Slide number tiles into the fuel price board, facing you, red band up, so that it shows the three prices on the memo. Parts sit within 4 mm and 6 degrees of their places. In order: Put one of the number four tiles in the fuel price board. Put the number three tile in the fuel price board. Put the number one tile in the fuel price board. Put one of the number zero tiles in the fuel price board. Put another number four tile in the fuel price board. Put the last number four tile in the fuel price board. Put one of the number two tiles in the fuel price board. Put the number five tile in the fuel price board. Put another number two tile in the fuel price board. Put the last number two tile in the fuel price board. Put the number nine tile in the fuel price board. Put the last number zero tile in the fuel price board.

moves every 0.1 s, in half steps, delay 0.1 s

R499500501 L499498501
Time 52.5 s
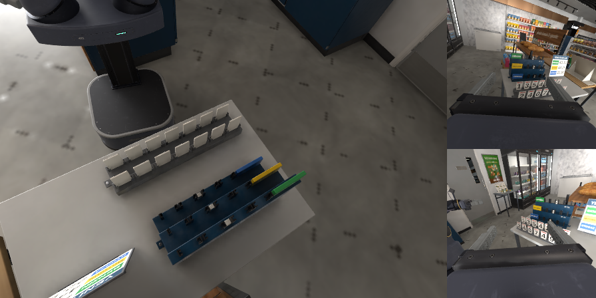C564 R398611400595515472472503404110e346544468 L523621440520510403403490479110e474547495

B503501502
B512505509
R500500497 L500500497 B523511518
B535517527
B543522534
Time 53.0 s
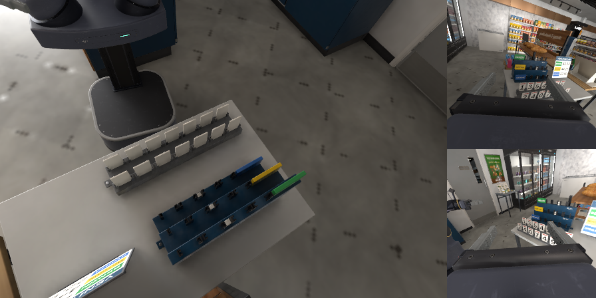C564 R406611395596515476475503403110e350544463 L529621440524510403404490475110e477546493

B550525540
B555528543
B558529545
B557529545
B556528545
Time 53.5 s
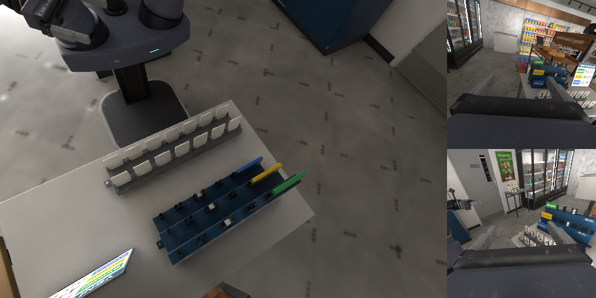C564 R439611379598515489488503401110e375544437 L555621439536510407408490463110e497546485

B550525539
B544522534
B534517526
B524511518
B512505509
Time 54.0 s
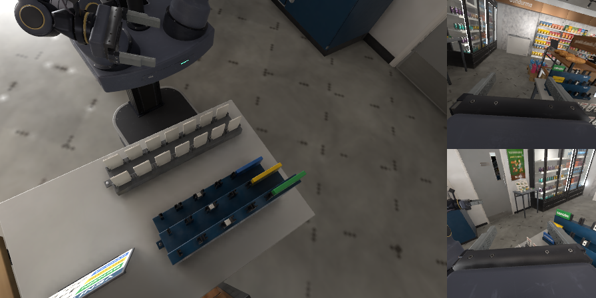C564 R474611367599515503502503400110e403544416 L581621443548511413414490451110e517546480

hold
hold
hold
hold
hold
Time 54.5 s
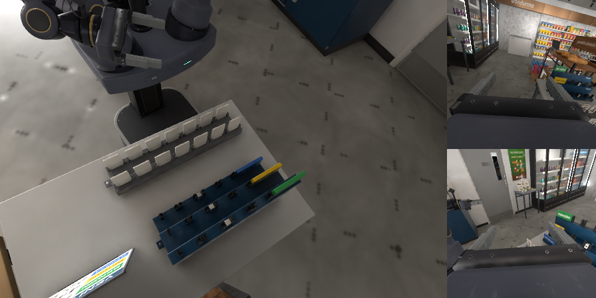C564 R477611366599515504504503400110e406544413 L583621444550510414414490449110e519546480

hold
hold
E489502
E464505
E429510
E397514
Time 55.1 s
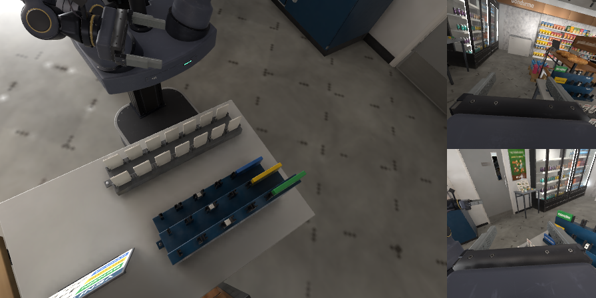C564 R477611366599515504504503400110e406544413 L583621443550510414414490449110e519546480

E374518
E367519
E377518
E403514
E438509
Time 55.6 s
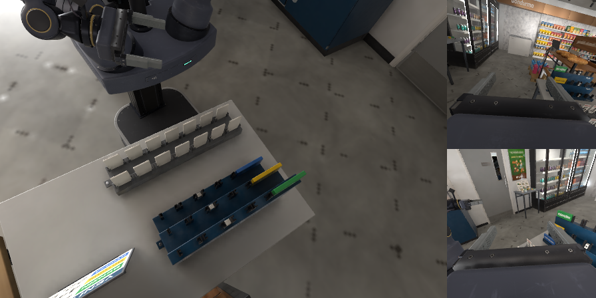C564 R477611366599515504504503400110e406544413 L583621443550510414414490449110e519546480

hold
hold
hold
hold
hold
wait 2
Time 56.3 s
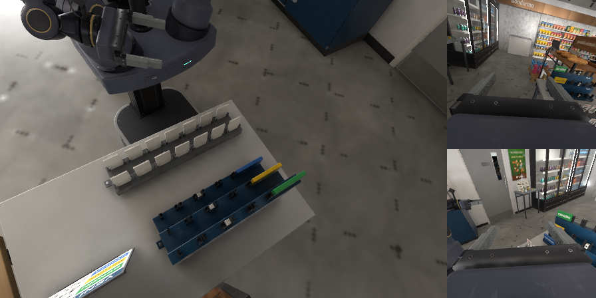C564 R477611366599515504504503400110e406544413 L583621443550510414414490449110e519546480

R498502499
R501506496501500502500
R502514492505502506500
R503522489507504511500
R504532487510504514500
R507540485512504516500e481500465
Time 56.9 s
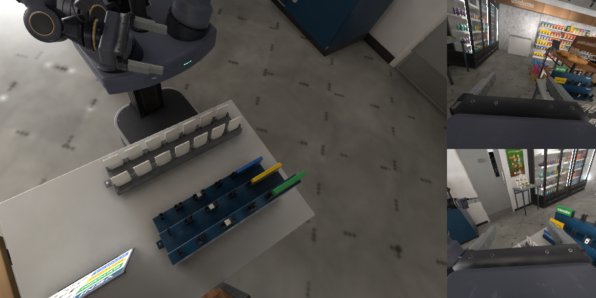C564 R478615364598520503502507400110e405544411 L583621443550510414414490449110e519546480

R506546481515506519500e477500458
R506554481516508524500e479502454
R506560479515508526500e480502448
R508564480515510526500
R506566479515512527500
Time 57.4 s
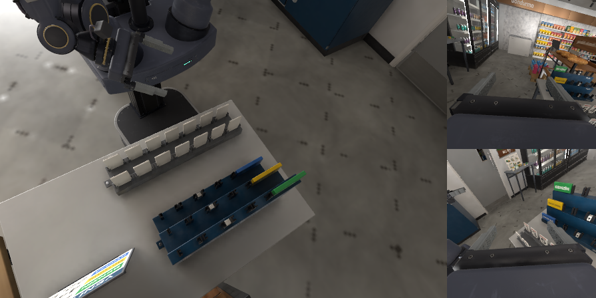C564 R480629359592538502493520402110e400544399 L583621443550510414414490449110e519546480

R506570481513512531500
R506568481512512531500
R506568481512514531500
R504564480510516530500
R503560482506516529500e492528422
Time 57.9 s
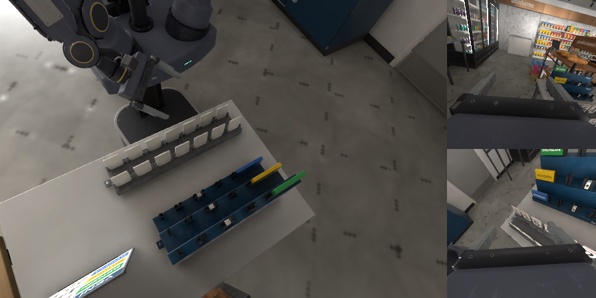C564 R482645354580560498477528407110e395548379 L583621443550510414414490449110e519546480

R504556480504518528500e493534419
R502552480502520528500e497540420
R504544480501520525500e501544421
R506536481497520522500e507546421
R506530481496522520500e511550424
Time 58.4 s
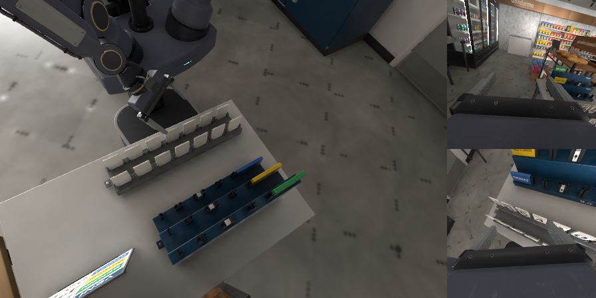C564 R484660349562578489456523413110e394557358 L583621443550510414414490449110e519547480

R506524481495524517500e513552429
R504518480493524515500e517554436
R503510482494524513500e518552441
R505506485495522511500e521554444
R503502484493522508500e522554448
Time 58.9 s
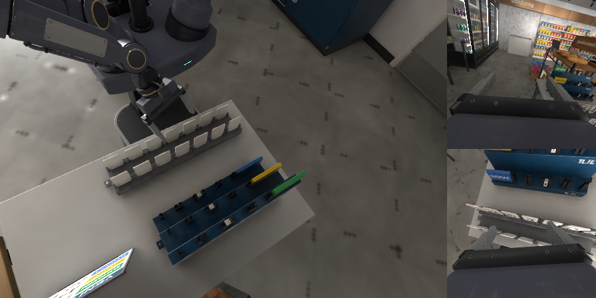C564 R486666343544586473434511425110e398571340 L583621443550510414414490449110e519547480

R500500485492522506500e524550457
R499498489494522506500e524548463
R499496491494520505500e523546467
R498494493495516503500e520540475
R498494493495514503500e519534479
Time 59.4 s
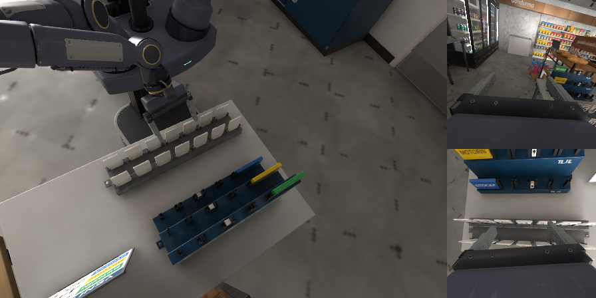C564 R486666340534586461421503439110e403584328 L583621443550510414414490449110e519547480

R497496495497514503500e518530482
R497496497497510503500e515522486
R496496499498508501500
Re506510495
R498498499
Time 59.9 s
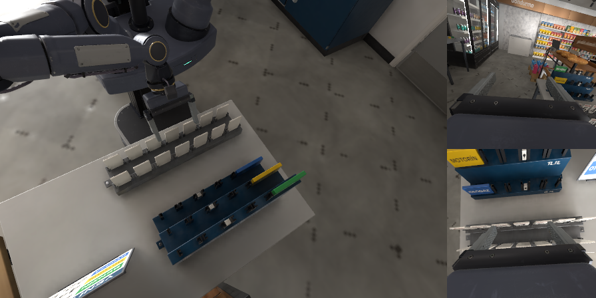C564 R486665339528586456415500447110e407591324 L583621443550510414414490449110e519546480

hold
hold
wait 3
R497498503
hold
hold
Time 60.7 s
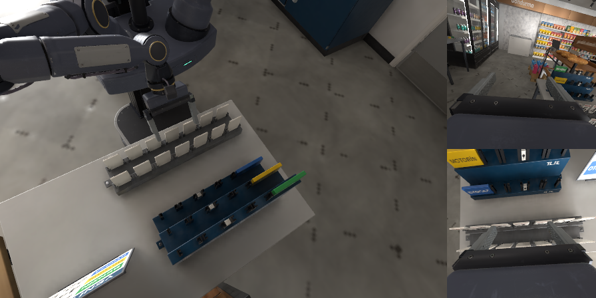C564 R486665339528586456415500447110e407592324 L583621443550510414414490449110e519547480

hold
R501510496500500500460
R504522493498500499460
R510534488498500499460
R512542487
R510538488
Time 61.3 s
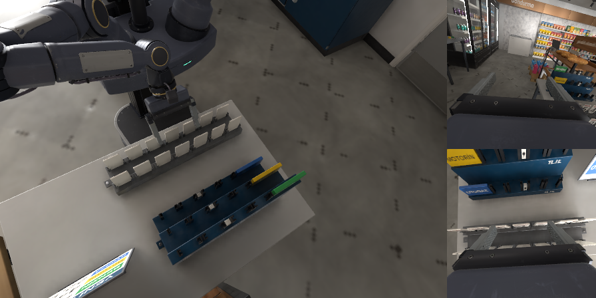C564 R487669337528585456415500447110e409595322 L583621443550510414414490449110e519547480

R505526491500500500460e507526490
R501512496500500500474
hold
R499498502
hold
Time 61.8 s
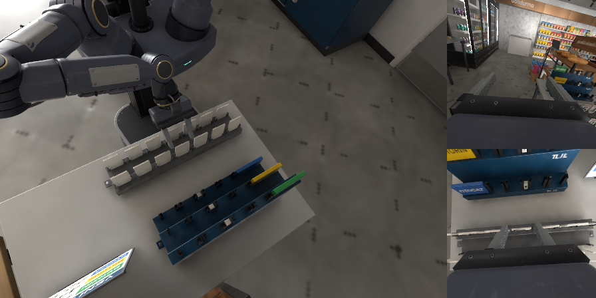C564 R489676335527585456415500447058e411600320 L583621443550510414414490449110e519547480

hold
hold
R501520498
R503540497501500498500
R503546497
R501534496
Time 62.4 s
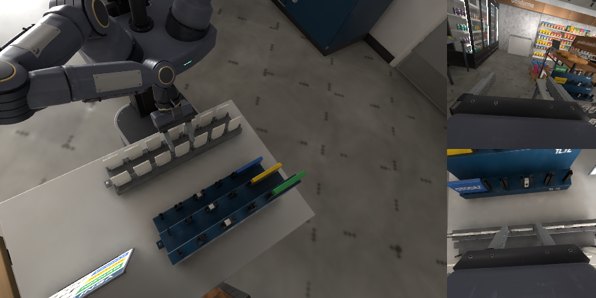C564 R490681334528585456415500447058e412603319 L583621443550510414414490449110e519547480

R501518498
hold
R498500501
R498500501500500500485
hold
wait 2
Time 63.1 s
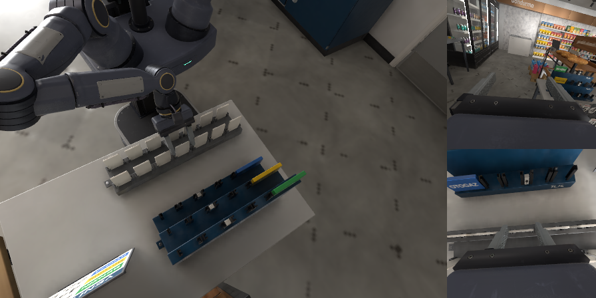C564 R490685334528585456415500447058e413607318 L583621443550510414414490449110e519547480

hold
hold
hold
R499500502500500500494
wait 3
R498476501e491488503
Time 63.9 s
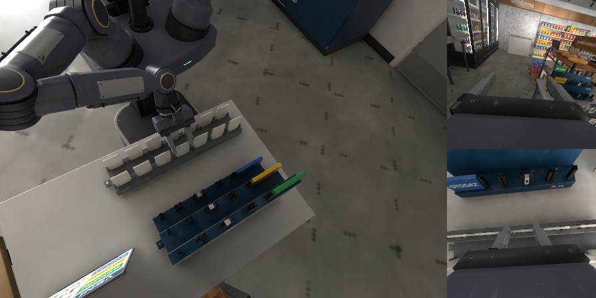C564 R490685334528585456415500447049e414607318 L583621443550510414414490449110e519547480

R500450500e487470509
R509430490
R523420480
R538420465
R549424456e507470511
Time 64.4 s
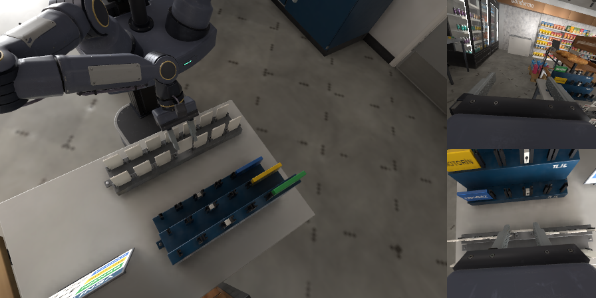C564 R493670331528585456415500447049e411598321 L583621443550510414414490449110e519546480

R556428448e517482507
R557436449e526488504
R561438445e533494502
R563438444
R563442444
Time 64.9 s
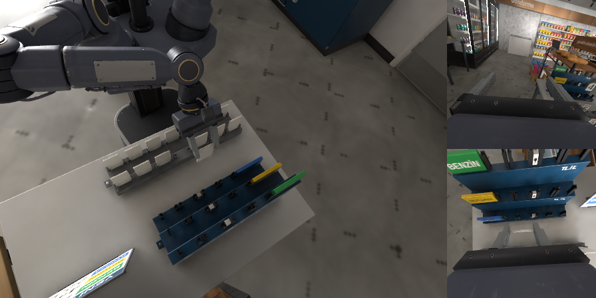C564 R507654318528586456415500447049e416592323 L583621443550510414414490449110e519546480

R563446444
R564448440
R567448439e560508503
R567452439e565514505
R567458439
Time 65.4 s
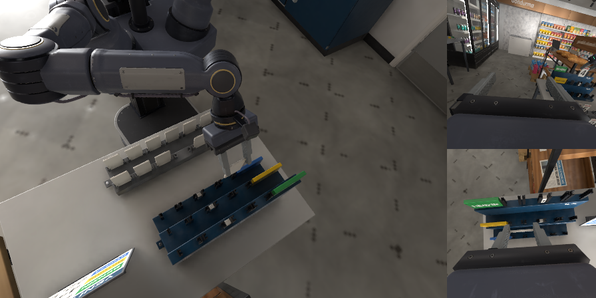C564 R525639302528586457415500447049e430592324 L583621443550510414415490449110e519546480

R567466439
R561474443
R547488456496500499500
R530498471
R515500486
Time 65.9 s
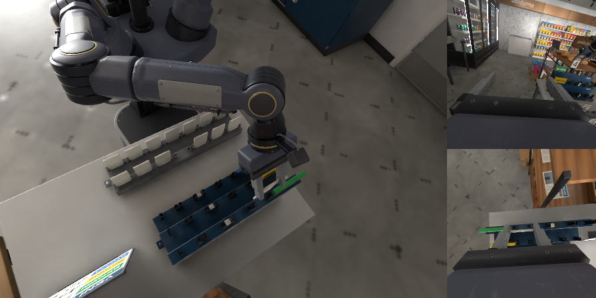C564 R542632287528585456416500447049e449596328 L584621443550510414415490449110e519547480

hold
hold
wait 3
R496498499
hold
hold
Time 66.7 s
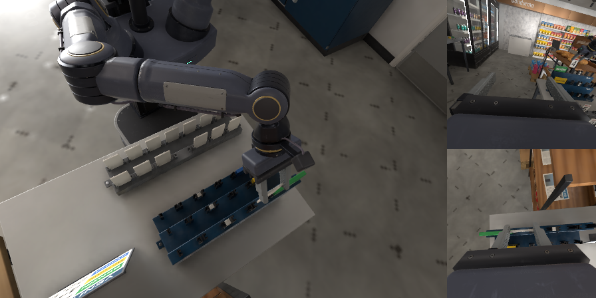C564 R543632285528585455415500447049e452597328 L583621443550510414414490449110e519547480

hold
R498510501
R498522501
R498530501
R499528502
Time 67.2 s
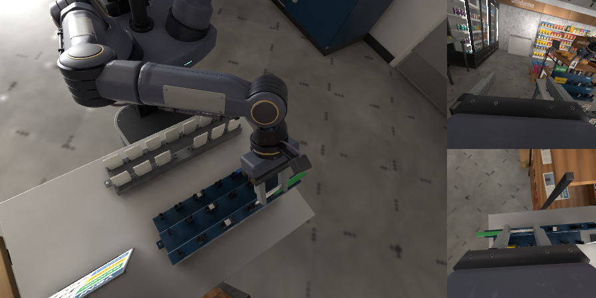C564 R543635285528585455415500447049e451598328 L583621443550510414414490449110e519547480

R498534501
R498542501
R498542501
R498530501500500500510
R498516501501500498504
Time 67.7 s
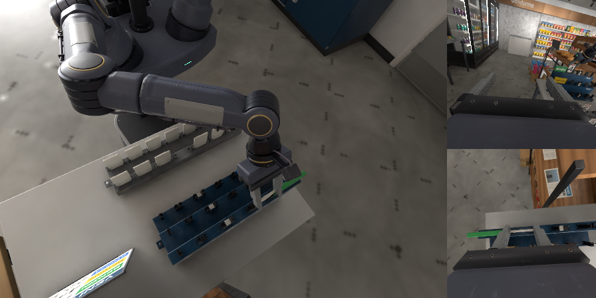C564 R543645285528585455415500447049e450601326 L583621443550510414414490449110e519547480

hold
hold
hold
hold
hold
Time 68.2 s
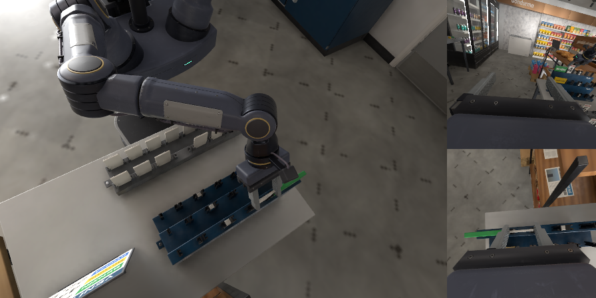C564 R543647285529585456415501447053e450602325 L583621443550510414414490449110e519547480

hold
hold
R486482519
R473468540500500500505e474478496
R466468557e464476495
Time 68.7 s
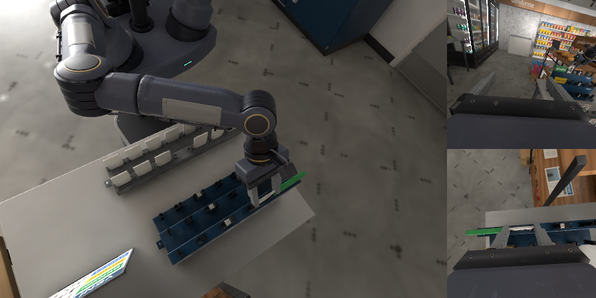C564 R543646287528585456415501447053e449601325 L584621443550510414414490449110e519547480

R464486564e466482494
R465508575e464482495
R464528585e470488495
R465542588e480496496
R467548586e489500497
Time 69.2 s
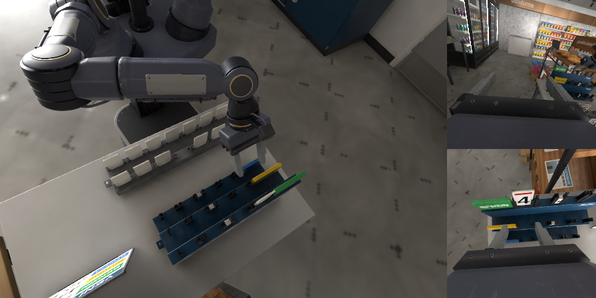C564 R533646307529585455415501447058e439596324 L583621443550510414414490449110e519546480

R470552585e497506497
R471554583
R470556585
R471554583
R471556583e525518501
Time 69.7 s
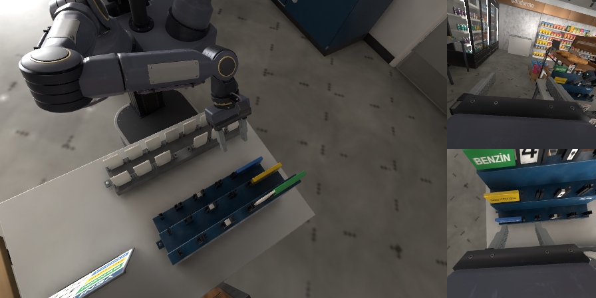C564 R526660329529585455415501447058e438597323 L583621443550510414414490449110e519546480

R472556586500500500500e533522502
R471552581e538522505
R473544573e539520508
R479532556e533516508
R486518540e522510504
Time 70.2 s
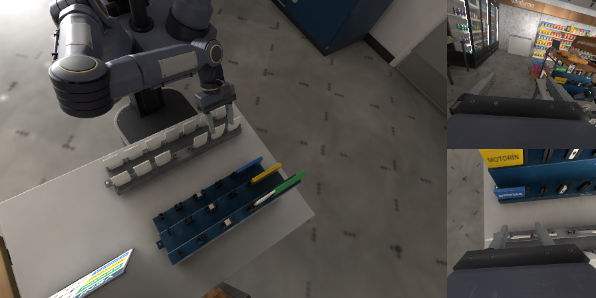C564 R519673350529585455415500447058e446602324 L583621443550510414414490449110e519547480

R490508520
hold
hold
hold
R501522498
R503544497
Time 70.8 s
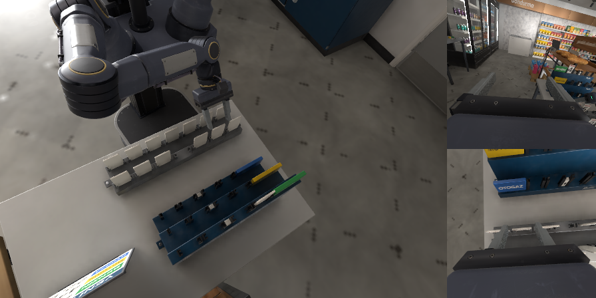C564 R518675353529585455415500447058e449603325 L583621443550510414414490449110e519547480

R504546495
R501534496
R499518498
hold
hold
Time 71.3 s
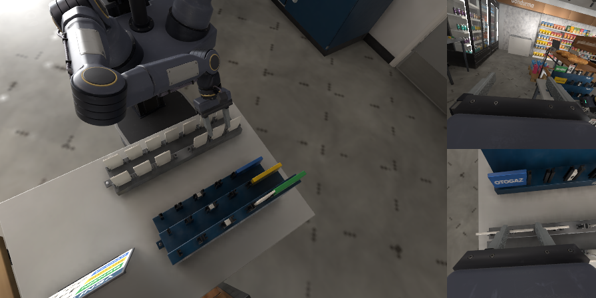C564 R519685352529585455415500447058e452609324 L583621443550510414414490449110e519547480

R498498501499500502485
hold
R498500499
R498500499
hold
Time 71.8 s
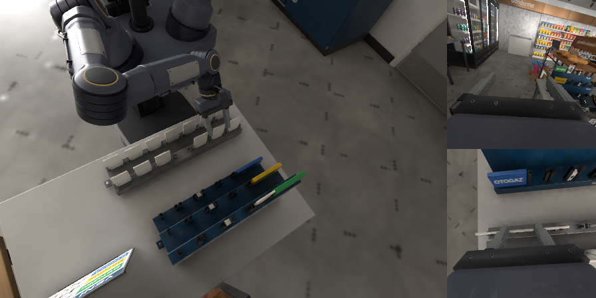C564 R518685352528585455415499447058e452608325 L583621443550510414414490449110e519547480

hold
hold
R498498501499500498493
R498498501499500498504
R498498501500500500500
hold
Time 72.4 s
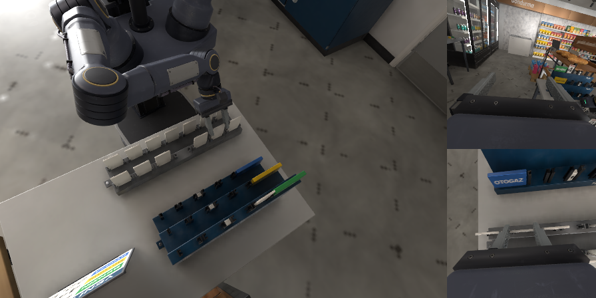C564 R518685352529584455415500447049e452609325 L583621443550510414414490449110e519547480

hold
R498500499
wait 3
R498474501
R499448498e485474500
R500428485e471462498
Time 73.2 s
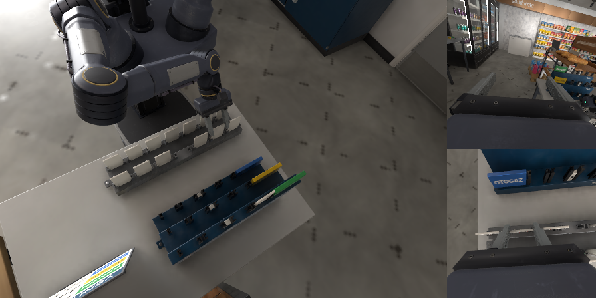C564 R518683352528585455415500447049e452607325 L584621443550510414414490449110e519547480

R504424468e461458497
R506422445e452458498
R509424430e445466494
R510430419
R512434414
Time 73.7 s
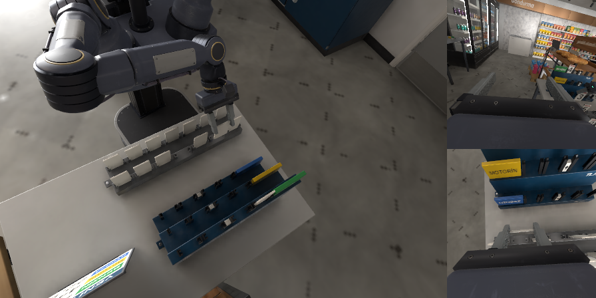C564 R520664342528585455415500447049e441597324 L583621443550510414414490449110e519547480

R512440414
R512444412
R511446409
R511448409e484500497
R514450406e493506496
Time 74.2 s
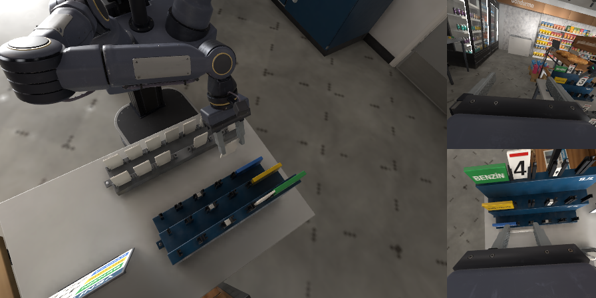C564 R524649318528585455415500447049e432592324 L583621443550510414414490449110e519546480

R514454406e501508496
R513456403
R513460403
R512468405
R512476412
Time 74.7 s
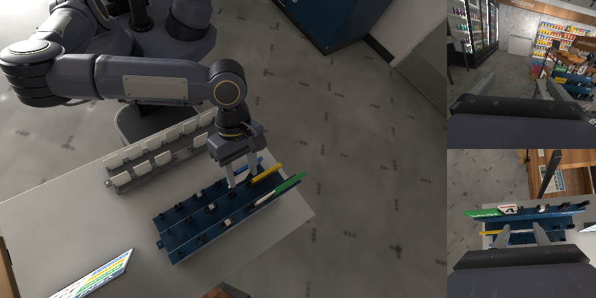C564 R527637293528585456415500447049e433594323 L583621443550510414414490449110e519546480

R509488430
R506498454
R502502480
hold
hold
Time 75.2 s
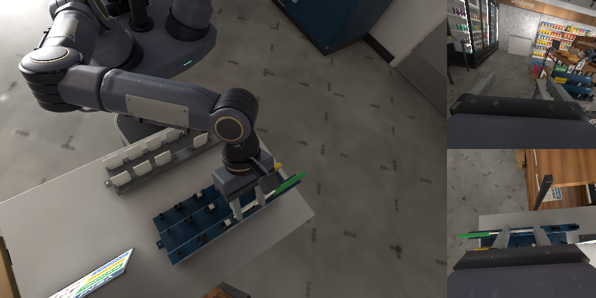C564 R530634277528585455415500447049e439597323 L583621443550510414414490449110e519546480

hold
R498508501
R499520502501498498500
R499538502
R498550501
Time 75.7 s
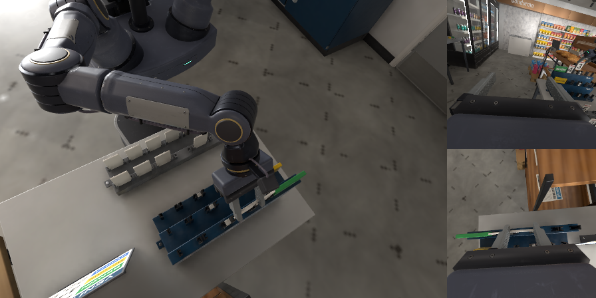C564 R530636277529585455416500446049e438598323 L583621443550510414414490449110e519546480

R498548501
R498536501500500500510e496524493
R498520501500500500503
hold
hold
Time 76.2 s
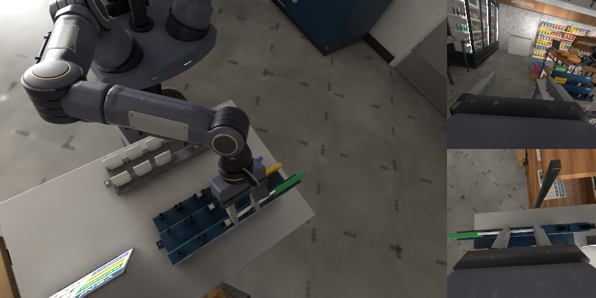C564 R530647277529585455416500446049e437603321 L583621443550510414414490449110e519546480

hold
hold
hold
hold
R485482521
R475466541500500500506
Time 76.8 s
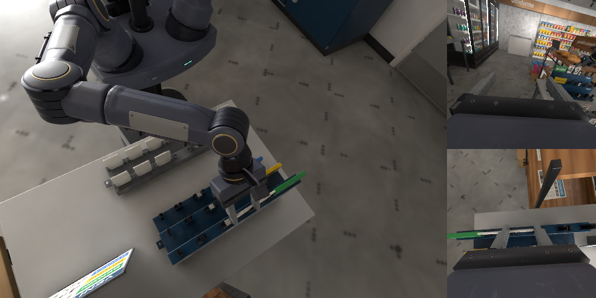C564 R530647277529585456416500446052e437603321 L583621443550510414414490449110e519546480

R472466558
R477482570
R487504584
R494520594
R501532601500500500500e508498502
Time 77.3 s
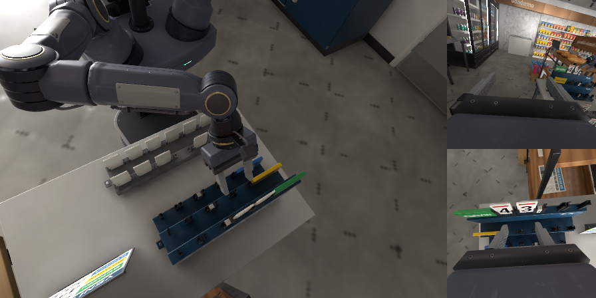C564 R525643295529585455416500446058e429595322 L583621443550510414414490449110e519546480

R503538599e518504501
R506544596e529506502
R509546593e537510503
R511546593500500500500
R509548593
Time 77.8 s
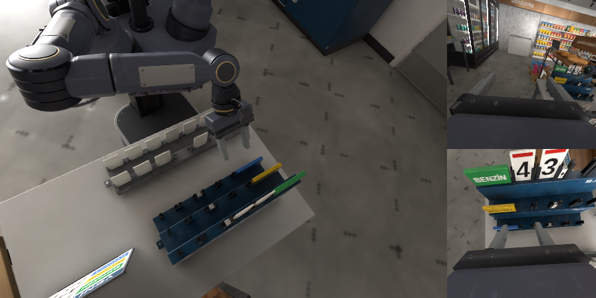C564 R527654321529584455416500446058e435596323 L583621443550510414414490449110e519546480

R511550595
R509548593
R509548593e568524518
R511548595500500500500e573530522
R510544591
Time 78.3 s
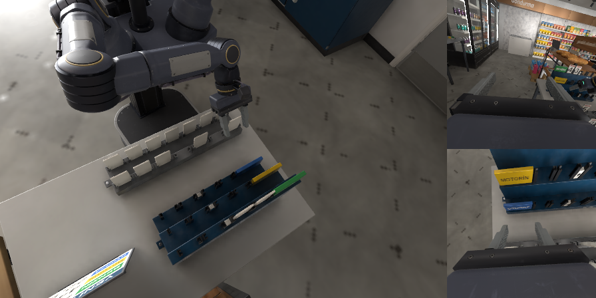C564 R530667345529584454416500446058e449600326 L583621443550510414414490449110e519546480

R508538584
R504528562
R501518544
R500506521
hold
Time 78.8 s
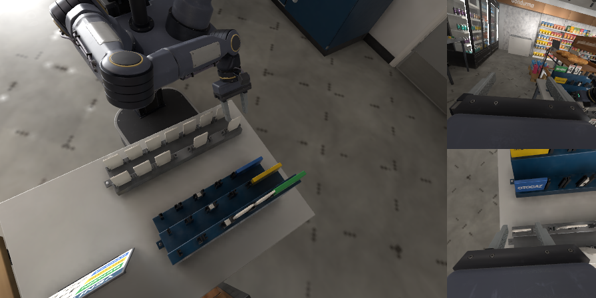C564 R532675362529584454416500446058e464605332 L584621443550510414414490449110e519547480

hold
hold
R499520498
R501542496
R502546494
R501534496e507528498
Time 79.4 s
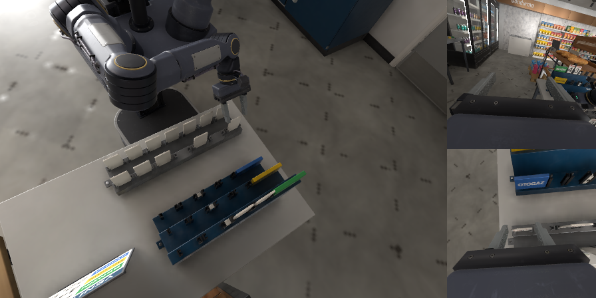C564 R532680362529584454416500446058e466607333 L583621443550510414414490449110e519547480

R499518498
hold
hold
R498498499500500500485
hold
hold
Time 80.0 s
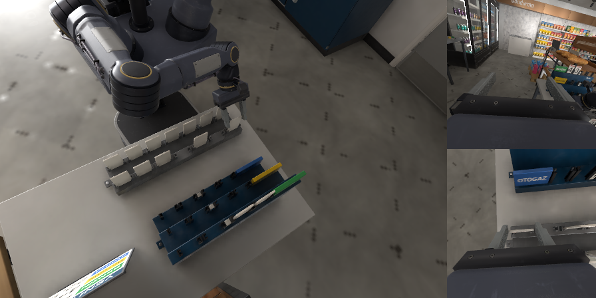C564 R533685361529584454416500446058e467611332 L583621443550510414414490449110e519546480

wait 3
R498498501500500500494
hold
hold
R498474499
R497448497
R493428483
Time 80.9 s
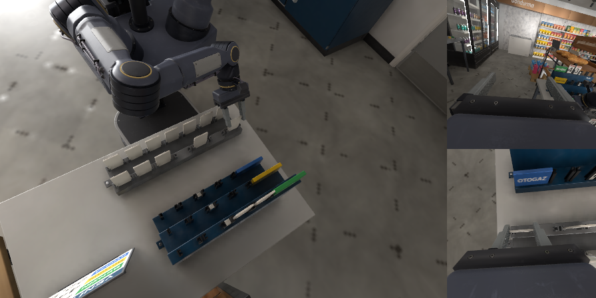C564 R533683361529584454416500446049e466610332 L584621443550510414414490449110e519546480

R490418464
R485418439e438460477
R482426421
R479436410
R479440406
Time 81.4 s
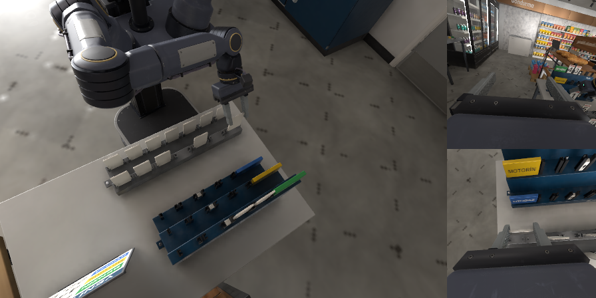C564 R530663349529584455416500446049e453599328 L583621443550510414414490449110e519547480

R477446403
R478448401e434488484
R478452401e440496486
R476456399
R477458397
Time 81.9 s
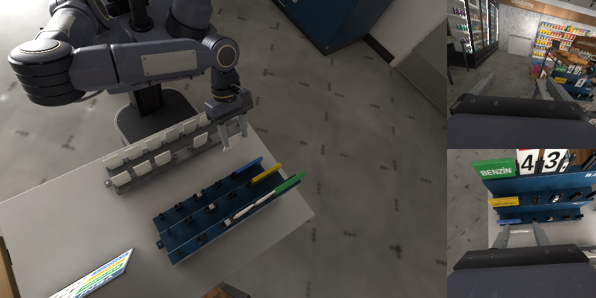C564 R525649323529584455416500446049e435594324 L583621443550510414414490449110e519546480

R478456395
R476460399
R475462396
R476468394e483514493
R476470392
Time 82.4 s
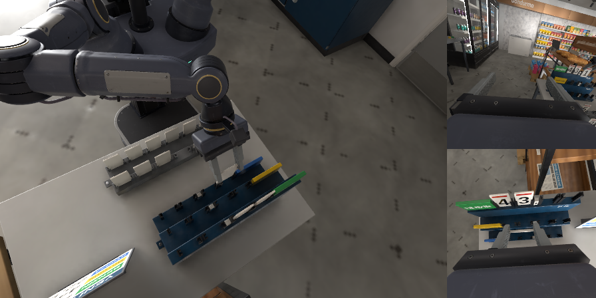C564 R519639296529585455416500446049e424592323 L583621443550510414414490449110e519546480

R478478395
R480482402
R483494426
R486500450
R492500477
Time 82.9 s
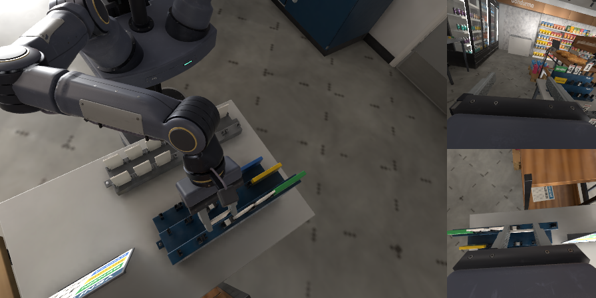C564 R514634269529585455416500446049e424597321 L583621443550510414414490449110e519547480

hold
hold
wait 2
R499498502
R501498502
hold
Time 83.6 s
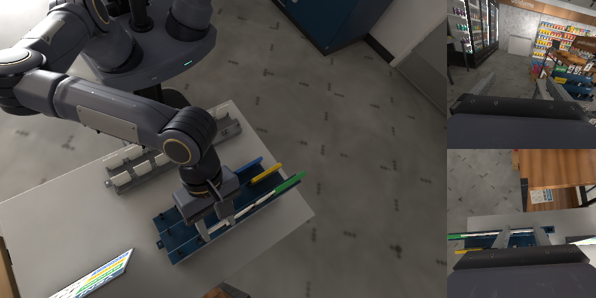C564 R513634266529584455416500446049e424597321 L583621443550510414414490449110e519547480

hold
hold
R497510503
R497522503
R498538501
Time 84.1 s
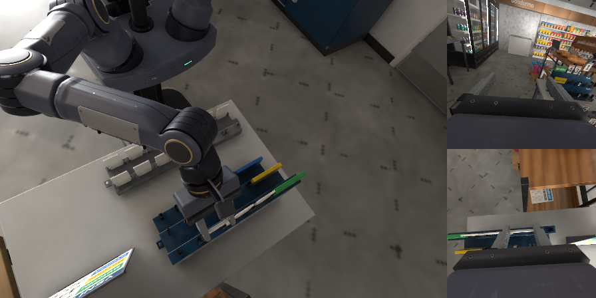C564 R513636267529584455416500446049e424597321 L583621443550510414414490449110e519546480

R498548499
R498548501
R499536502501500498510
R499518502501502498504
R498504501
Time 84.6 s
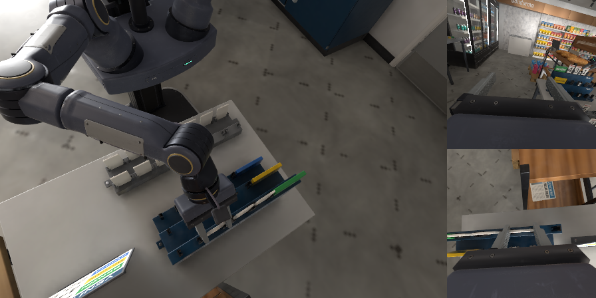C564 R514646267529584455416500446049e423602319 L583621443550510414414490449110e519547480

hold
hold
hold
hold
hold
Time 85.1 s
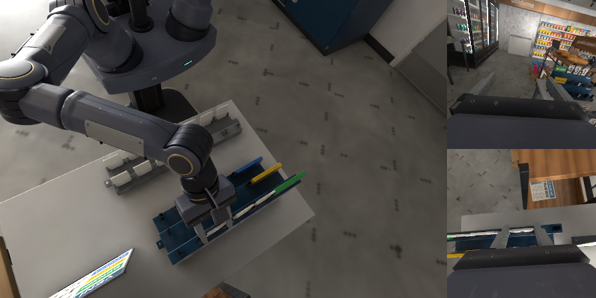C564 R513647267529584455415501447053e423602319 L583621443550510414414490449110e519547480

hold
hold
R488482519e485494502
R473468540500500500505e467482505
R461470553
R452486556
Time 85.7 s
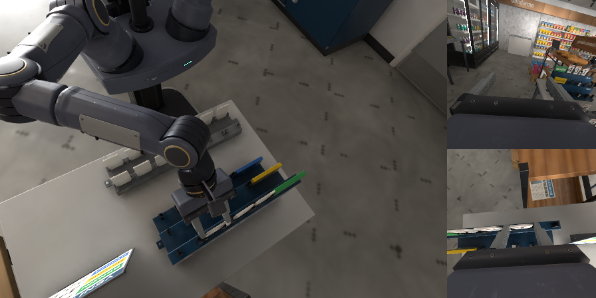C564 R512645269529584454415501447053e419600320 L583621443550510414414490449110e519547480

R442510562
R434528566502498501500
R430542566e428492516
R428548564501500502500e433500515
R431552561e437504516
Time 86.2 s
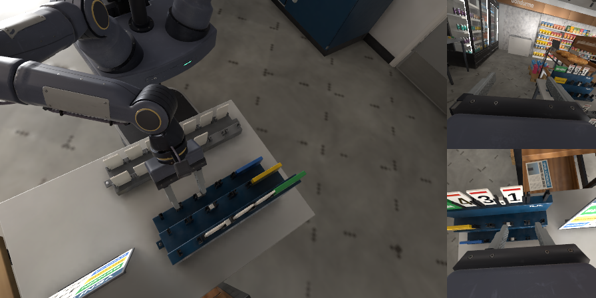C564 R498646285529584455416500446058e401595324 L583621443550510414414490449110e519546480

R431556561504500501500
R432556559
R433554557
R432556559e446510521
R433554557501500502500e446512521
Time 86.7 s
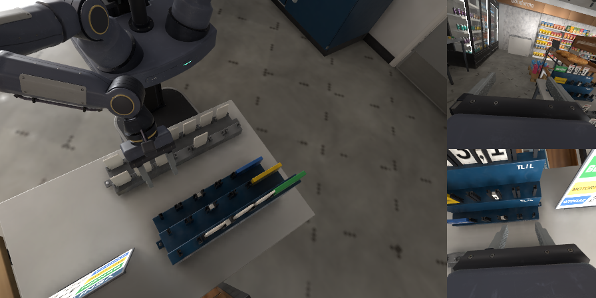C564 R478662302528585456415500447058e385595329 L583621443550510414414490449110e519547480

R435552555e449514522
R440546553e453512523
R454532540502500501500e465510519
R468520530
R485508514
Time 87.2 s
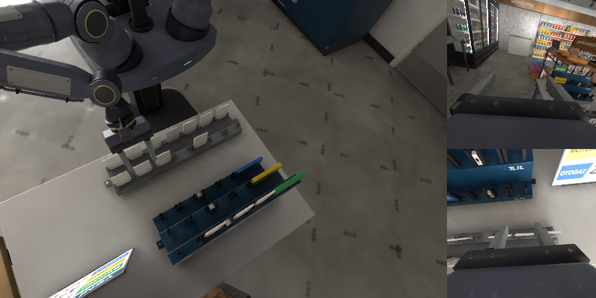C564 R462674315528586456416500447058e372598335 L583621443550510414414490449110e519546480

R494502505
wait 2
R499498502
hold
R500512500
R502534499
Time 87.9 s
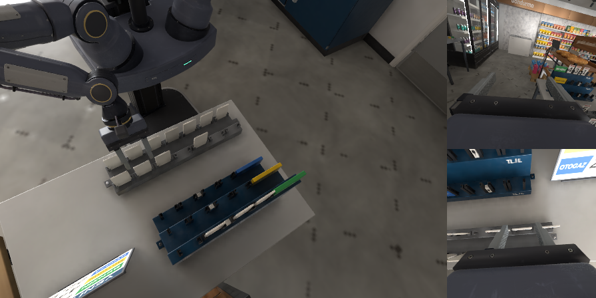C564 R460675317528586457416500447058e371598336 L583621443550510414414490449110e519546480

R503544497
R503540497
R501526498
R500512500
hold
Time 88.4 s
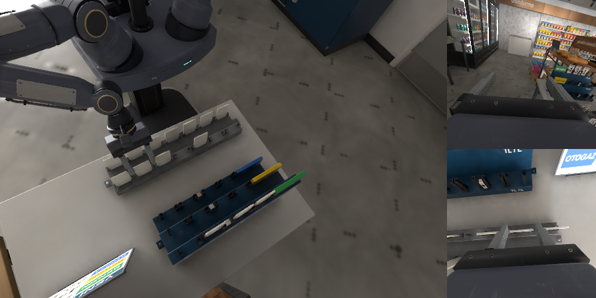C564 R461685316528586457415500447058e372606332 L583621443550510414414490449110e519546480

hold
R499498502500500500485
hold
hold
hold
R498500499
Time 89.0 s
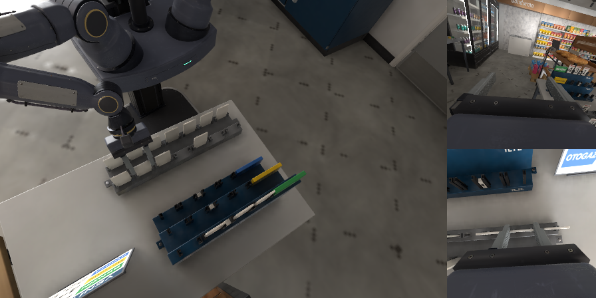C564 R461685316528586457416500446049e373607332 L583621443550510414414490449110e519546480

hold
R499500502500500500494
R499500502e498506499
Re498506499
hold
hold
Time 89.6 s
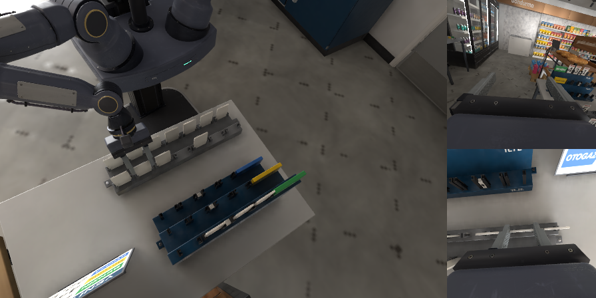C564 R461685316528586457416500446049e372607332 L583621443550510414414490449110e519546480

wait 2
R499476502
R501450498
R508428486e506440521
R519416470e509442519
R533414454e520450510
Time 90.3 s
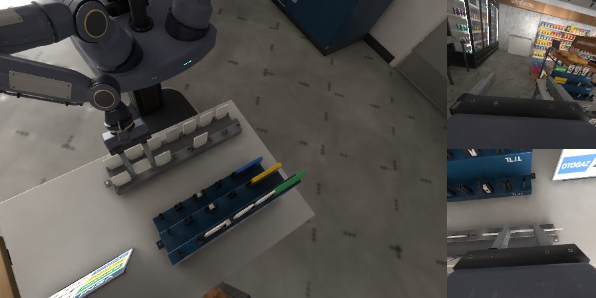C564 R462676315527586457416500446049e372599335 L583621443550510414414490449110e519546480

R541420439e530466497
R549426429e538482484
R549432427e542492479
R553432422e549498475
R550438423e552502474
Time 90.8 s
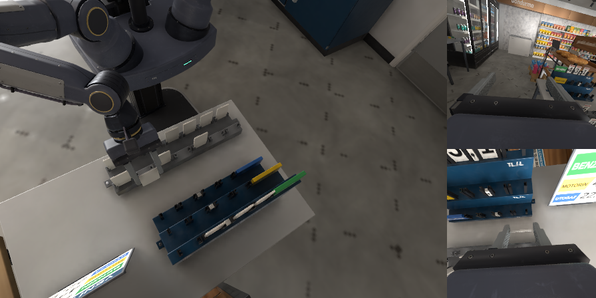C564 R472657300528586457416500446049e380591333 L583621443550510414414490449110e519546480

R554440420e559506470
R553444422e563508471
R554446418e569512471
R555450416e577512473
R555458414e583516475
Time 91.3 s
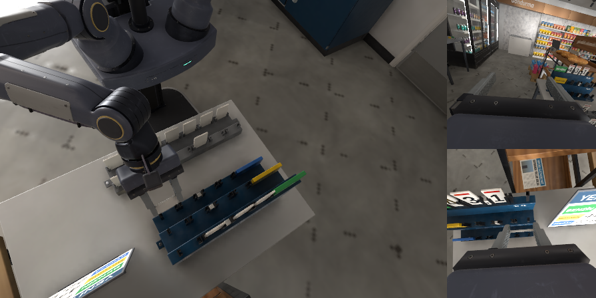C564 R487641277528586458416500446049e396593326 L583621443550510414414490449110e519547480

R553468422e584518479
R541484439e569518486
R527496458
R511500478
hold
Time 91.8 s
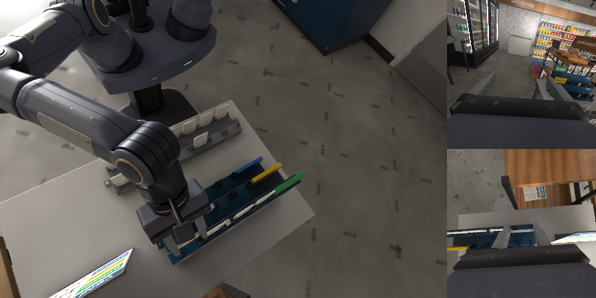C564 R500634259527586457416500446049e415597321 L583621443550510414414490449110e519547480

R498498501
hold
R498500501
R498510501
R497522503498500499500
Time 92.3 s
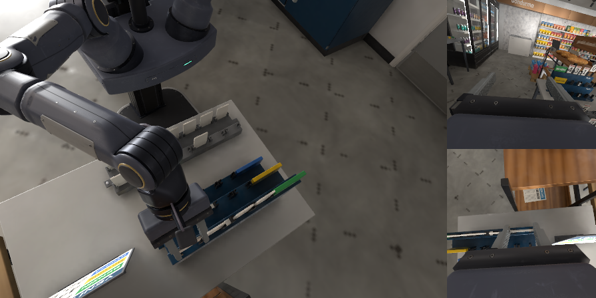C564 R500634258528586457416500446049e416597321 L583621443550510414414490449110e519547480

R498538501
R499548502
R499546502
R498536501500500500510
R499520502500500500504
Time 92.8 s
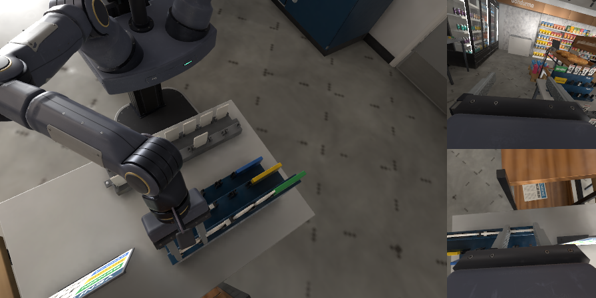C564 R500644258528585456416500447049e414601319 L583621443550510414414490449110e519547480

hold
hold
hold
hold
hold
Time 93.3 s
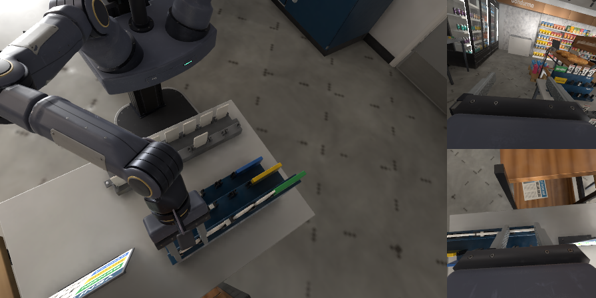C564 R500647258528586456416500446053e414602319 L583621443550510414414490449110e519547480

hold
R485482521
R475466542500500500505
R470464564
R476476578e457472516
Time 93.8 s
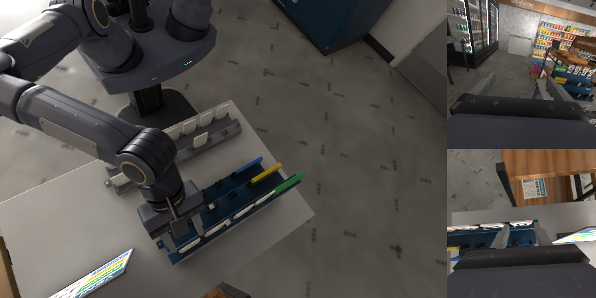C564 R497643264528585456415500447053e410599321 L583621443550510414414490449110e519547480

R487496592e462478516
R496514603e473480513
R502528605502500501500
R507534607
R510540603
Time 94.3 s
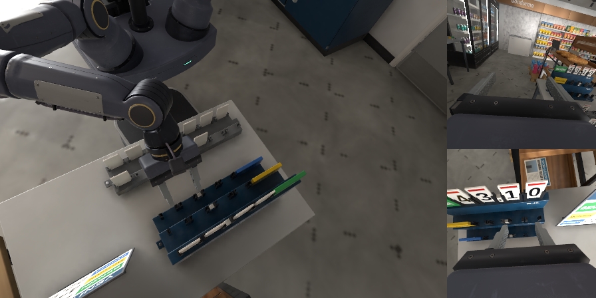C564 R495645289527585456415500447058e401592325 L583621443550510414414490449110e519546480

R511542600
R512544598e525504493
R515544601e536510490
R516546599502500501500e545512489
R514548598e555510490
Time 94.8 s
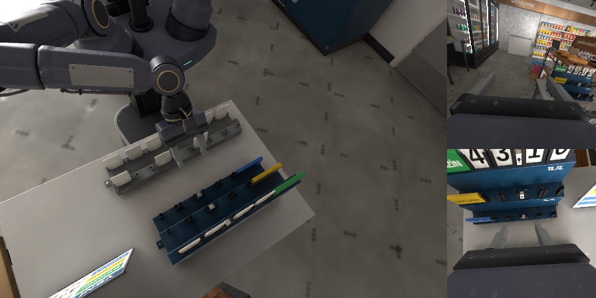C564 R499657315527586456415500447058e406591324 L583621443550510414414490449110e519546480

R515546596e564516488
R516548597e574522489
R516550599e586526493
R516548599e595528497
R516546599e601532504
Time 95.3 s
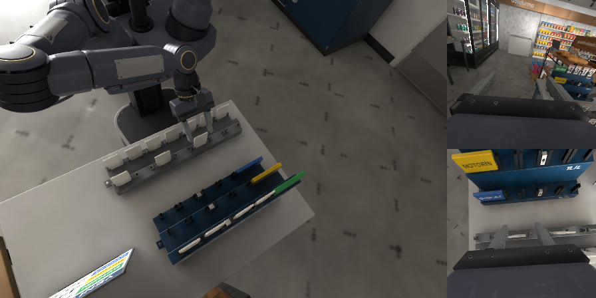C564 R503670340527586457415500447058e424596321 L583621443550510414414490449110e519547480

R516544599e605536511
R513540596502500501500e604536521
R511536589e596532527
R508526569e574524525
R504516547e550518520
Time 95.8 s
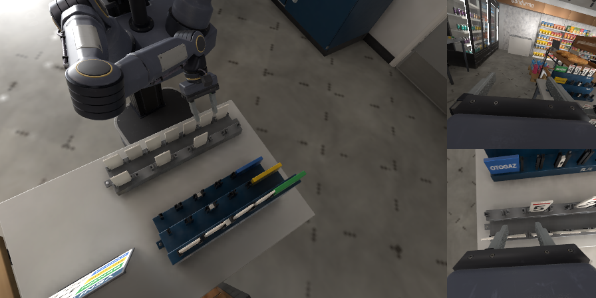C564 R507680363527586457415500447058e451605325 L583621443550510414415490449110e519546480

R501506523
hold
R498498501
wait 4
R498500499
hold
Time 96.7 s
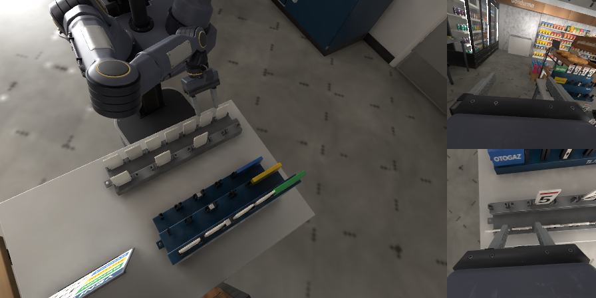C564 R508682369527586457415500447058e458607328 L583621443550510414414490449110e519546480

hold
R498498499
hold
R498510499
R499532498
R501544496
R502540494
R501526496
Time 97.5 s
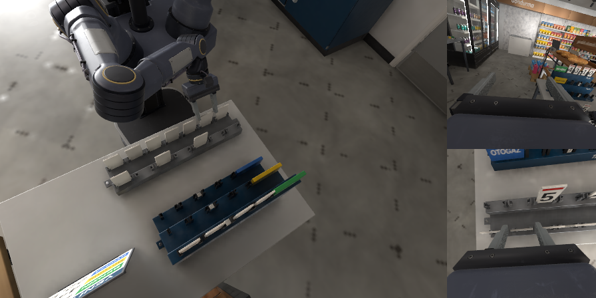C564 R508689368527586457415500447058e459610328 L583621443550510414414490449110e519546480

R499512498
hold
hold
R498498501499500502485
hold
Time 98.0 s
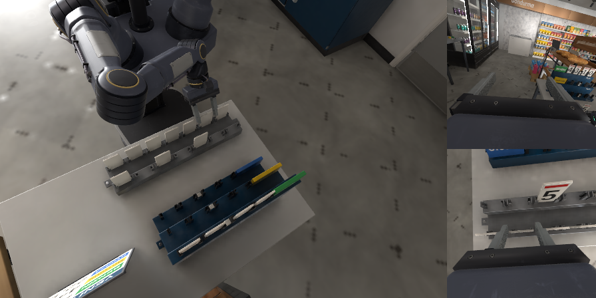C564 R508691368527586457415500447058e460612328 L583621443550510414414490449110e519546480

R498500501
hold
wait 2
R498500499501500498493
R498500499501500498504
hold
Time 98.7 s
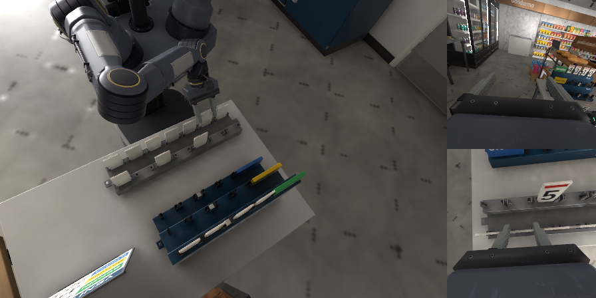C564 R508691368527586457415499447049e460612328 L583621443550510414414490449110e519546480

hold
hold
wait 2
R498476499e492490498
R498450499e484472497
R502426492e472452496
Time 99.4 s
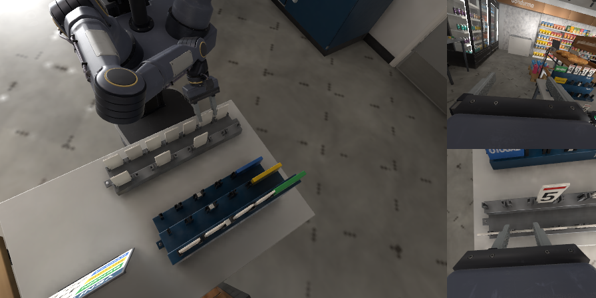C564 R508690368527586457415500447049e460612328 L584621443550510414414490449110e519546480

R506412479500500500500e461442497
R514410460e448444493
R521416446e442452491
R524428434e442464491
R527432425e446470492
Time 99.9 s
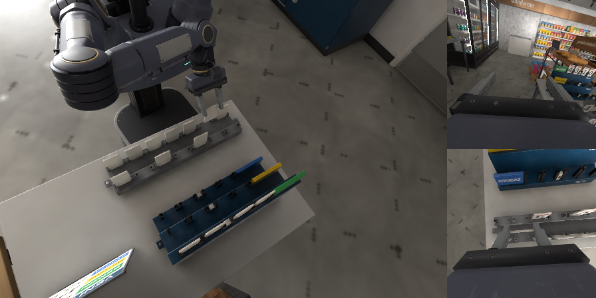C564 R512667359527587458415500447049e449599326 L583621443550510414414490449110e519547480

R529440417e452480492
R531448413e462486495
R534458410e471498493
R532466407e481504494
R535472406e489508495
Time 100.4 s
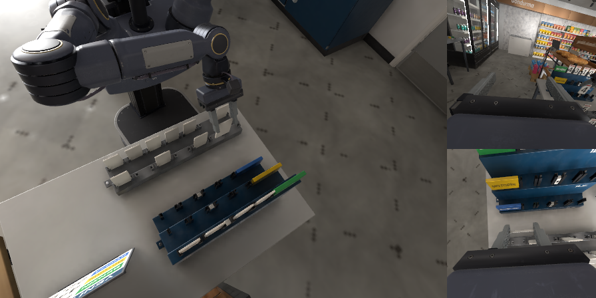C564 R521653336526587458415500447049e437594324 L583621443550510414414490449110e519547480

R535480404e497512495
R536488402e506518494
R535496404e512522493
R534506410e518526495
R531516418e520530496
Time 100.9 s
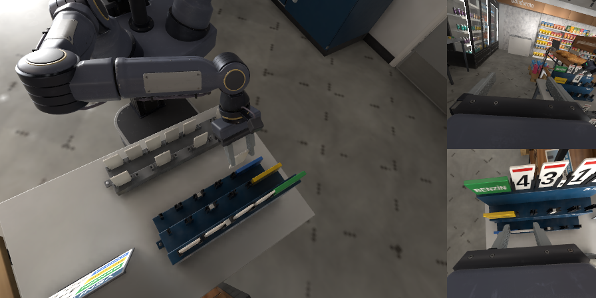C564 R530650310526587458415500447049e437597323 L583621443550510414414490449110e519546480

R523518438
R514516462
R505510483
hold
hold
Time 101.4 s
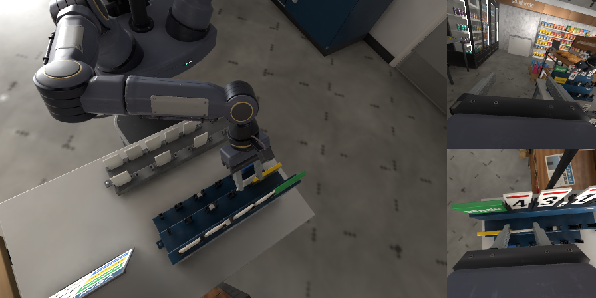C564 R535654298527586457415500447049e441603322 L583621443550510414414490449110e519546480

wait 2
R499508502
R499520504
R499538504
R498548501
R498546499
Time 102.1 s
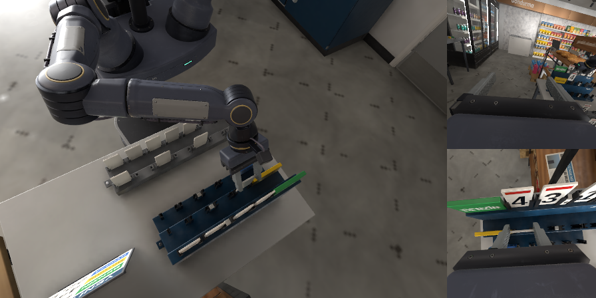C564 R535658299527586457415500447049e441605322 L583621443550510414414490449110e519546480

R498536501499500498510
R498520501498500499503
R498506501500500500500
hold
hold
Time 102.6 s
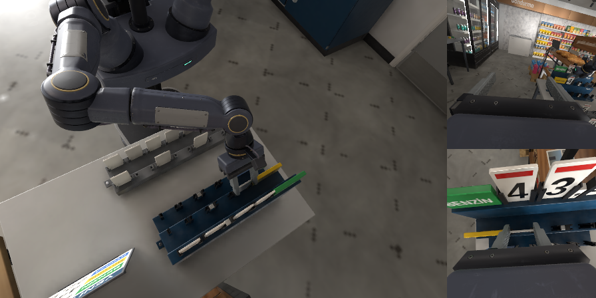C564 R535666298527586457415500447049e441608321 L583621443550510414414490449110e519546480

hold
hold
R485482521
R471466539500500500506e475480499
R455464553
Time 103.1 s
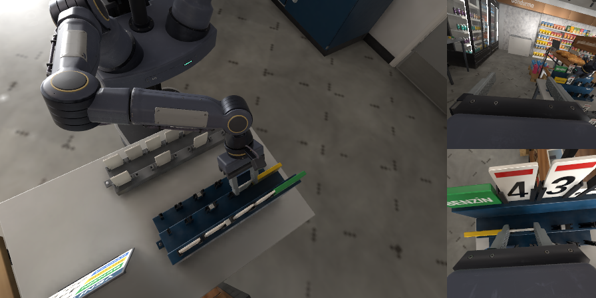C564 R535666299527586457415500447052e441607321 L583621443550510414414490449110e519546480

R439478557
R424496556
R412510557502500501500e433484494
R406522555e430492496
R406528549e431490500
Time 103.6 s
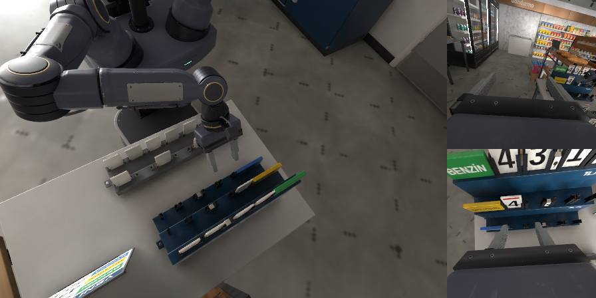C564 R520661313527586457415500447058e427601320 L583621443550510414414490449110e519546480

R406532549501500502500e435496501
R408534547503500503500
R408536547
R406536547
R404538546e437508508
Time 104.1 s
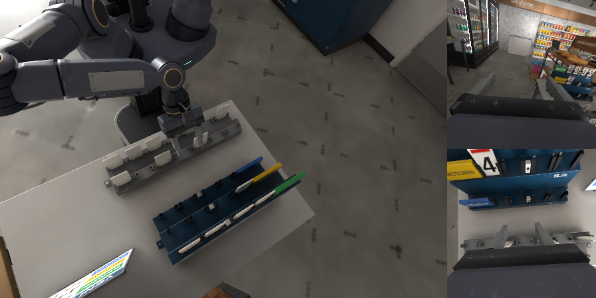C564 R494670327527587458416500446058e409599321 L583621443550510414414490449110e519546480

R409538545502500501500
R411538546
R416532541
R436524533501500502500e459510511
R459516523e474512503
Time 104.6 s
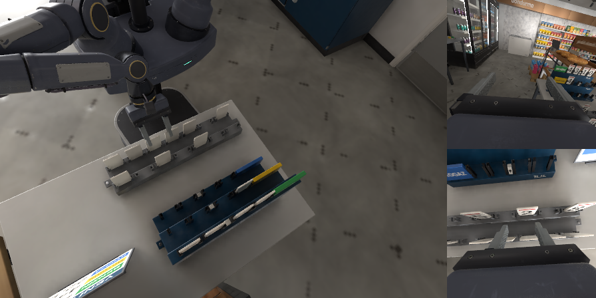C564 R472679338527587459416500446058e393600324 L583621443550510414414490449110e519546480

R479508513
hold
hold
hold
hold
R501522498
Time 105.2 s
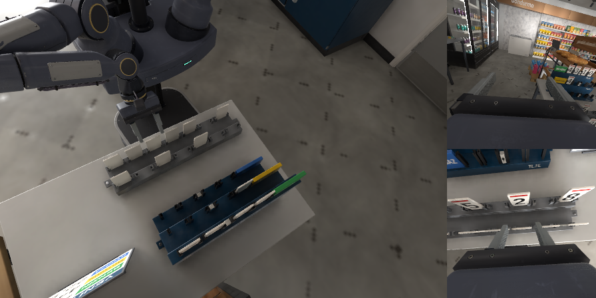C564 R465682342526588459416500446058e390602324 L583621443550510414414490449110e519546480

R503542497
R504544495
R501534496
R500518500
hold
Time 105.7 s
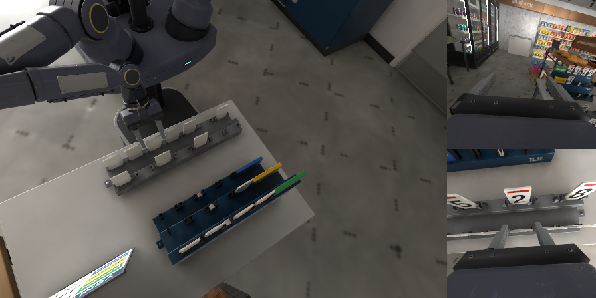C564 R465691341526588460416500446058e392611321 L583621443550510414414490449110e519546480

hold
R498500501500502500485
hold
R500500500
hold
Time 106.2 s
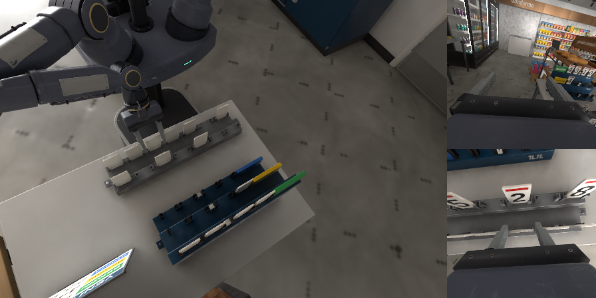C564 R465692341525588459415500447058e392612321 L583621443550510414414490449110e519546480

hold
hold
R499500502501498498494
hold
R499500502500500500500
hold
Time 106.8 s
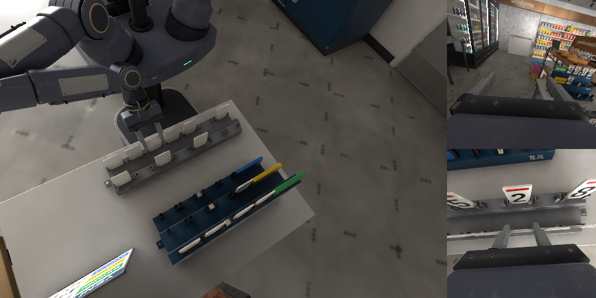C564 R465692341526588460416500446049e392612321 L583621443550510414414490449110e519546480

hold
R498474499e489480509
R500448500e485450514
R506426494e486422525
R517416486e488412532
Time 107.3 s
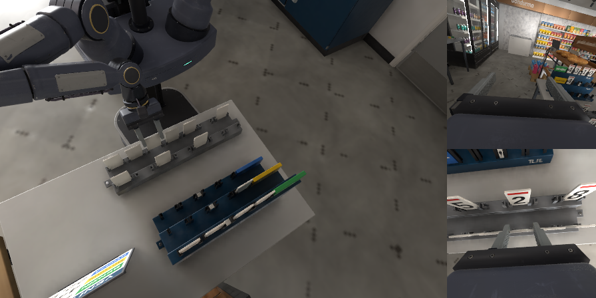C564 R465687341525588460415500447049e391607323 L583621443550510414414490449110e519547480

R532414472e491420535
R543418461e500440527
R555426450e512460514
R561438445e525478501
R569446439e536492490
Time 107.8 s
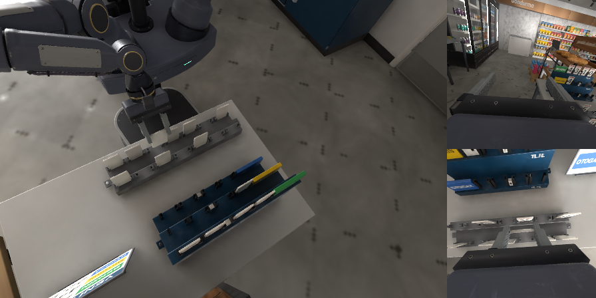C564 R474665332525588460415500447049e390589330 L583621443550510414414490449110e519547480

R572452436e543502484
R570464436e548508481
R572470434e553514478
R575476433e559520478
R575482433e563524479
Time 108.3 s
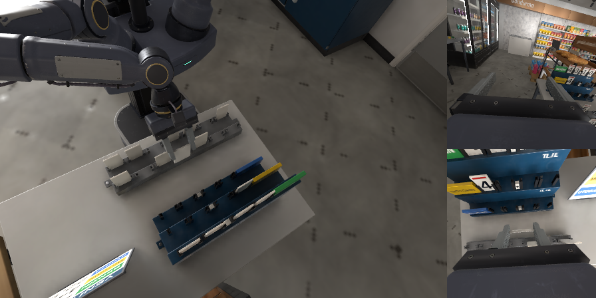C564 R493654315525588460415500447049e403590326 L583621443550510414414490449110e519546480

R575488431e567528481
R578494430
R572504434
R564508440
R549508456
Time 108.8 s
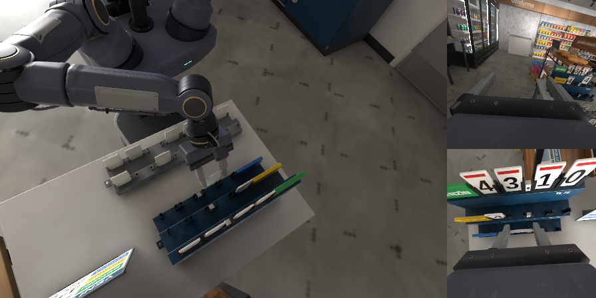C564 R512652299525588460415500447049e421597321 L583621443550510414414490449110e519547480

R532508470
R515504486
hold
hold
hold
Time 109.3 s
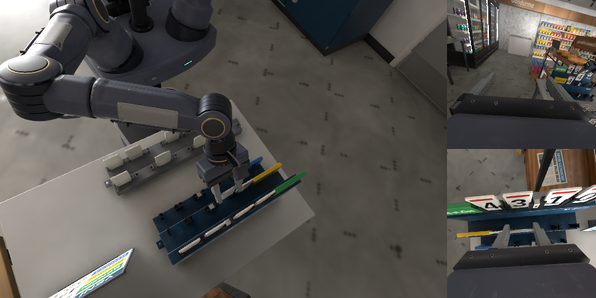C564 R522654290525588460415500447049e429600320 L583621443550510414414490449110e519547480

R498510499
R498522501
R498540501e500526492
R498548501
R498548501
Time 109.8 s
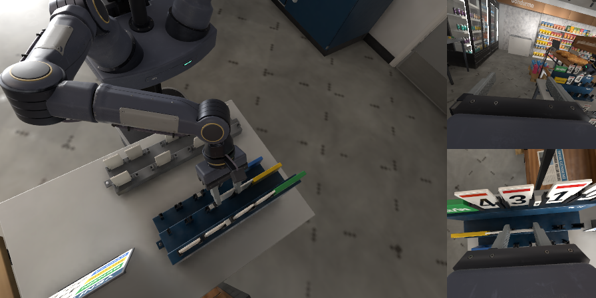C564 R522659290525588459415500447049e429603320 L583621443550510414414490449110e519546480

R498536501501500498510
R498520501501500498504
hold
hold
hold
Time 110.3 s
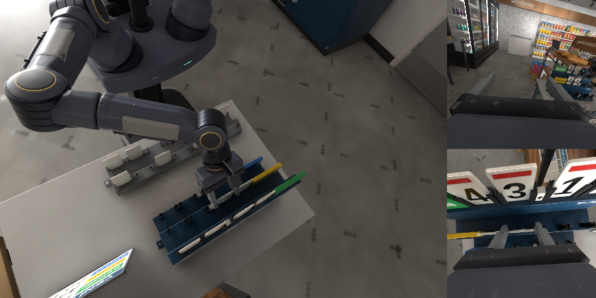C564 R521667290526588460415501447059e429607318 L583621443550510414414490449110e519546480

R499498502
hold
hold
hold
hold
R486482519
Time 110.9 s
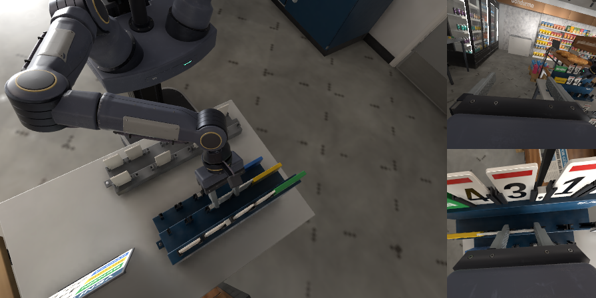C564 R522667290526588460415501447053e429607318 L583621443550510414414490449110e519546480

R471468539500500500505
R457468552
R443480556e450474506
R431500556500500500500e438478506
R419514559498500499500e433480509
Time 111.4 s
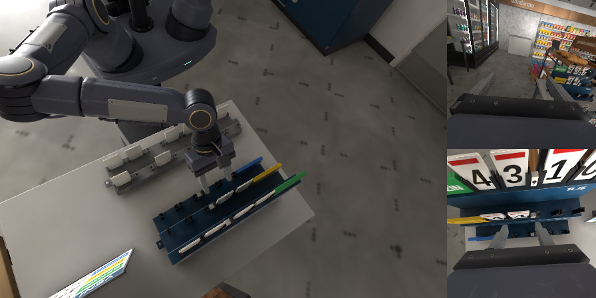C564 R513661300526588459415501447058e420600320 L583621443550510414414490449110e519547480

R413524559e430486510
R414528557e434492511
R414532557e435492514
R414534557e437492516
R419536553500500500500e443498516
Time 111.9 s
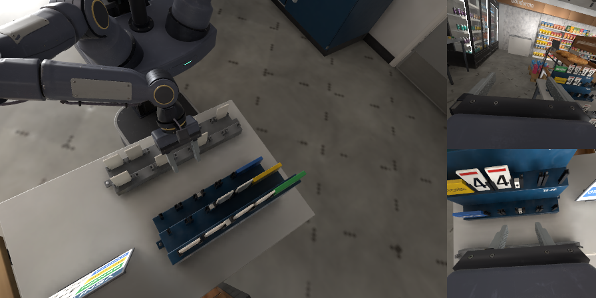C564 R492667315527587458415500447058e402596323 L583621443550510414414490449110e519546480

R427534547e450502514
R443526537e461502511
R460518528
R481508515
R494502505
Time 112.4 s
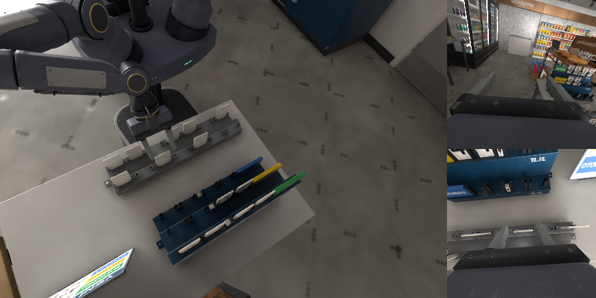C564 R475675325527587458415500447058e391596326 L583621443550510414414490449110e519546480

hold
hold
R500520500
R501542496
R504546495
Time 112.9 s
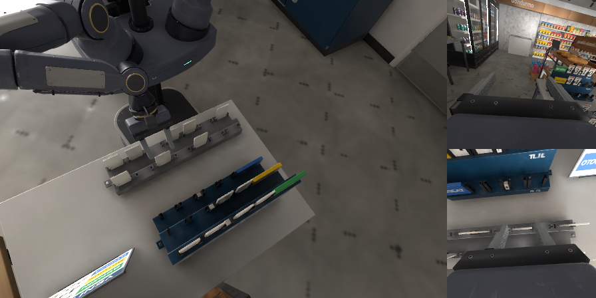C564 R475677326526587458415500447058e391597326 L583621443550510414414490449110e519546480

R503534497
R500518500
hold
hold
R499500502498500499485
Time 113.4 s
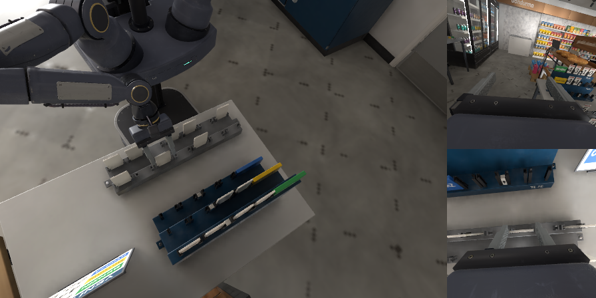C564 R475685325527587458415500447058e393604323 L583621443550510414414490449110e519546480

R500500500
hold
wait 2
R498498501500500500494
hold
hold
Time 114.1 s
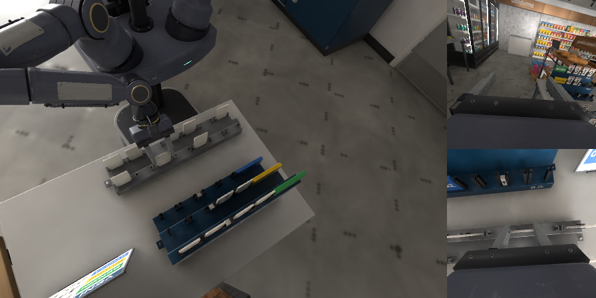C564 R475685325527587458415500447049e393604323 L583621443550510414414490449110e519546480

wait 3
R499476502e494486506
R500450500e491464516
R507438490e492454519
R516438476
R530440457
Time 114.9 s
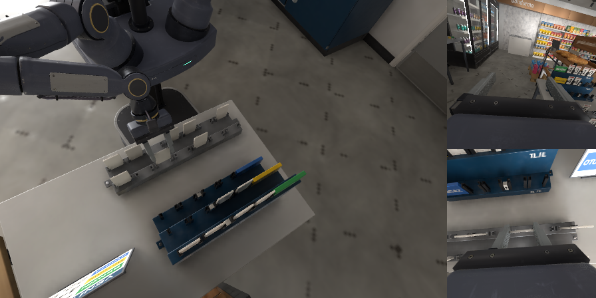C564 R476677324527587458415500447049e391598325 L583621443550510414414490449110e519546480

R539442441
R546446430e520490498
R547452429e526504491
R548456425e531508487
R550458423e538510484
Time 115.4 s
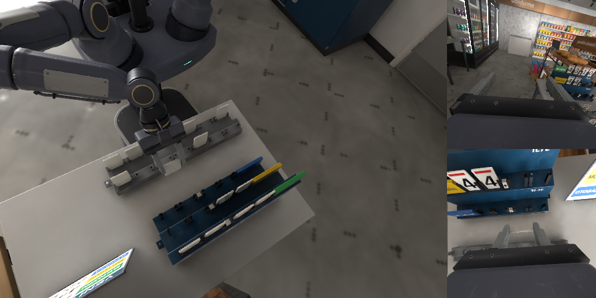C564 R486663308526587458415500447049e395593326 L583621443550510414414490449110e519547480

R550464425
R550468423
R548476425
R544486432
R535494448
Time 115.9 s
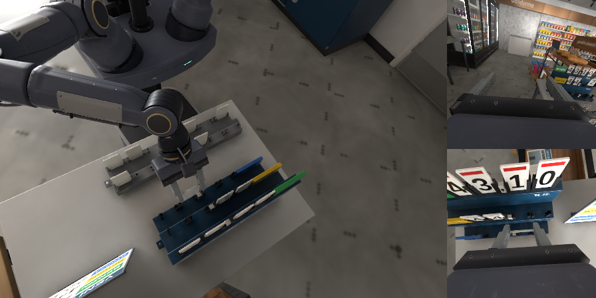C564 R500654288526587458415500447049e407596322 L583621443550510414414490449110e519546480

R521500467
R508502486
hold
hold
hold
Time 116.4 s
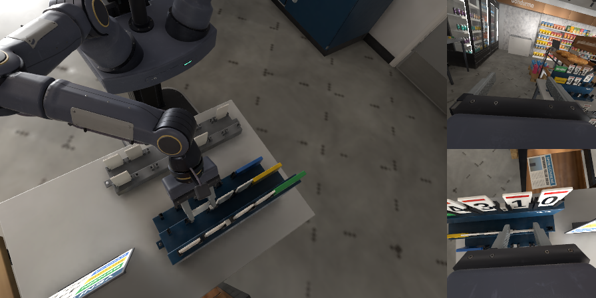C564 R505654279527587458415500447049e413598320 L583621443550510414414490449110e519546480

hold
R498508501e499514496
R498522501
R499540502
R498548499
R498546501
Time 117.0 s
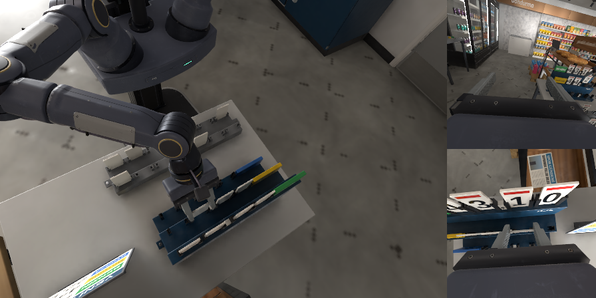C564 R505657280527587458415500447049e413601320 L583621443550510414414490449110e519547480

R498534501500500500510
R499518502500500500504
R499506502
hold
hold
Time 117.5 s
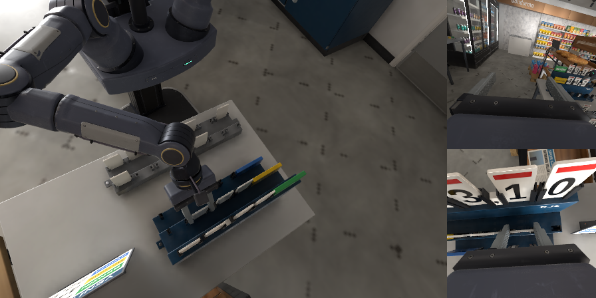C564 R505667279527587458415500447059e413605319 L583621443550510414414490449110e519547480

hold
hold
hold
hold
R486482519
R475468541500500500505
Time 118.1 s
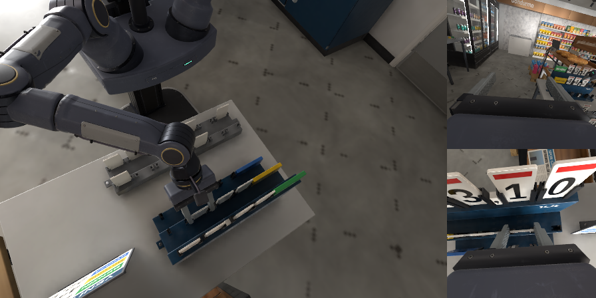C564 R505667279527587458415500447053e413605319 L583621443550510414414490449110e519547480

R474468559
R479480569e476478509
R488494580500500500500
R495508593
R502516597
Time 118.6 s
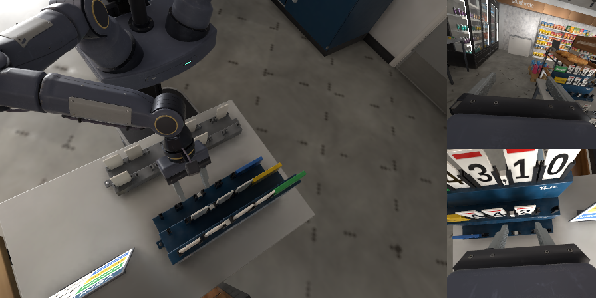C564 R500661293527587458415500447058e407598321 L583621443550510414414490449110e519546480

R503522599
R506526598e533502495
R505528594500500500500e540510493
R506528596e550512494
R507530594e558514495
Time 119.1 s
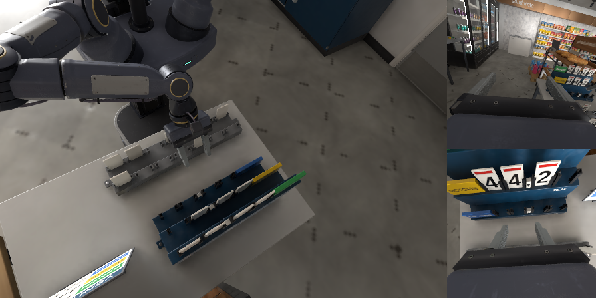C564 R501667320527586457415500447058e414596321 L583621443550510414414490449110e519546480

R506530590e562516496
R504528583e561518498
R502520561
R500514540
R501506519
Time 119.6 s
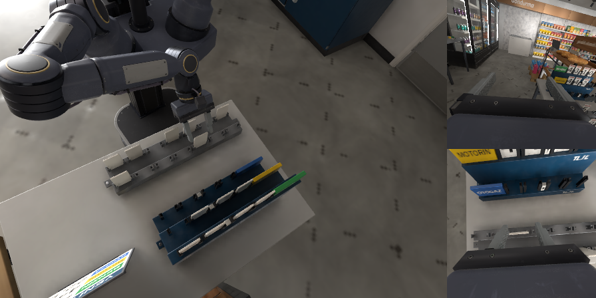C564 R503674341527586457415500447058e429600320 L583621443550510414414490449110e519547480

R498502508
hold
hold
R501520498
R502542494
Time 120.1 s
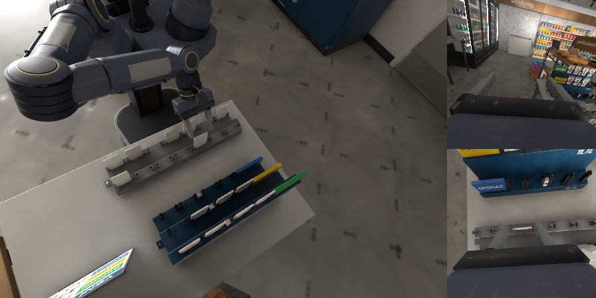C564 R503676344527586457415500447058e431601321 L583621443550510414414490449110e519547480

R502546494
R501534496
R500518500
hold
hold
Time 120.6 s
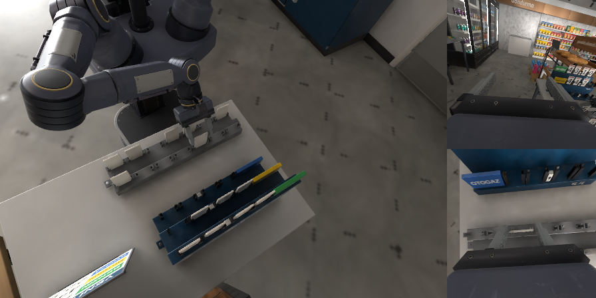C564 R504685343527586458415500447058e434607319 L583621443550510414414490449110e519547480

R498498499500500500485
hold
hold
R499500502
hold
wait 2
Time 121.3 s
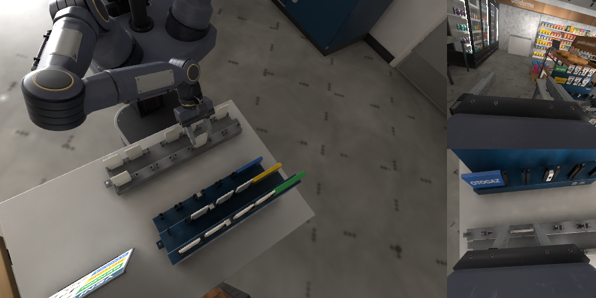C564 R504685343527586457415500447049e434607319 L583621443550510414414490449110e519547480

R498500499500500500494
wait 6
R498476501
R496450499e486470506
R496434484e465462504
R492434464
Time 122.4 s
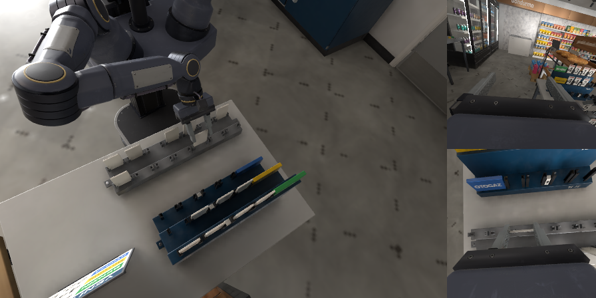C564 R504678343527586457415500447049e432603320 L583621443550510414414490449110e519546480

R488438438
R485444420
R482450407e424478508
R482456402e431486508
R481462398e439494507
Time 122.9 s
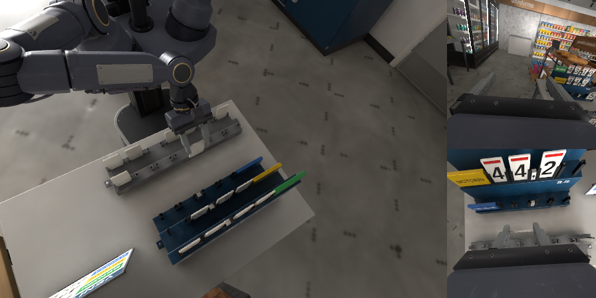C564 R501664323526587458415500447049e416594322 L583621443550510414414490449110e519547480

R482466401e452498506
R481468396498500499500e459502504
R481472396e468506503
R481476398e477512499
R481480398
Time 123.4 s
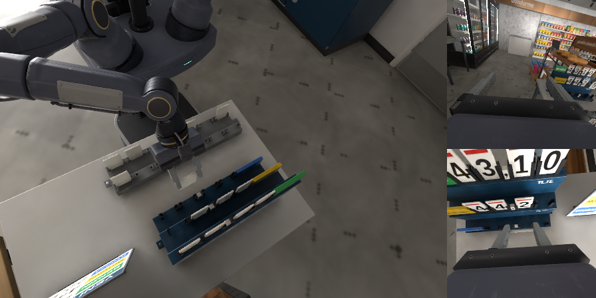C564 R496656296527587458416500446049e403594324 L583621443550510414414490449110e519546480

R480484400
R480492406
R486498429
R493502456
R496502480
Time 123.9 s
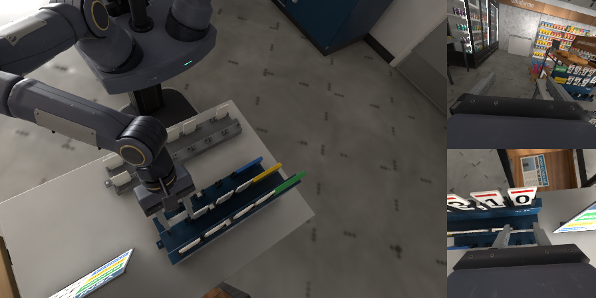C564 R492654273527587458416500446049e402598322 L583621443550510414414490449110e519547480

R498500493
hold
hold
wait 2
R499498504
hold
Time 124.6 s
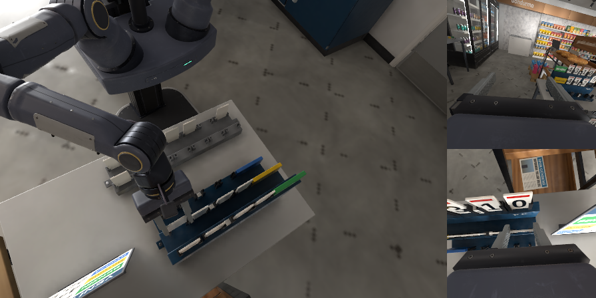C564 R492654271527586457416500446049e402599322 L583621443550510414414490449110e519547480

hold
R499498502
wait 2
R499508502
R499522502
R498538501
R498548501501500498500e497530491
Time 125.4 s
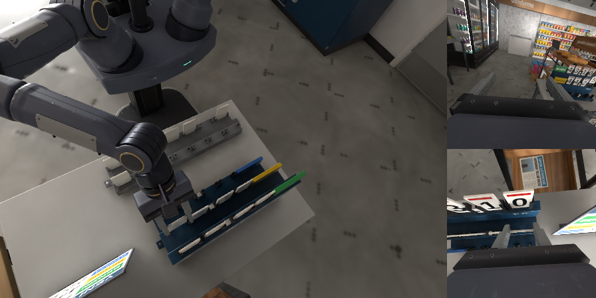C564 R492656271527586457416500447049e402600321 L583621443550510414414490449110e519547480

R499546502
R499538502500500500510
R499520502500500500504
hold
hold
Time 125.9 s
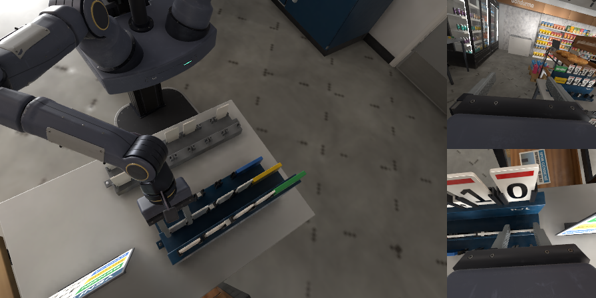C564 R492666271527586458416500446055e402605320 L583621443550510414414490449110e519546480

hold
hold
R498498501
hold
hold
hold
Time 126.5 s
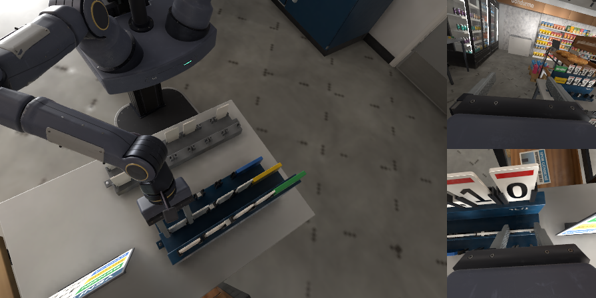C564 R492666271527586458416500446053e402605320 L583621443550510414414490449110e519546480

R487482521
R477466541500500500505
R477462562
R486472575e476468518
R499484592e490472514
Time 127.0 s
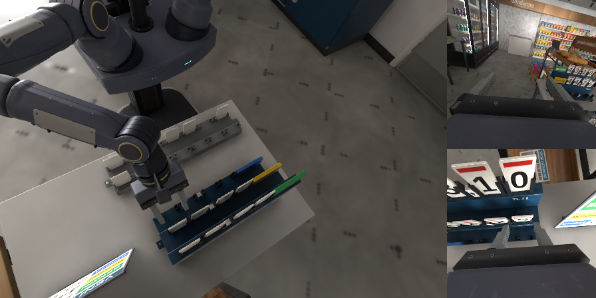C564 R488660281527586457416500446054e397600323 L583621443550510414414490449110e519546480

R511498600e506478508
R524506601e523484501
R528512600e535488496
R530518599e547496491
R534522600e558502488
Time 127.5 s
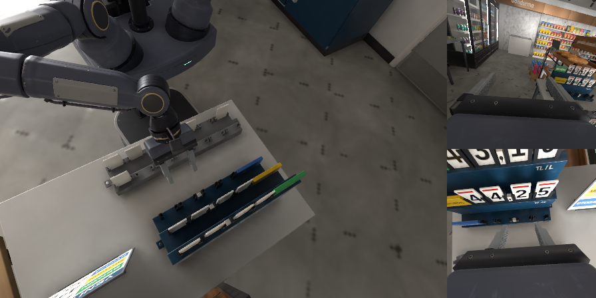C564 R492661304527586457415500447058e400594324 L583621443550510414414490449110e519546480

R537524599e569508486
R536522595e575510487
R535524596e583516490
R536526595
R537526593
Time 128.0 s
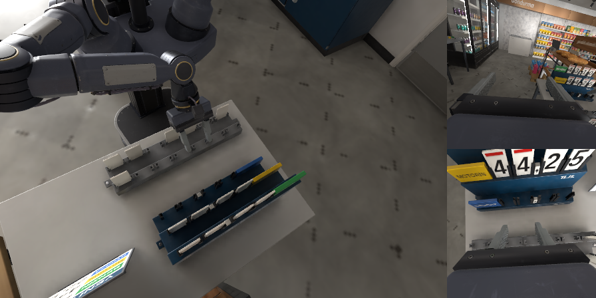C564 R502667329527586457415500447058e418596321 L583621443550510414414490449110e519546480

R538528595
R539528598e610526515
R538528595e609532521
R537526591e606530530
R537526593e605526540
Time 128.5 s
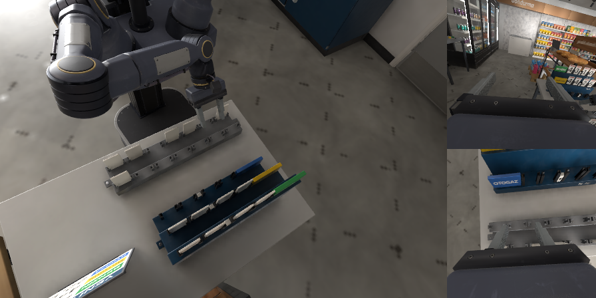C564 R513676356527586457415500447058e446602324 L583621443550510414415490449110e519546480

R535526592e599526547
R529524582e584526546
R521516561
R514510544
R504504520
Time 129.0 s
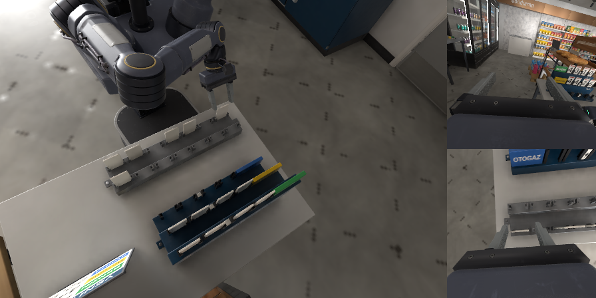C564 R521681376527586457415500447058e469608335 L584621443550510414415490449110e519546480

R500500506
R498498499500500500500
hold
R498502499
R499520498
R502540494
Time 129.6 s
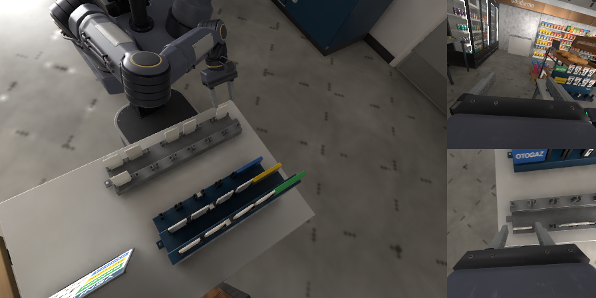C564 R522682379527586457415500447058e472609337 L583621443550510414414490449110e519546480

R502542492
R500534494
R498518499
R498506501
hold
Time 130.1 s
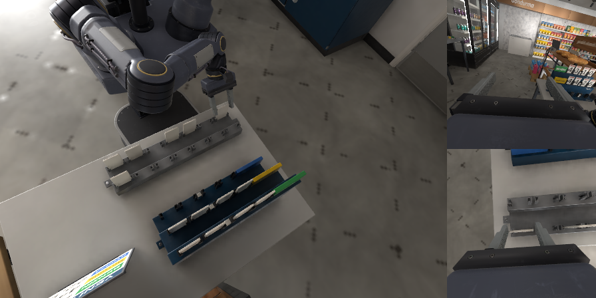C564 R523691377527586457415500447058e473614337 L584621443550510414414490449110e519546480

R498498499500500500485
R498500499
hold
hold
hold
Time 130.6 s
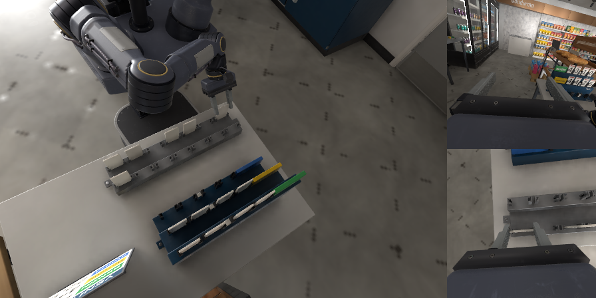C564 R523691377527586457415500447049e473614337 L584621443550510414414490449110e519546480

hold
R498498499500500500494
R498494499
R498474501e495494496
R499454498e487476494
R499442481e476468489
R499444462
R502448432
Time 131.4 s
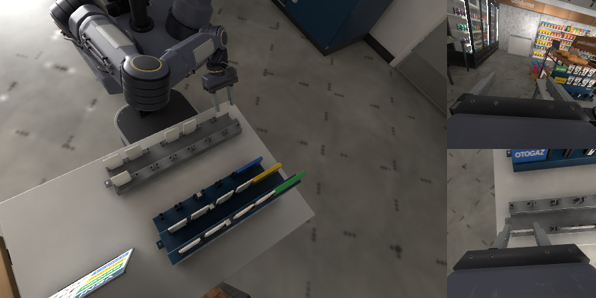C564 R523683376527586457415500447049e471610336 L584621443550510414414490449110e519547480

R503458409
R505466395
R504470390e425488465
R504476390e432494471
R505480389e438496477
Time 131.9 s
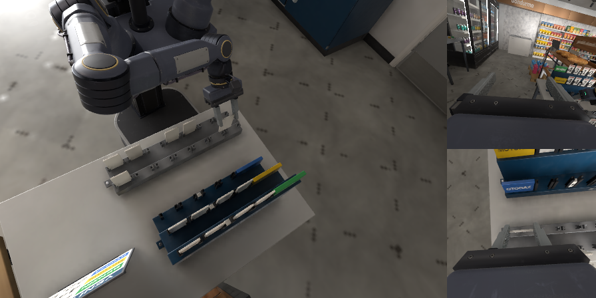C564 R525673352526587458415500447049e453603326 L583621443550510414414490449110e519546480

R507486387e444504479
R505490389
R505498393
R504504403
R504514426
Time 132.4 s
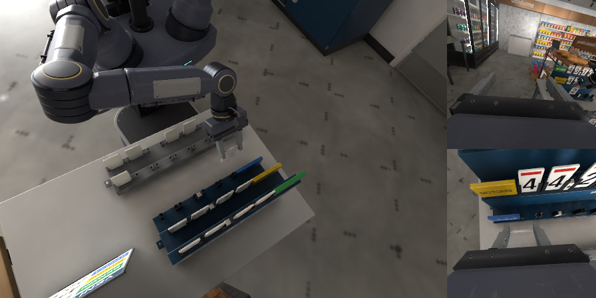C564 R526670326526587458415500447049e439603321 L583621443550510414414490449110e519546480

R501518456
R499514481
R497504495
hold
hold
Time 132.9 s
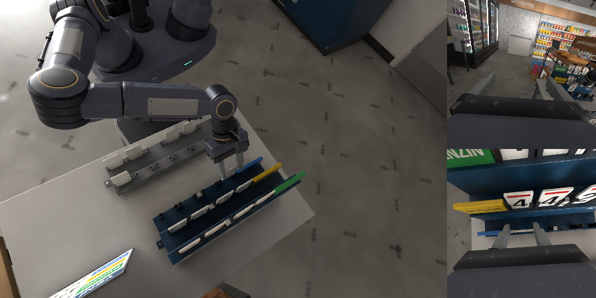C564 R527673312527586457415500447049e437606320 L583621443550510414414490449110e519546480

R498508501
R498520501
R498536501
R498548501e504536493
R498548501e504532495
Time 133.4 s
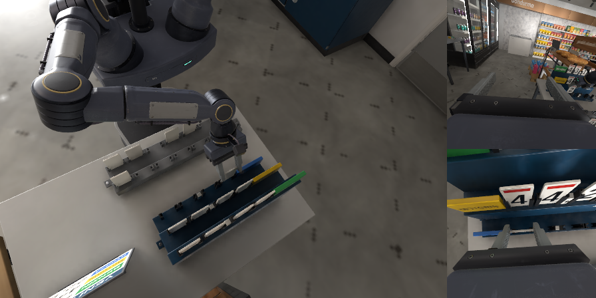C564 R527678312527586457415500447049e437608320 L583621443550510414414490449110e519546480

R499538502499500498510e505524497
R499518502498500499504e502512499
R498504501500500500500
hold
hold
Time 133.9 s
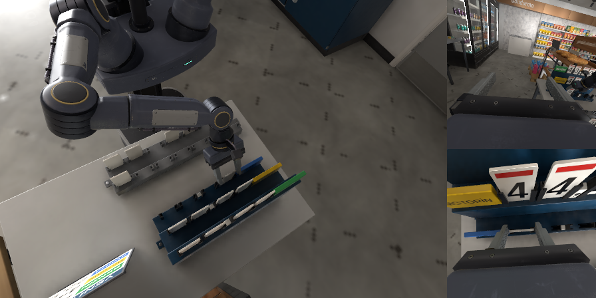C564 R527686312527586457415500447059e438613319 L583621443550510414414490449110e519547480

hold
hold
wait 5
R498500499
hold
hold
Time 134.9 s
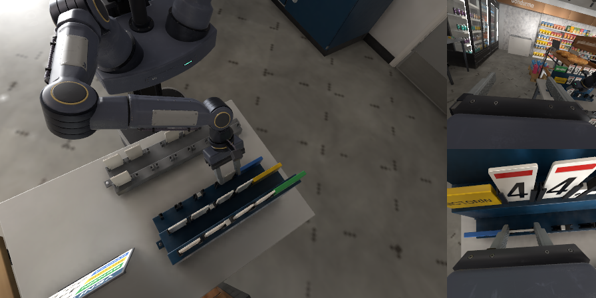C564 R527686312527586457415500447053e438613319 L583621443550510414414490449110e519547480

R498498501
R496496505
R486482519
R472466536500500500505
R453462544
R435464541
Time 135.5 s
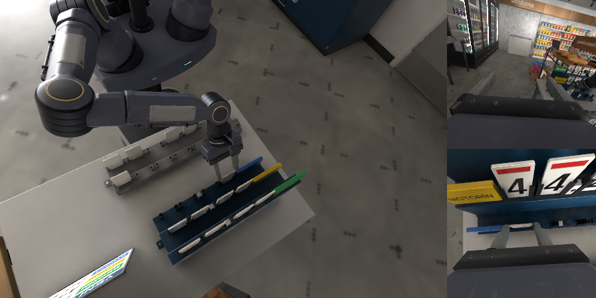C564 R524683315527586457415500447053e436610319 L583621443550510414414490449110e519547480

R415474531502500501500e434468499
R401484522e417476498
R395490514
R391494509501500502500
R394500505
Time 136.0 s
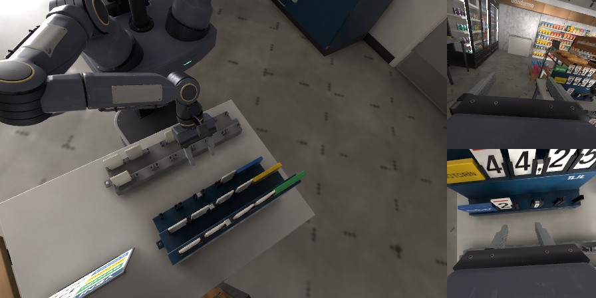C564 R502677323527586458416500446058e417602319 L583621443550510414414490449110e519546480

R394502503e399480524
R393504501502500501500
R394504499
R391506500502500501500
R393508501501500502500e399470563
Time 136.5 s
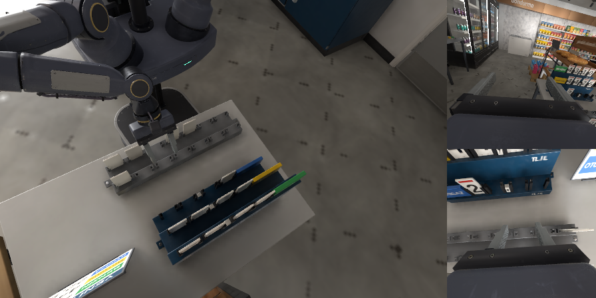C564 R474677323527587459416500446058e390595327 L583621443550510414414490449110e519546480

R398508500501500502500e407472572
R396510500e412466584
R399512501502500501500e425466588
R410514502e441470583
R430512502e460478563
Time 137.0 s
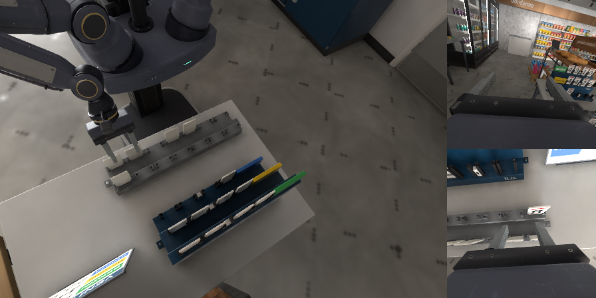C564 R447680323525588460416500446058e366586347 L583621443550510414414490449110e519547480

R451508502e476486545
R477504501e490494520
Re498498506
hold
hold
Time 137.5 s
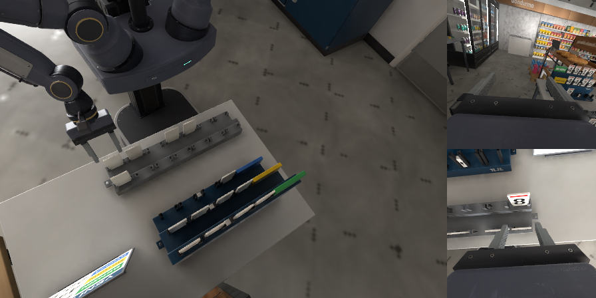C564 R436682323525588460416500446058e360582358 L583621443550510414414490449110e519546480

hold
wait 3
R502522499502500501500
R506544495
R506550495
R503536497
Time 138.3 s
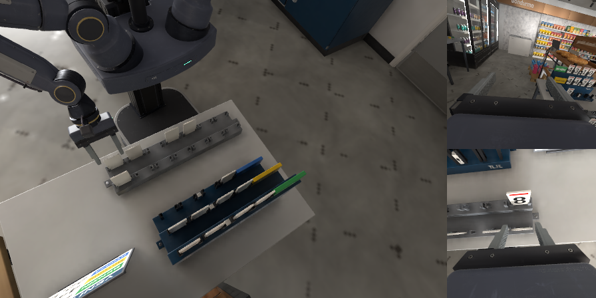C564 R436687323525589461416500446058e359589353 L583621443550510414414490449110e519546480

R500518500
R500506500
hold
R500498500500500500485
R499498502
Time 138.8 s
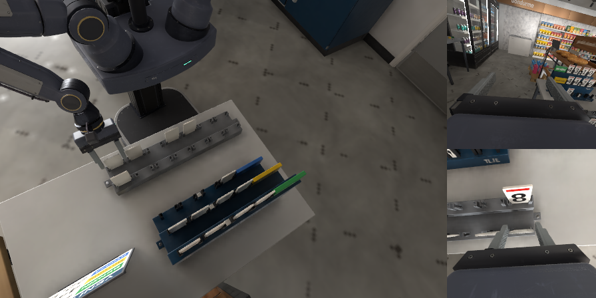C564 R437692322525589461416500446058e357596350 L583621443550510414414490449110e519546480

hold
R499500502
R500500500
hold
R500500500500500500494
hold
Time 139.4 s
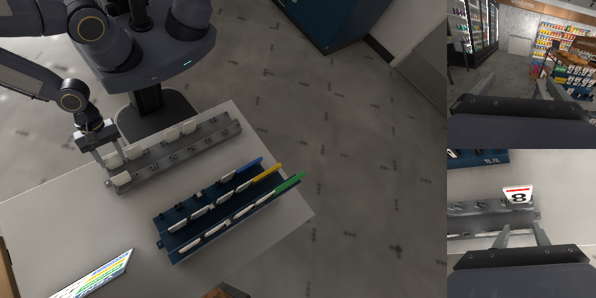C564 R437692322525589461416500446049e358596350 L583621443550510414414490449110e519546480

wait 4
R500476500e502474513
R502450501
R513428498
R531422495e546408527
R552420489e556422515
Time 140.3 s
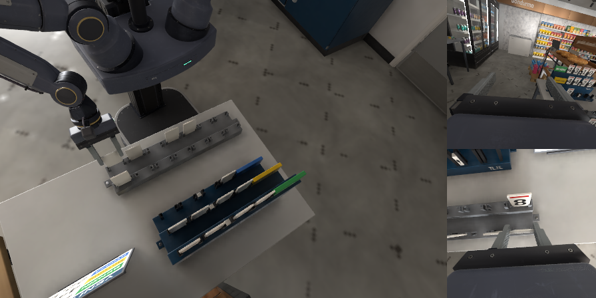C564 R437685322525589461416500446049e361585354 L583621443550510414414490449110e519546480

R568424483e557446498
R582432479e556472475
R588444479e551496455
R595458477e558514438
R597470475e567526431
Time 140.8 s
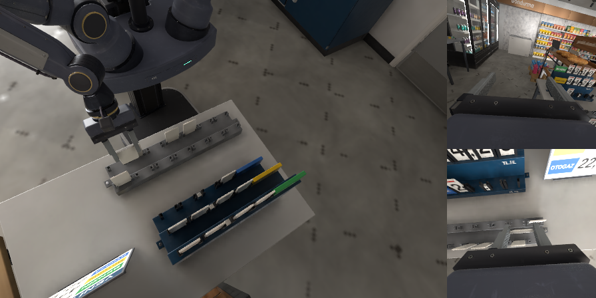C564 R456664317525589461416500446049e375572351 L583621443550510414414490449110e519546480

R600484474e573536424
R602494475e583544425
R604508475e589548429
R604518475e594550439
R597526475e592550451
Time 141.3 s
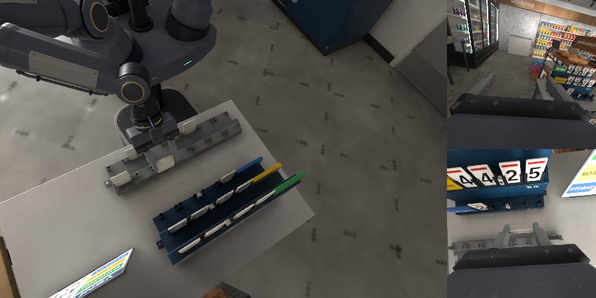C564 R483661310525589462416500446049e395582332 L583621443550510414414490449110e519546480

R595534477e590552458
R588538479e585552467
R581538481e578548476
R561530485e561538485
R539518489e536524492
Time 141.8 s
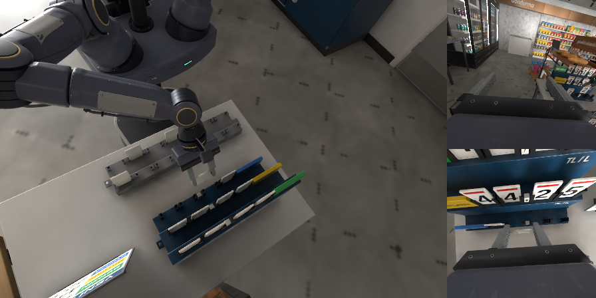C564 R508671304524589461416500446049e419595321 L583621443550510414415490449110e519547480

R519508493e520516496
hold
hold
hold
hold
hold
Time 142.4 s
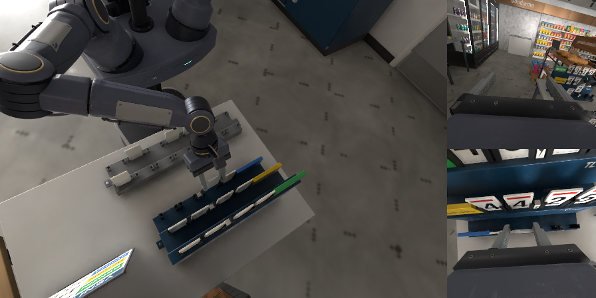C564 R514673303525589461416500446049e424599320 L583621443550510414414490449110e519546480

R496498501
hold
hold
hold
R499510502
R499522504
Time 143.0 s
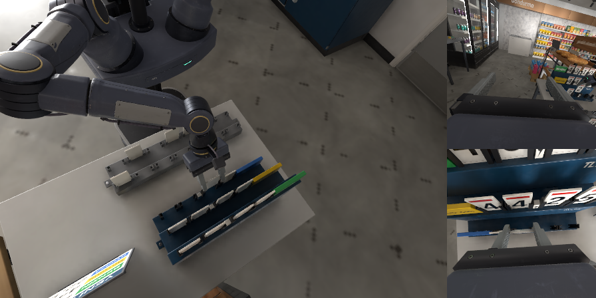C564 R513674303525589461416500446049e424599320 L583621443550510414414490449110e519546480

R499538502
R498548501500502500500
R498548501
R498536501500500500510
R498520501500498500504
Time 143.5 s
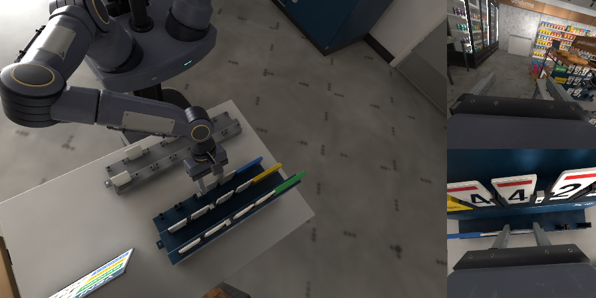C564 R513685303524589461415500447049e426604319 L583621443550510414414490449110e519546480

hold
hold
hold
hold
hold
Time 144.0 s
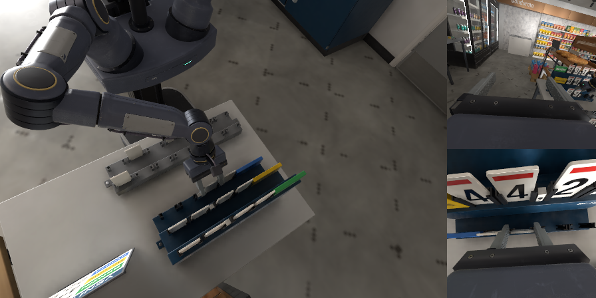C564 R513686303525589461416500446053e426605319 L583621443550510414414490449110e519546480

hold
hold
hold
R488482519
R474466538500502500505
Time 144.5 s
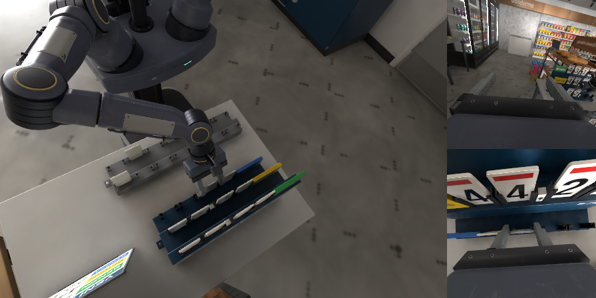C564 R513686303525589461416500446053e426605319 L583621443550510414414490449110e519546480

R454462549e464466508
R439470550500500500500e451466510
R423478546e440464513
R409486544e430462518
R404494540e425466521
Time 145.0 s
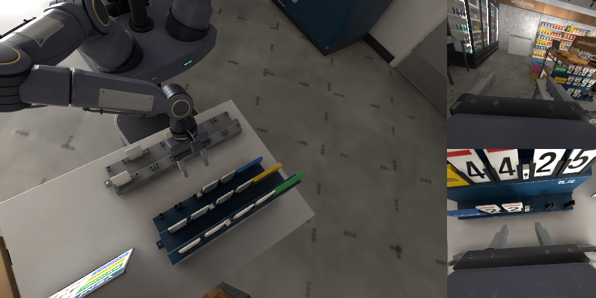C564 R498678315525589461415500447058e416596321 L583621443550510414414490449110e519547480

R400500539e423468527
R404502535e424470531
R404504534e424470536
R400508534e423470541
R402508535e425472546
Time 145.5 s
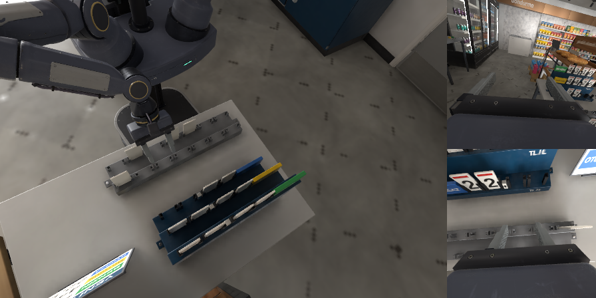C564 R472678325525589461415500447058e395587329 L583621443550510414414490449110e519547480

R408512533
R415514531
R436514524
R457510518
R481506509
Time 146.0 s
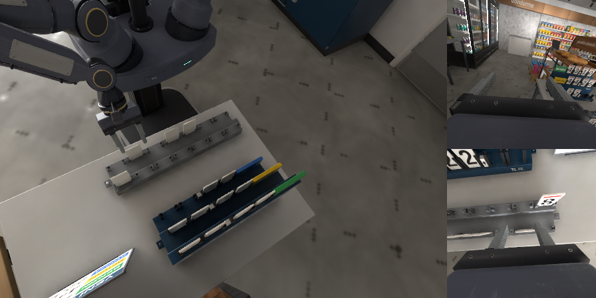C564 R452682332525589461415500447058e378581341 L583621443550510414414490449110e519546480

R493502502
hold
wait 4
R500500500
hold
hold
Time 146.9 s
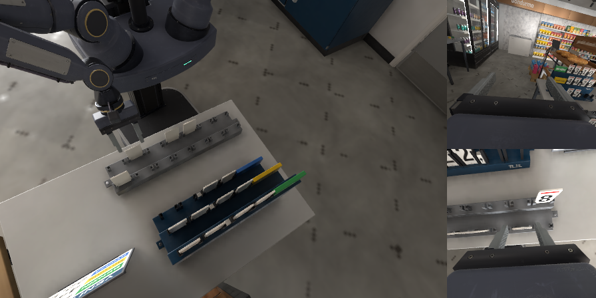C564 R450682333524589461415500447058e376581342 L583621443550510414414490449110e519546480

hold
R501520498
R503540497
R503544497
R501532496e495554475
R501518498
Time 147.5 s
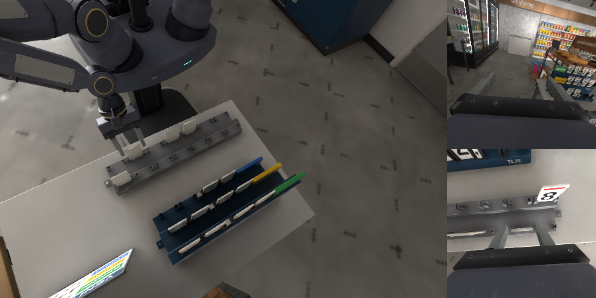C564 R451689332525589461415500447058e376591336 L583621443550510414414490449110e519546480

hold
hold
R499498502500500500485
R499500502
hold
hold
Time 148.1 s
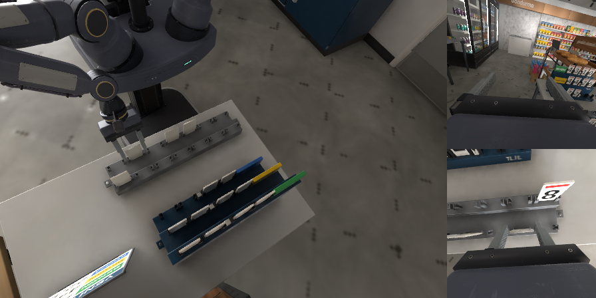C564 R451691332524589461415500447058e376595334 L583621443550510414414490449110e519546480

hold
hold
hold
R500500500500500500494
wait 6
R499474502
R502452501
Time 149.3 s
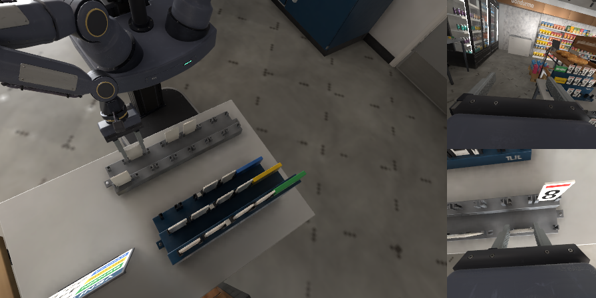C564 R451692332524589461415500447049e376595334 L583621443550510414414490449110e519546480

R511442491
R525446478
R545454461
R564462446e540488487
R574468437e543508469
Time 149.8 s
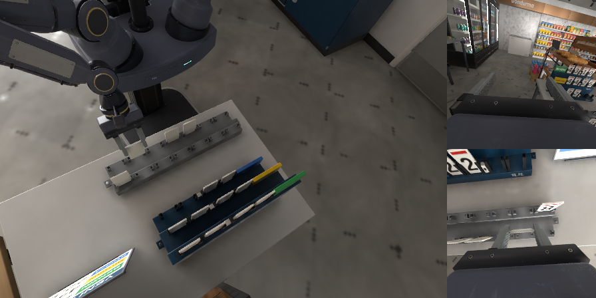C564 R456679327524589461415500447049e381579341 L583621443550510414414490449110e519546480

R576476437e545518463
R576480435e550524461
R576486435e550530461
R577488433e554534460
R576492435e555536462
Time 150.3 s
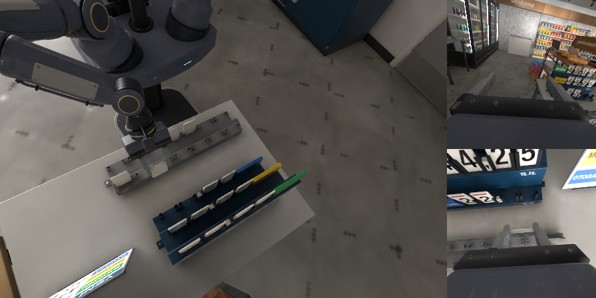C564 R477673310524589462415500447049e394584331 L583621443550510414414490449110e519547480

R574496437e557538465
R566500443
R551504457
R532506472
R514504488
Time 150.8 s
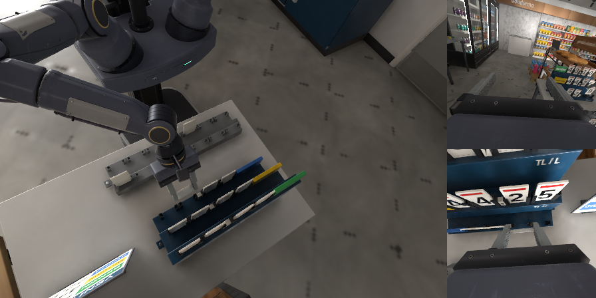C564 R495673294524589462415500447049e408593323 L583621443550510414414490449110e519546480

hold
hold
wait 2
R498502501
R497508503
R497518503
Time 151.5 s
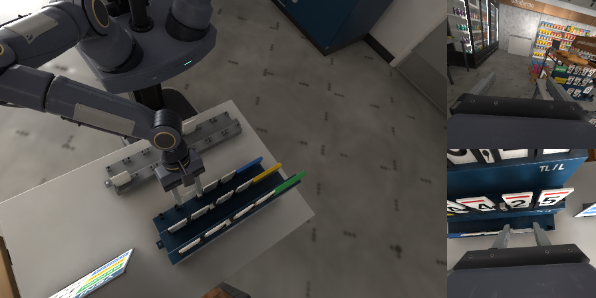C564 R497674292524589461415500447049e410594322 L583621443550510414414490449110e519546480

R499526502
R499534502
R499540502
R498538501
R500530500500500500510
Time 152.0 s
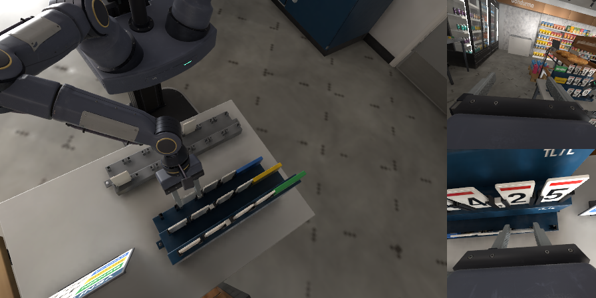C564 R497682293524589461415500447049e411598321 L583621443550510414414490449110e519546480

R499518502500500500504
hold
hold
hold
R498498499
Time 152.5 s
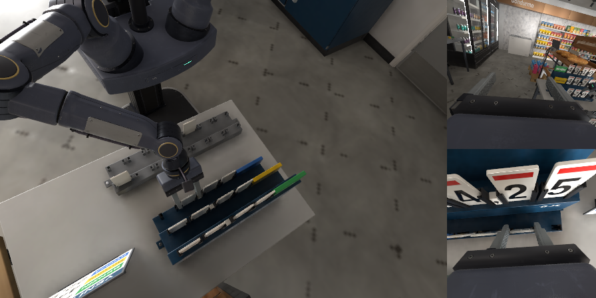C564 R497686293524589461415500447053e412600320 L583621443550510414414490449110e519546480

Re496506499
hold
hold
hold
hold
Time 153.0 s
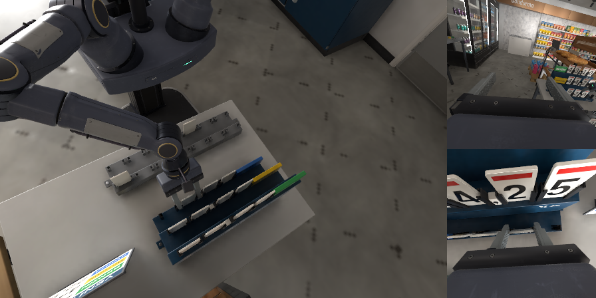C564 R497686293524589461415500447053e412601320 L583621443550510414414490449110e519547480

R487482521
R475466541500500500505
R473462561
R478470573
R486478586e497474511
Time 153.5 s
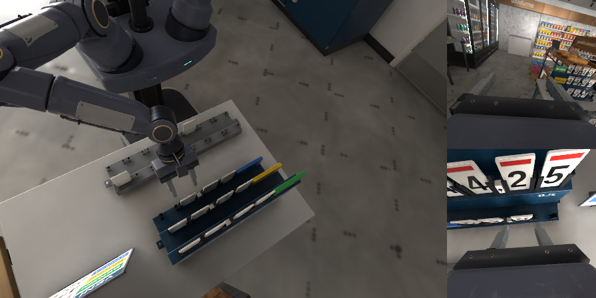C564 R493680302524589461415500447058e408595322 L583621443550510414414490449110e519547480

R494486594500500500500e509484505
R499494600e522488503
R501498601e534492500
R503502601498500499500e545498497
R503504599e554504494
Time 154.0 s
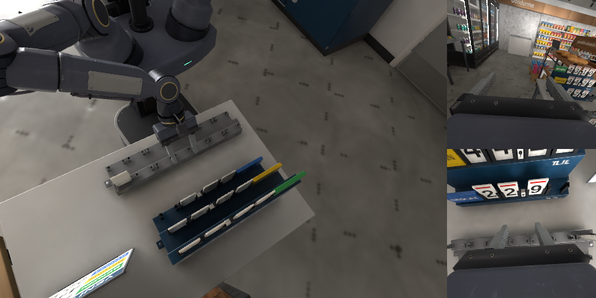C564 R492678324525589461415500447058e412590324 L583621443550510414414490449110e519547480

R504506597
R505508600
R503512595
R502512582
R500512561e563522505
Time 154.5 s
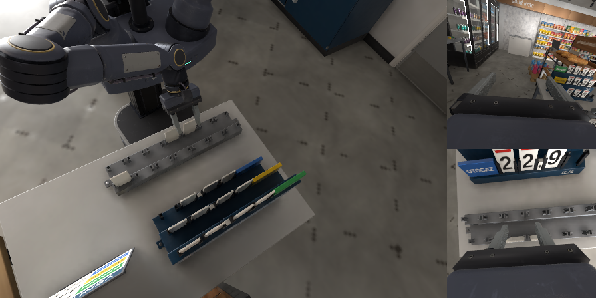C564 R493680353525588460415500447058e431592324 L583621443550510414414490449110e519546480

R500510542
R498506520
R498500508
hold
hold
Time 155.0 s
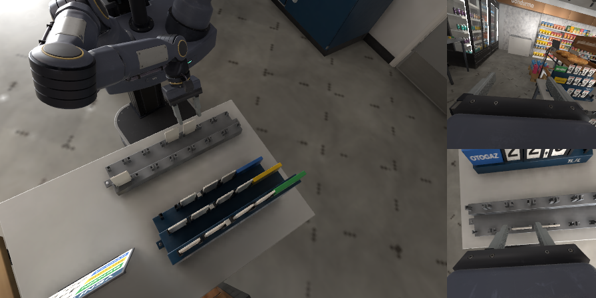C564 R493682360525588460415500447058e441596325 L583621443550510414414490449110e519547480

R501522498
R501542496
R501544496
R501534496
R501520498
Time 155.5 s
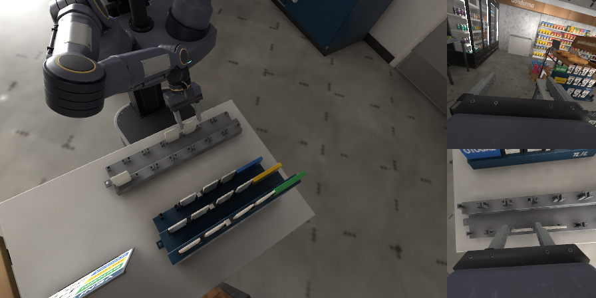C564 R494690359525588460415500447058e443601324 L583621443550510414414490449110e519547480

hold
hold
R498498501499500498485
R498500499
hold
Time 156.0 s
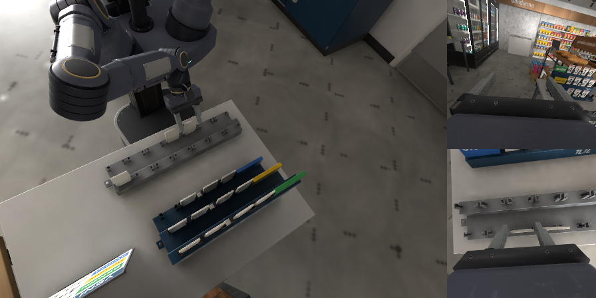C564 R494691359525588460415500447058e444603323 L583621443550510414414490449110e519547480

hold
hold
hold
hold
R498498501500500500494
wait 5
R498476501e489486501
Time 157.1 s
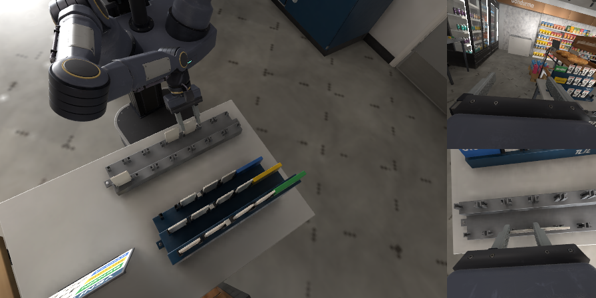C564 R494691359525588460415500447049e444603323 L583621443550510414414490449110e519547480

R499452498e474464503
R495442484e455450505
R492444464e434448503
R490452436e412454500
R487458412e396458504
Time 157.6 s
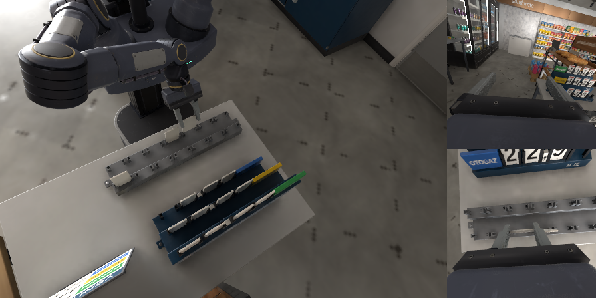C564 R494681355525588460415500447049e435594324 L583621443550510414414490449110e519547480

R484470401e398470507
R482476394e407478511
R482482394e421486512
R482486394e434492511
R484490395e447500509
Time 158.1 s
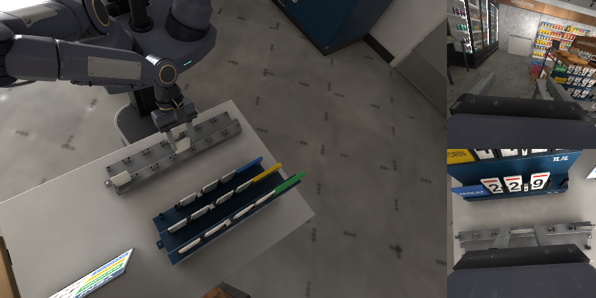C564 R490673329525588460415500447049e410586326 L583621443550510414414490449110e519546480

R483492392e456506506
R483496392
R485498393
R485502397
R485504405
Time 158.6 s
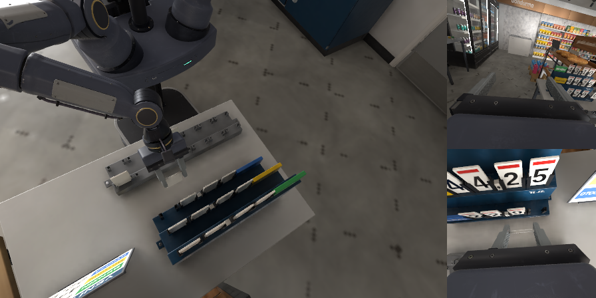C564 R486672301525588460415500447049e400588327 L583621443550510414414490449110e519546480

R486506429
R491506453
R496502478e498518493
Re497510497
hold
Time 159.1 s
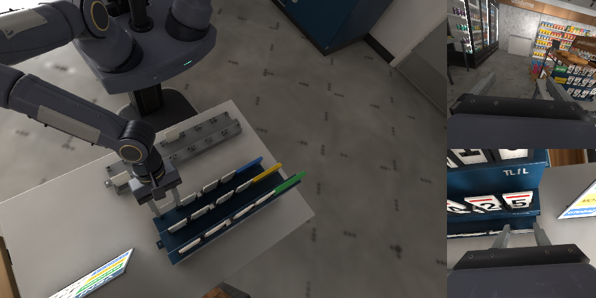C564 R484673284525588460415500447049e398593325 L583621443550510414414490449110e519546480

R499498502
hold
hold
R499508502
R499522502
R499538502
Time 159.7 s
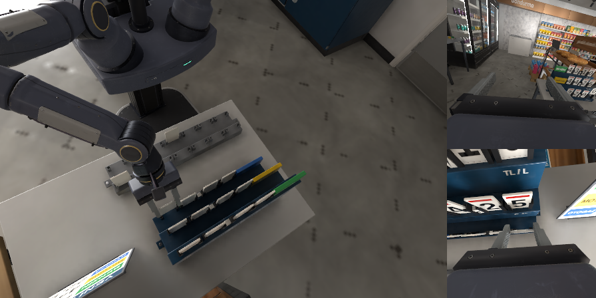C564 R484674284525588460415500447049e398594325 L583621443550510414414490449110e519547480

R499548502
R499546502498498499500
R498536501498498499510
R498518501500500500504
hold
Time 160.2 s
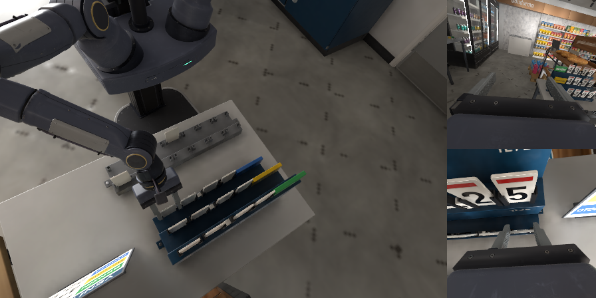C564 R484685284526588460416500446049e399600322 L583621443550510414414490449110e519547480

R499500502
hold
hold
hold
hold
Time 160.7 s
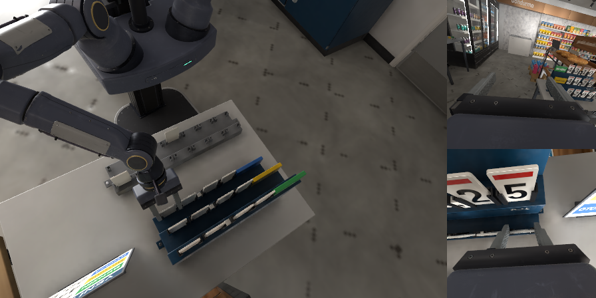C564 R484686284526588460416500446053e400600322 L583621443550510414414490449110e519547480

hold
R488482519
R473464540500500500540
R461446553500500500540e459450531
R451436558500500500540
R445430557500500500540
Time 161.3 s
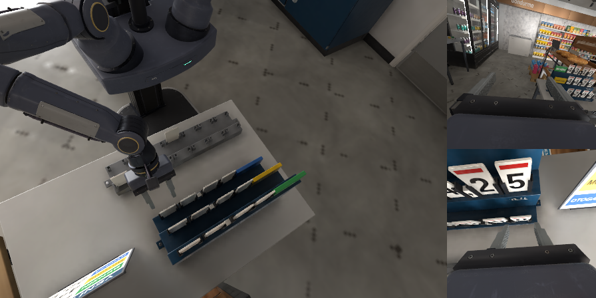C564 R478678292526588460416500446053e395593326 L583621443550510414414490449110e519546480

R441426551500500500540
R439426544500500500540e450424581
R435422541500500500529e452422596
R437426535e462426603
R441430530e472432606
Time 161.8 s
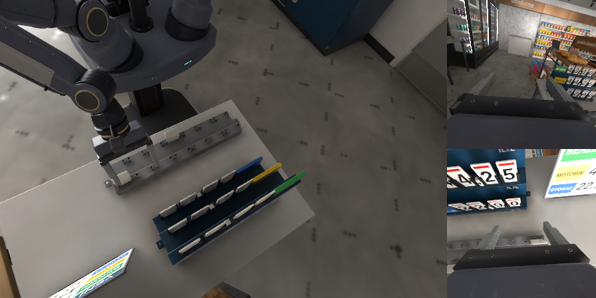C564 R462658304526587459416500447094e381573346 L583621443550510414414490449110e519546480

R454446521e482452587
R469462513
R486480506
hold
hold
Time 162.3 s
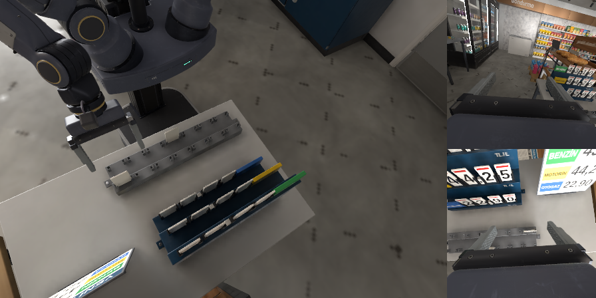C564 R453648309526588459416500446110e377561365 L583621443550510414414490449110e519546480

hold
hold
hold
hold
hold
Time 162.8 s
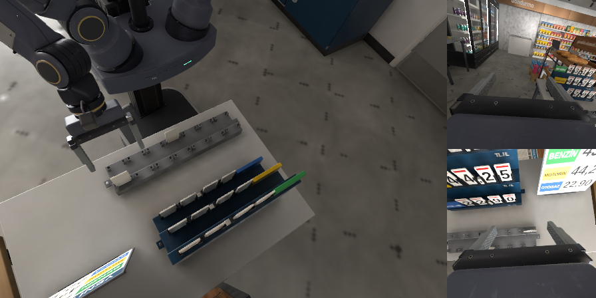C564 R453648308526588459416500446110e377561365 L583621443550510414414490449110e519546480

hold
hold
hold
hold
hold
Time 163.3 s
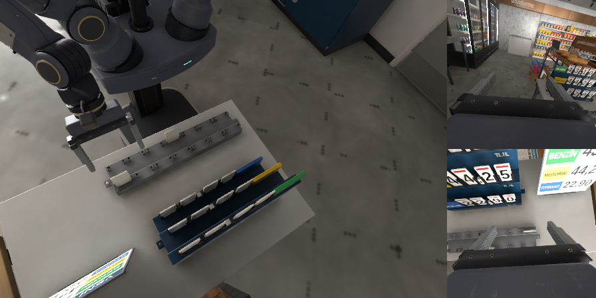C564 R453648308526588459416500446110e377561365 L583621443550510414414490449110e519546480

done
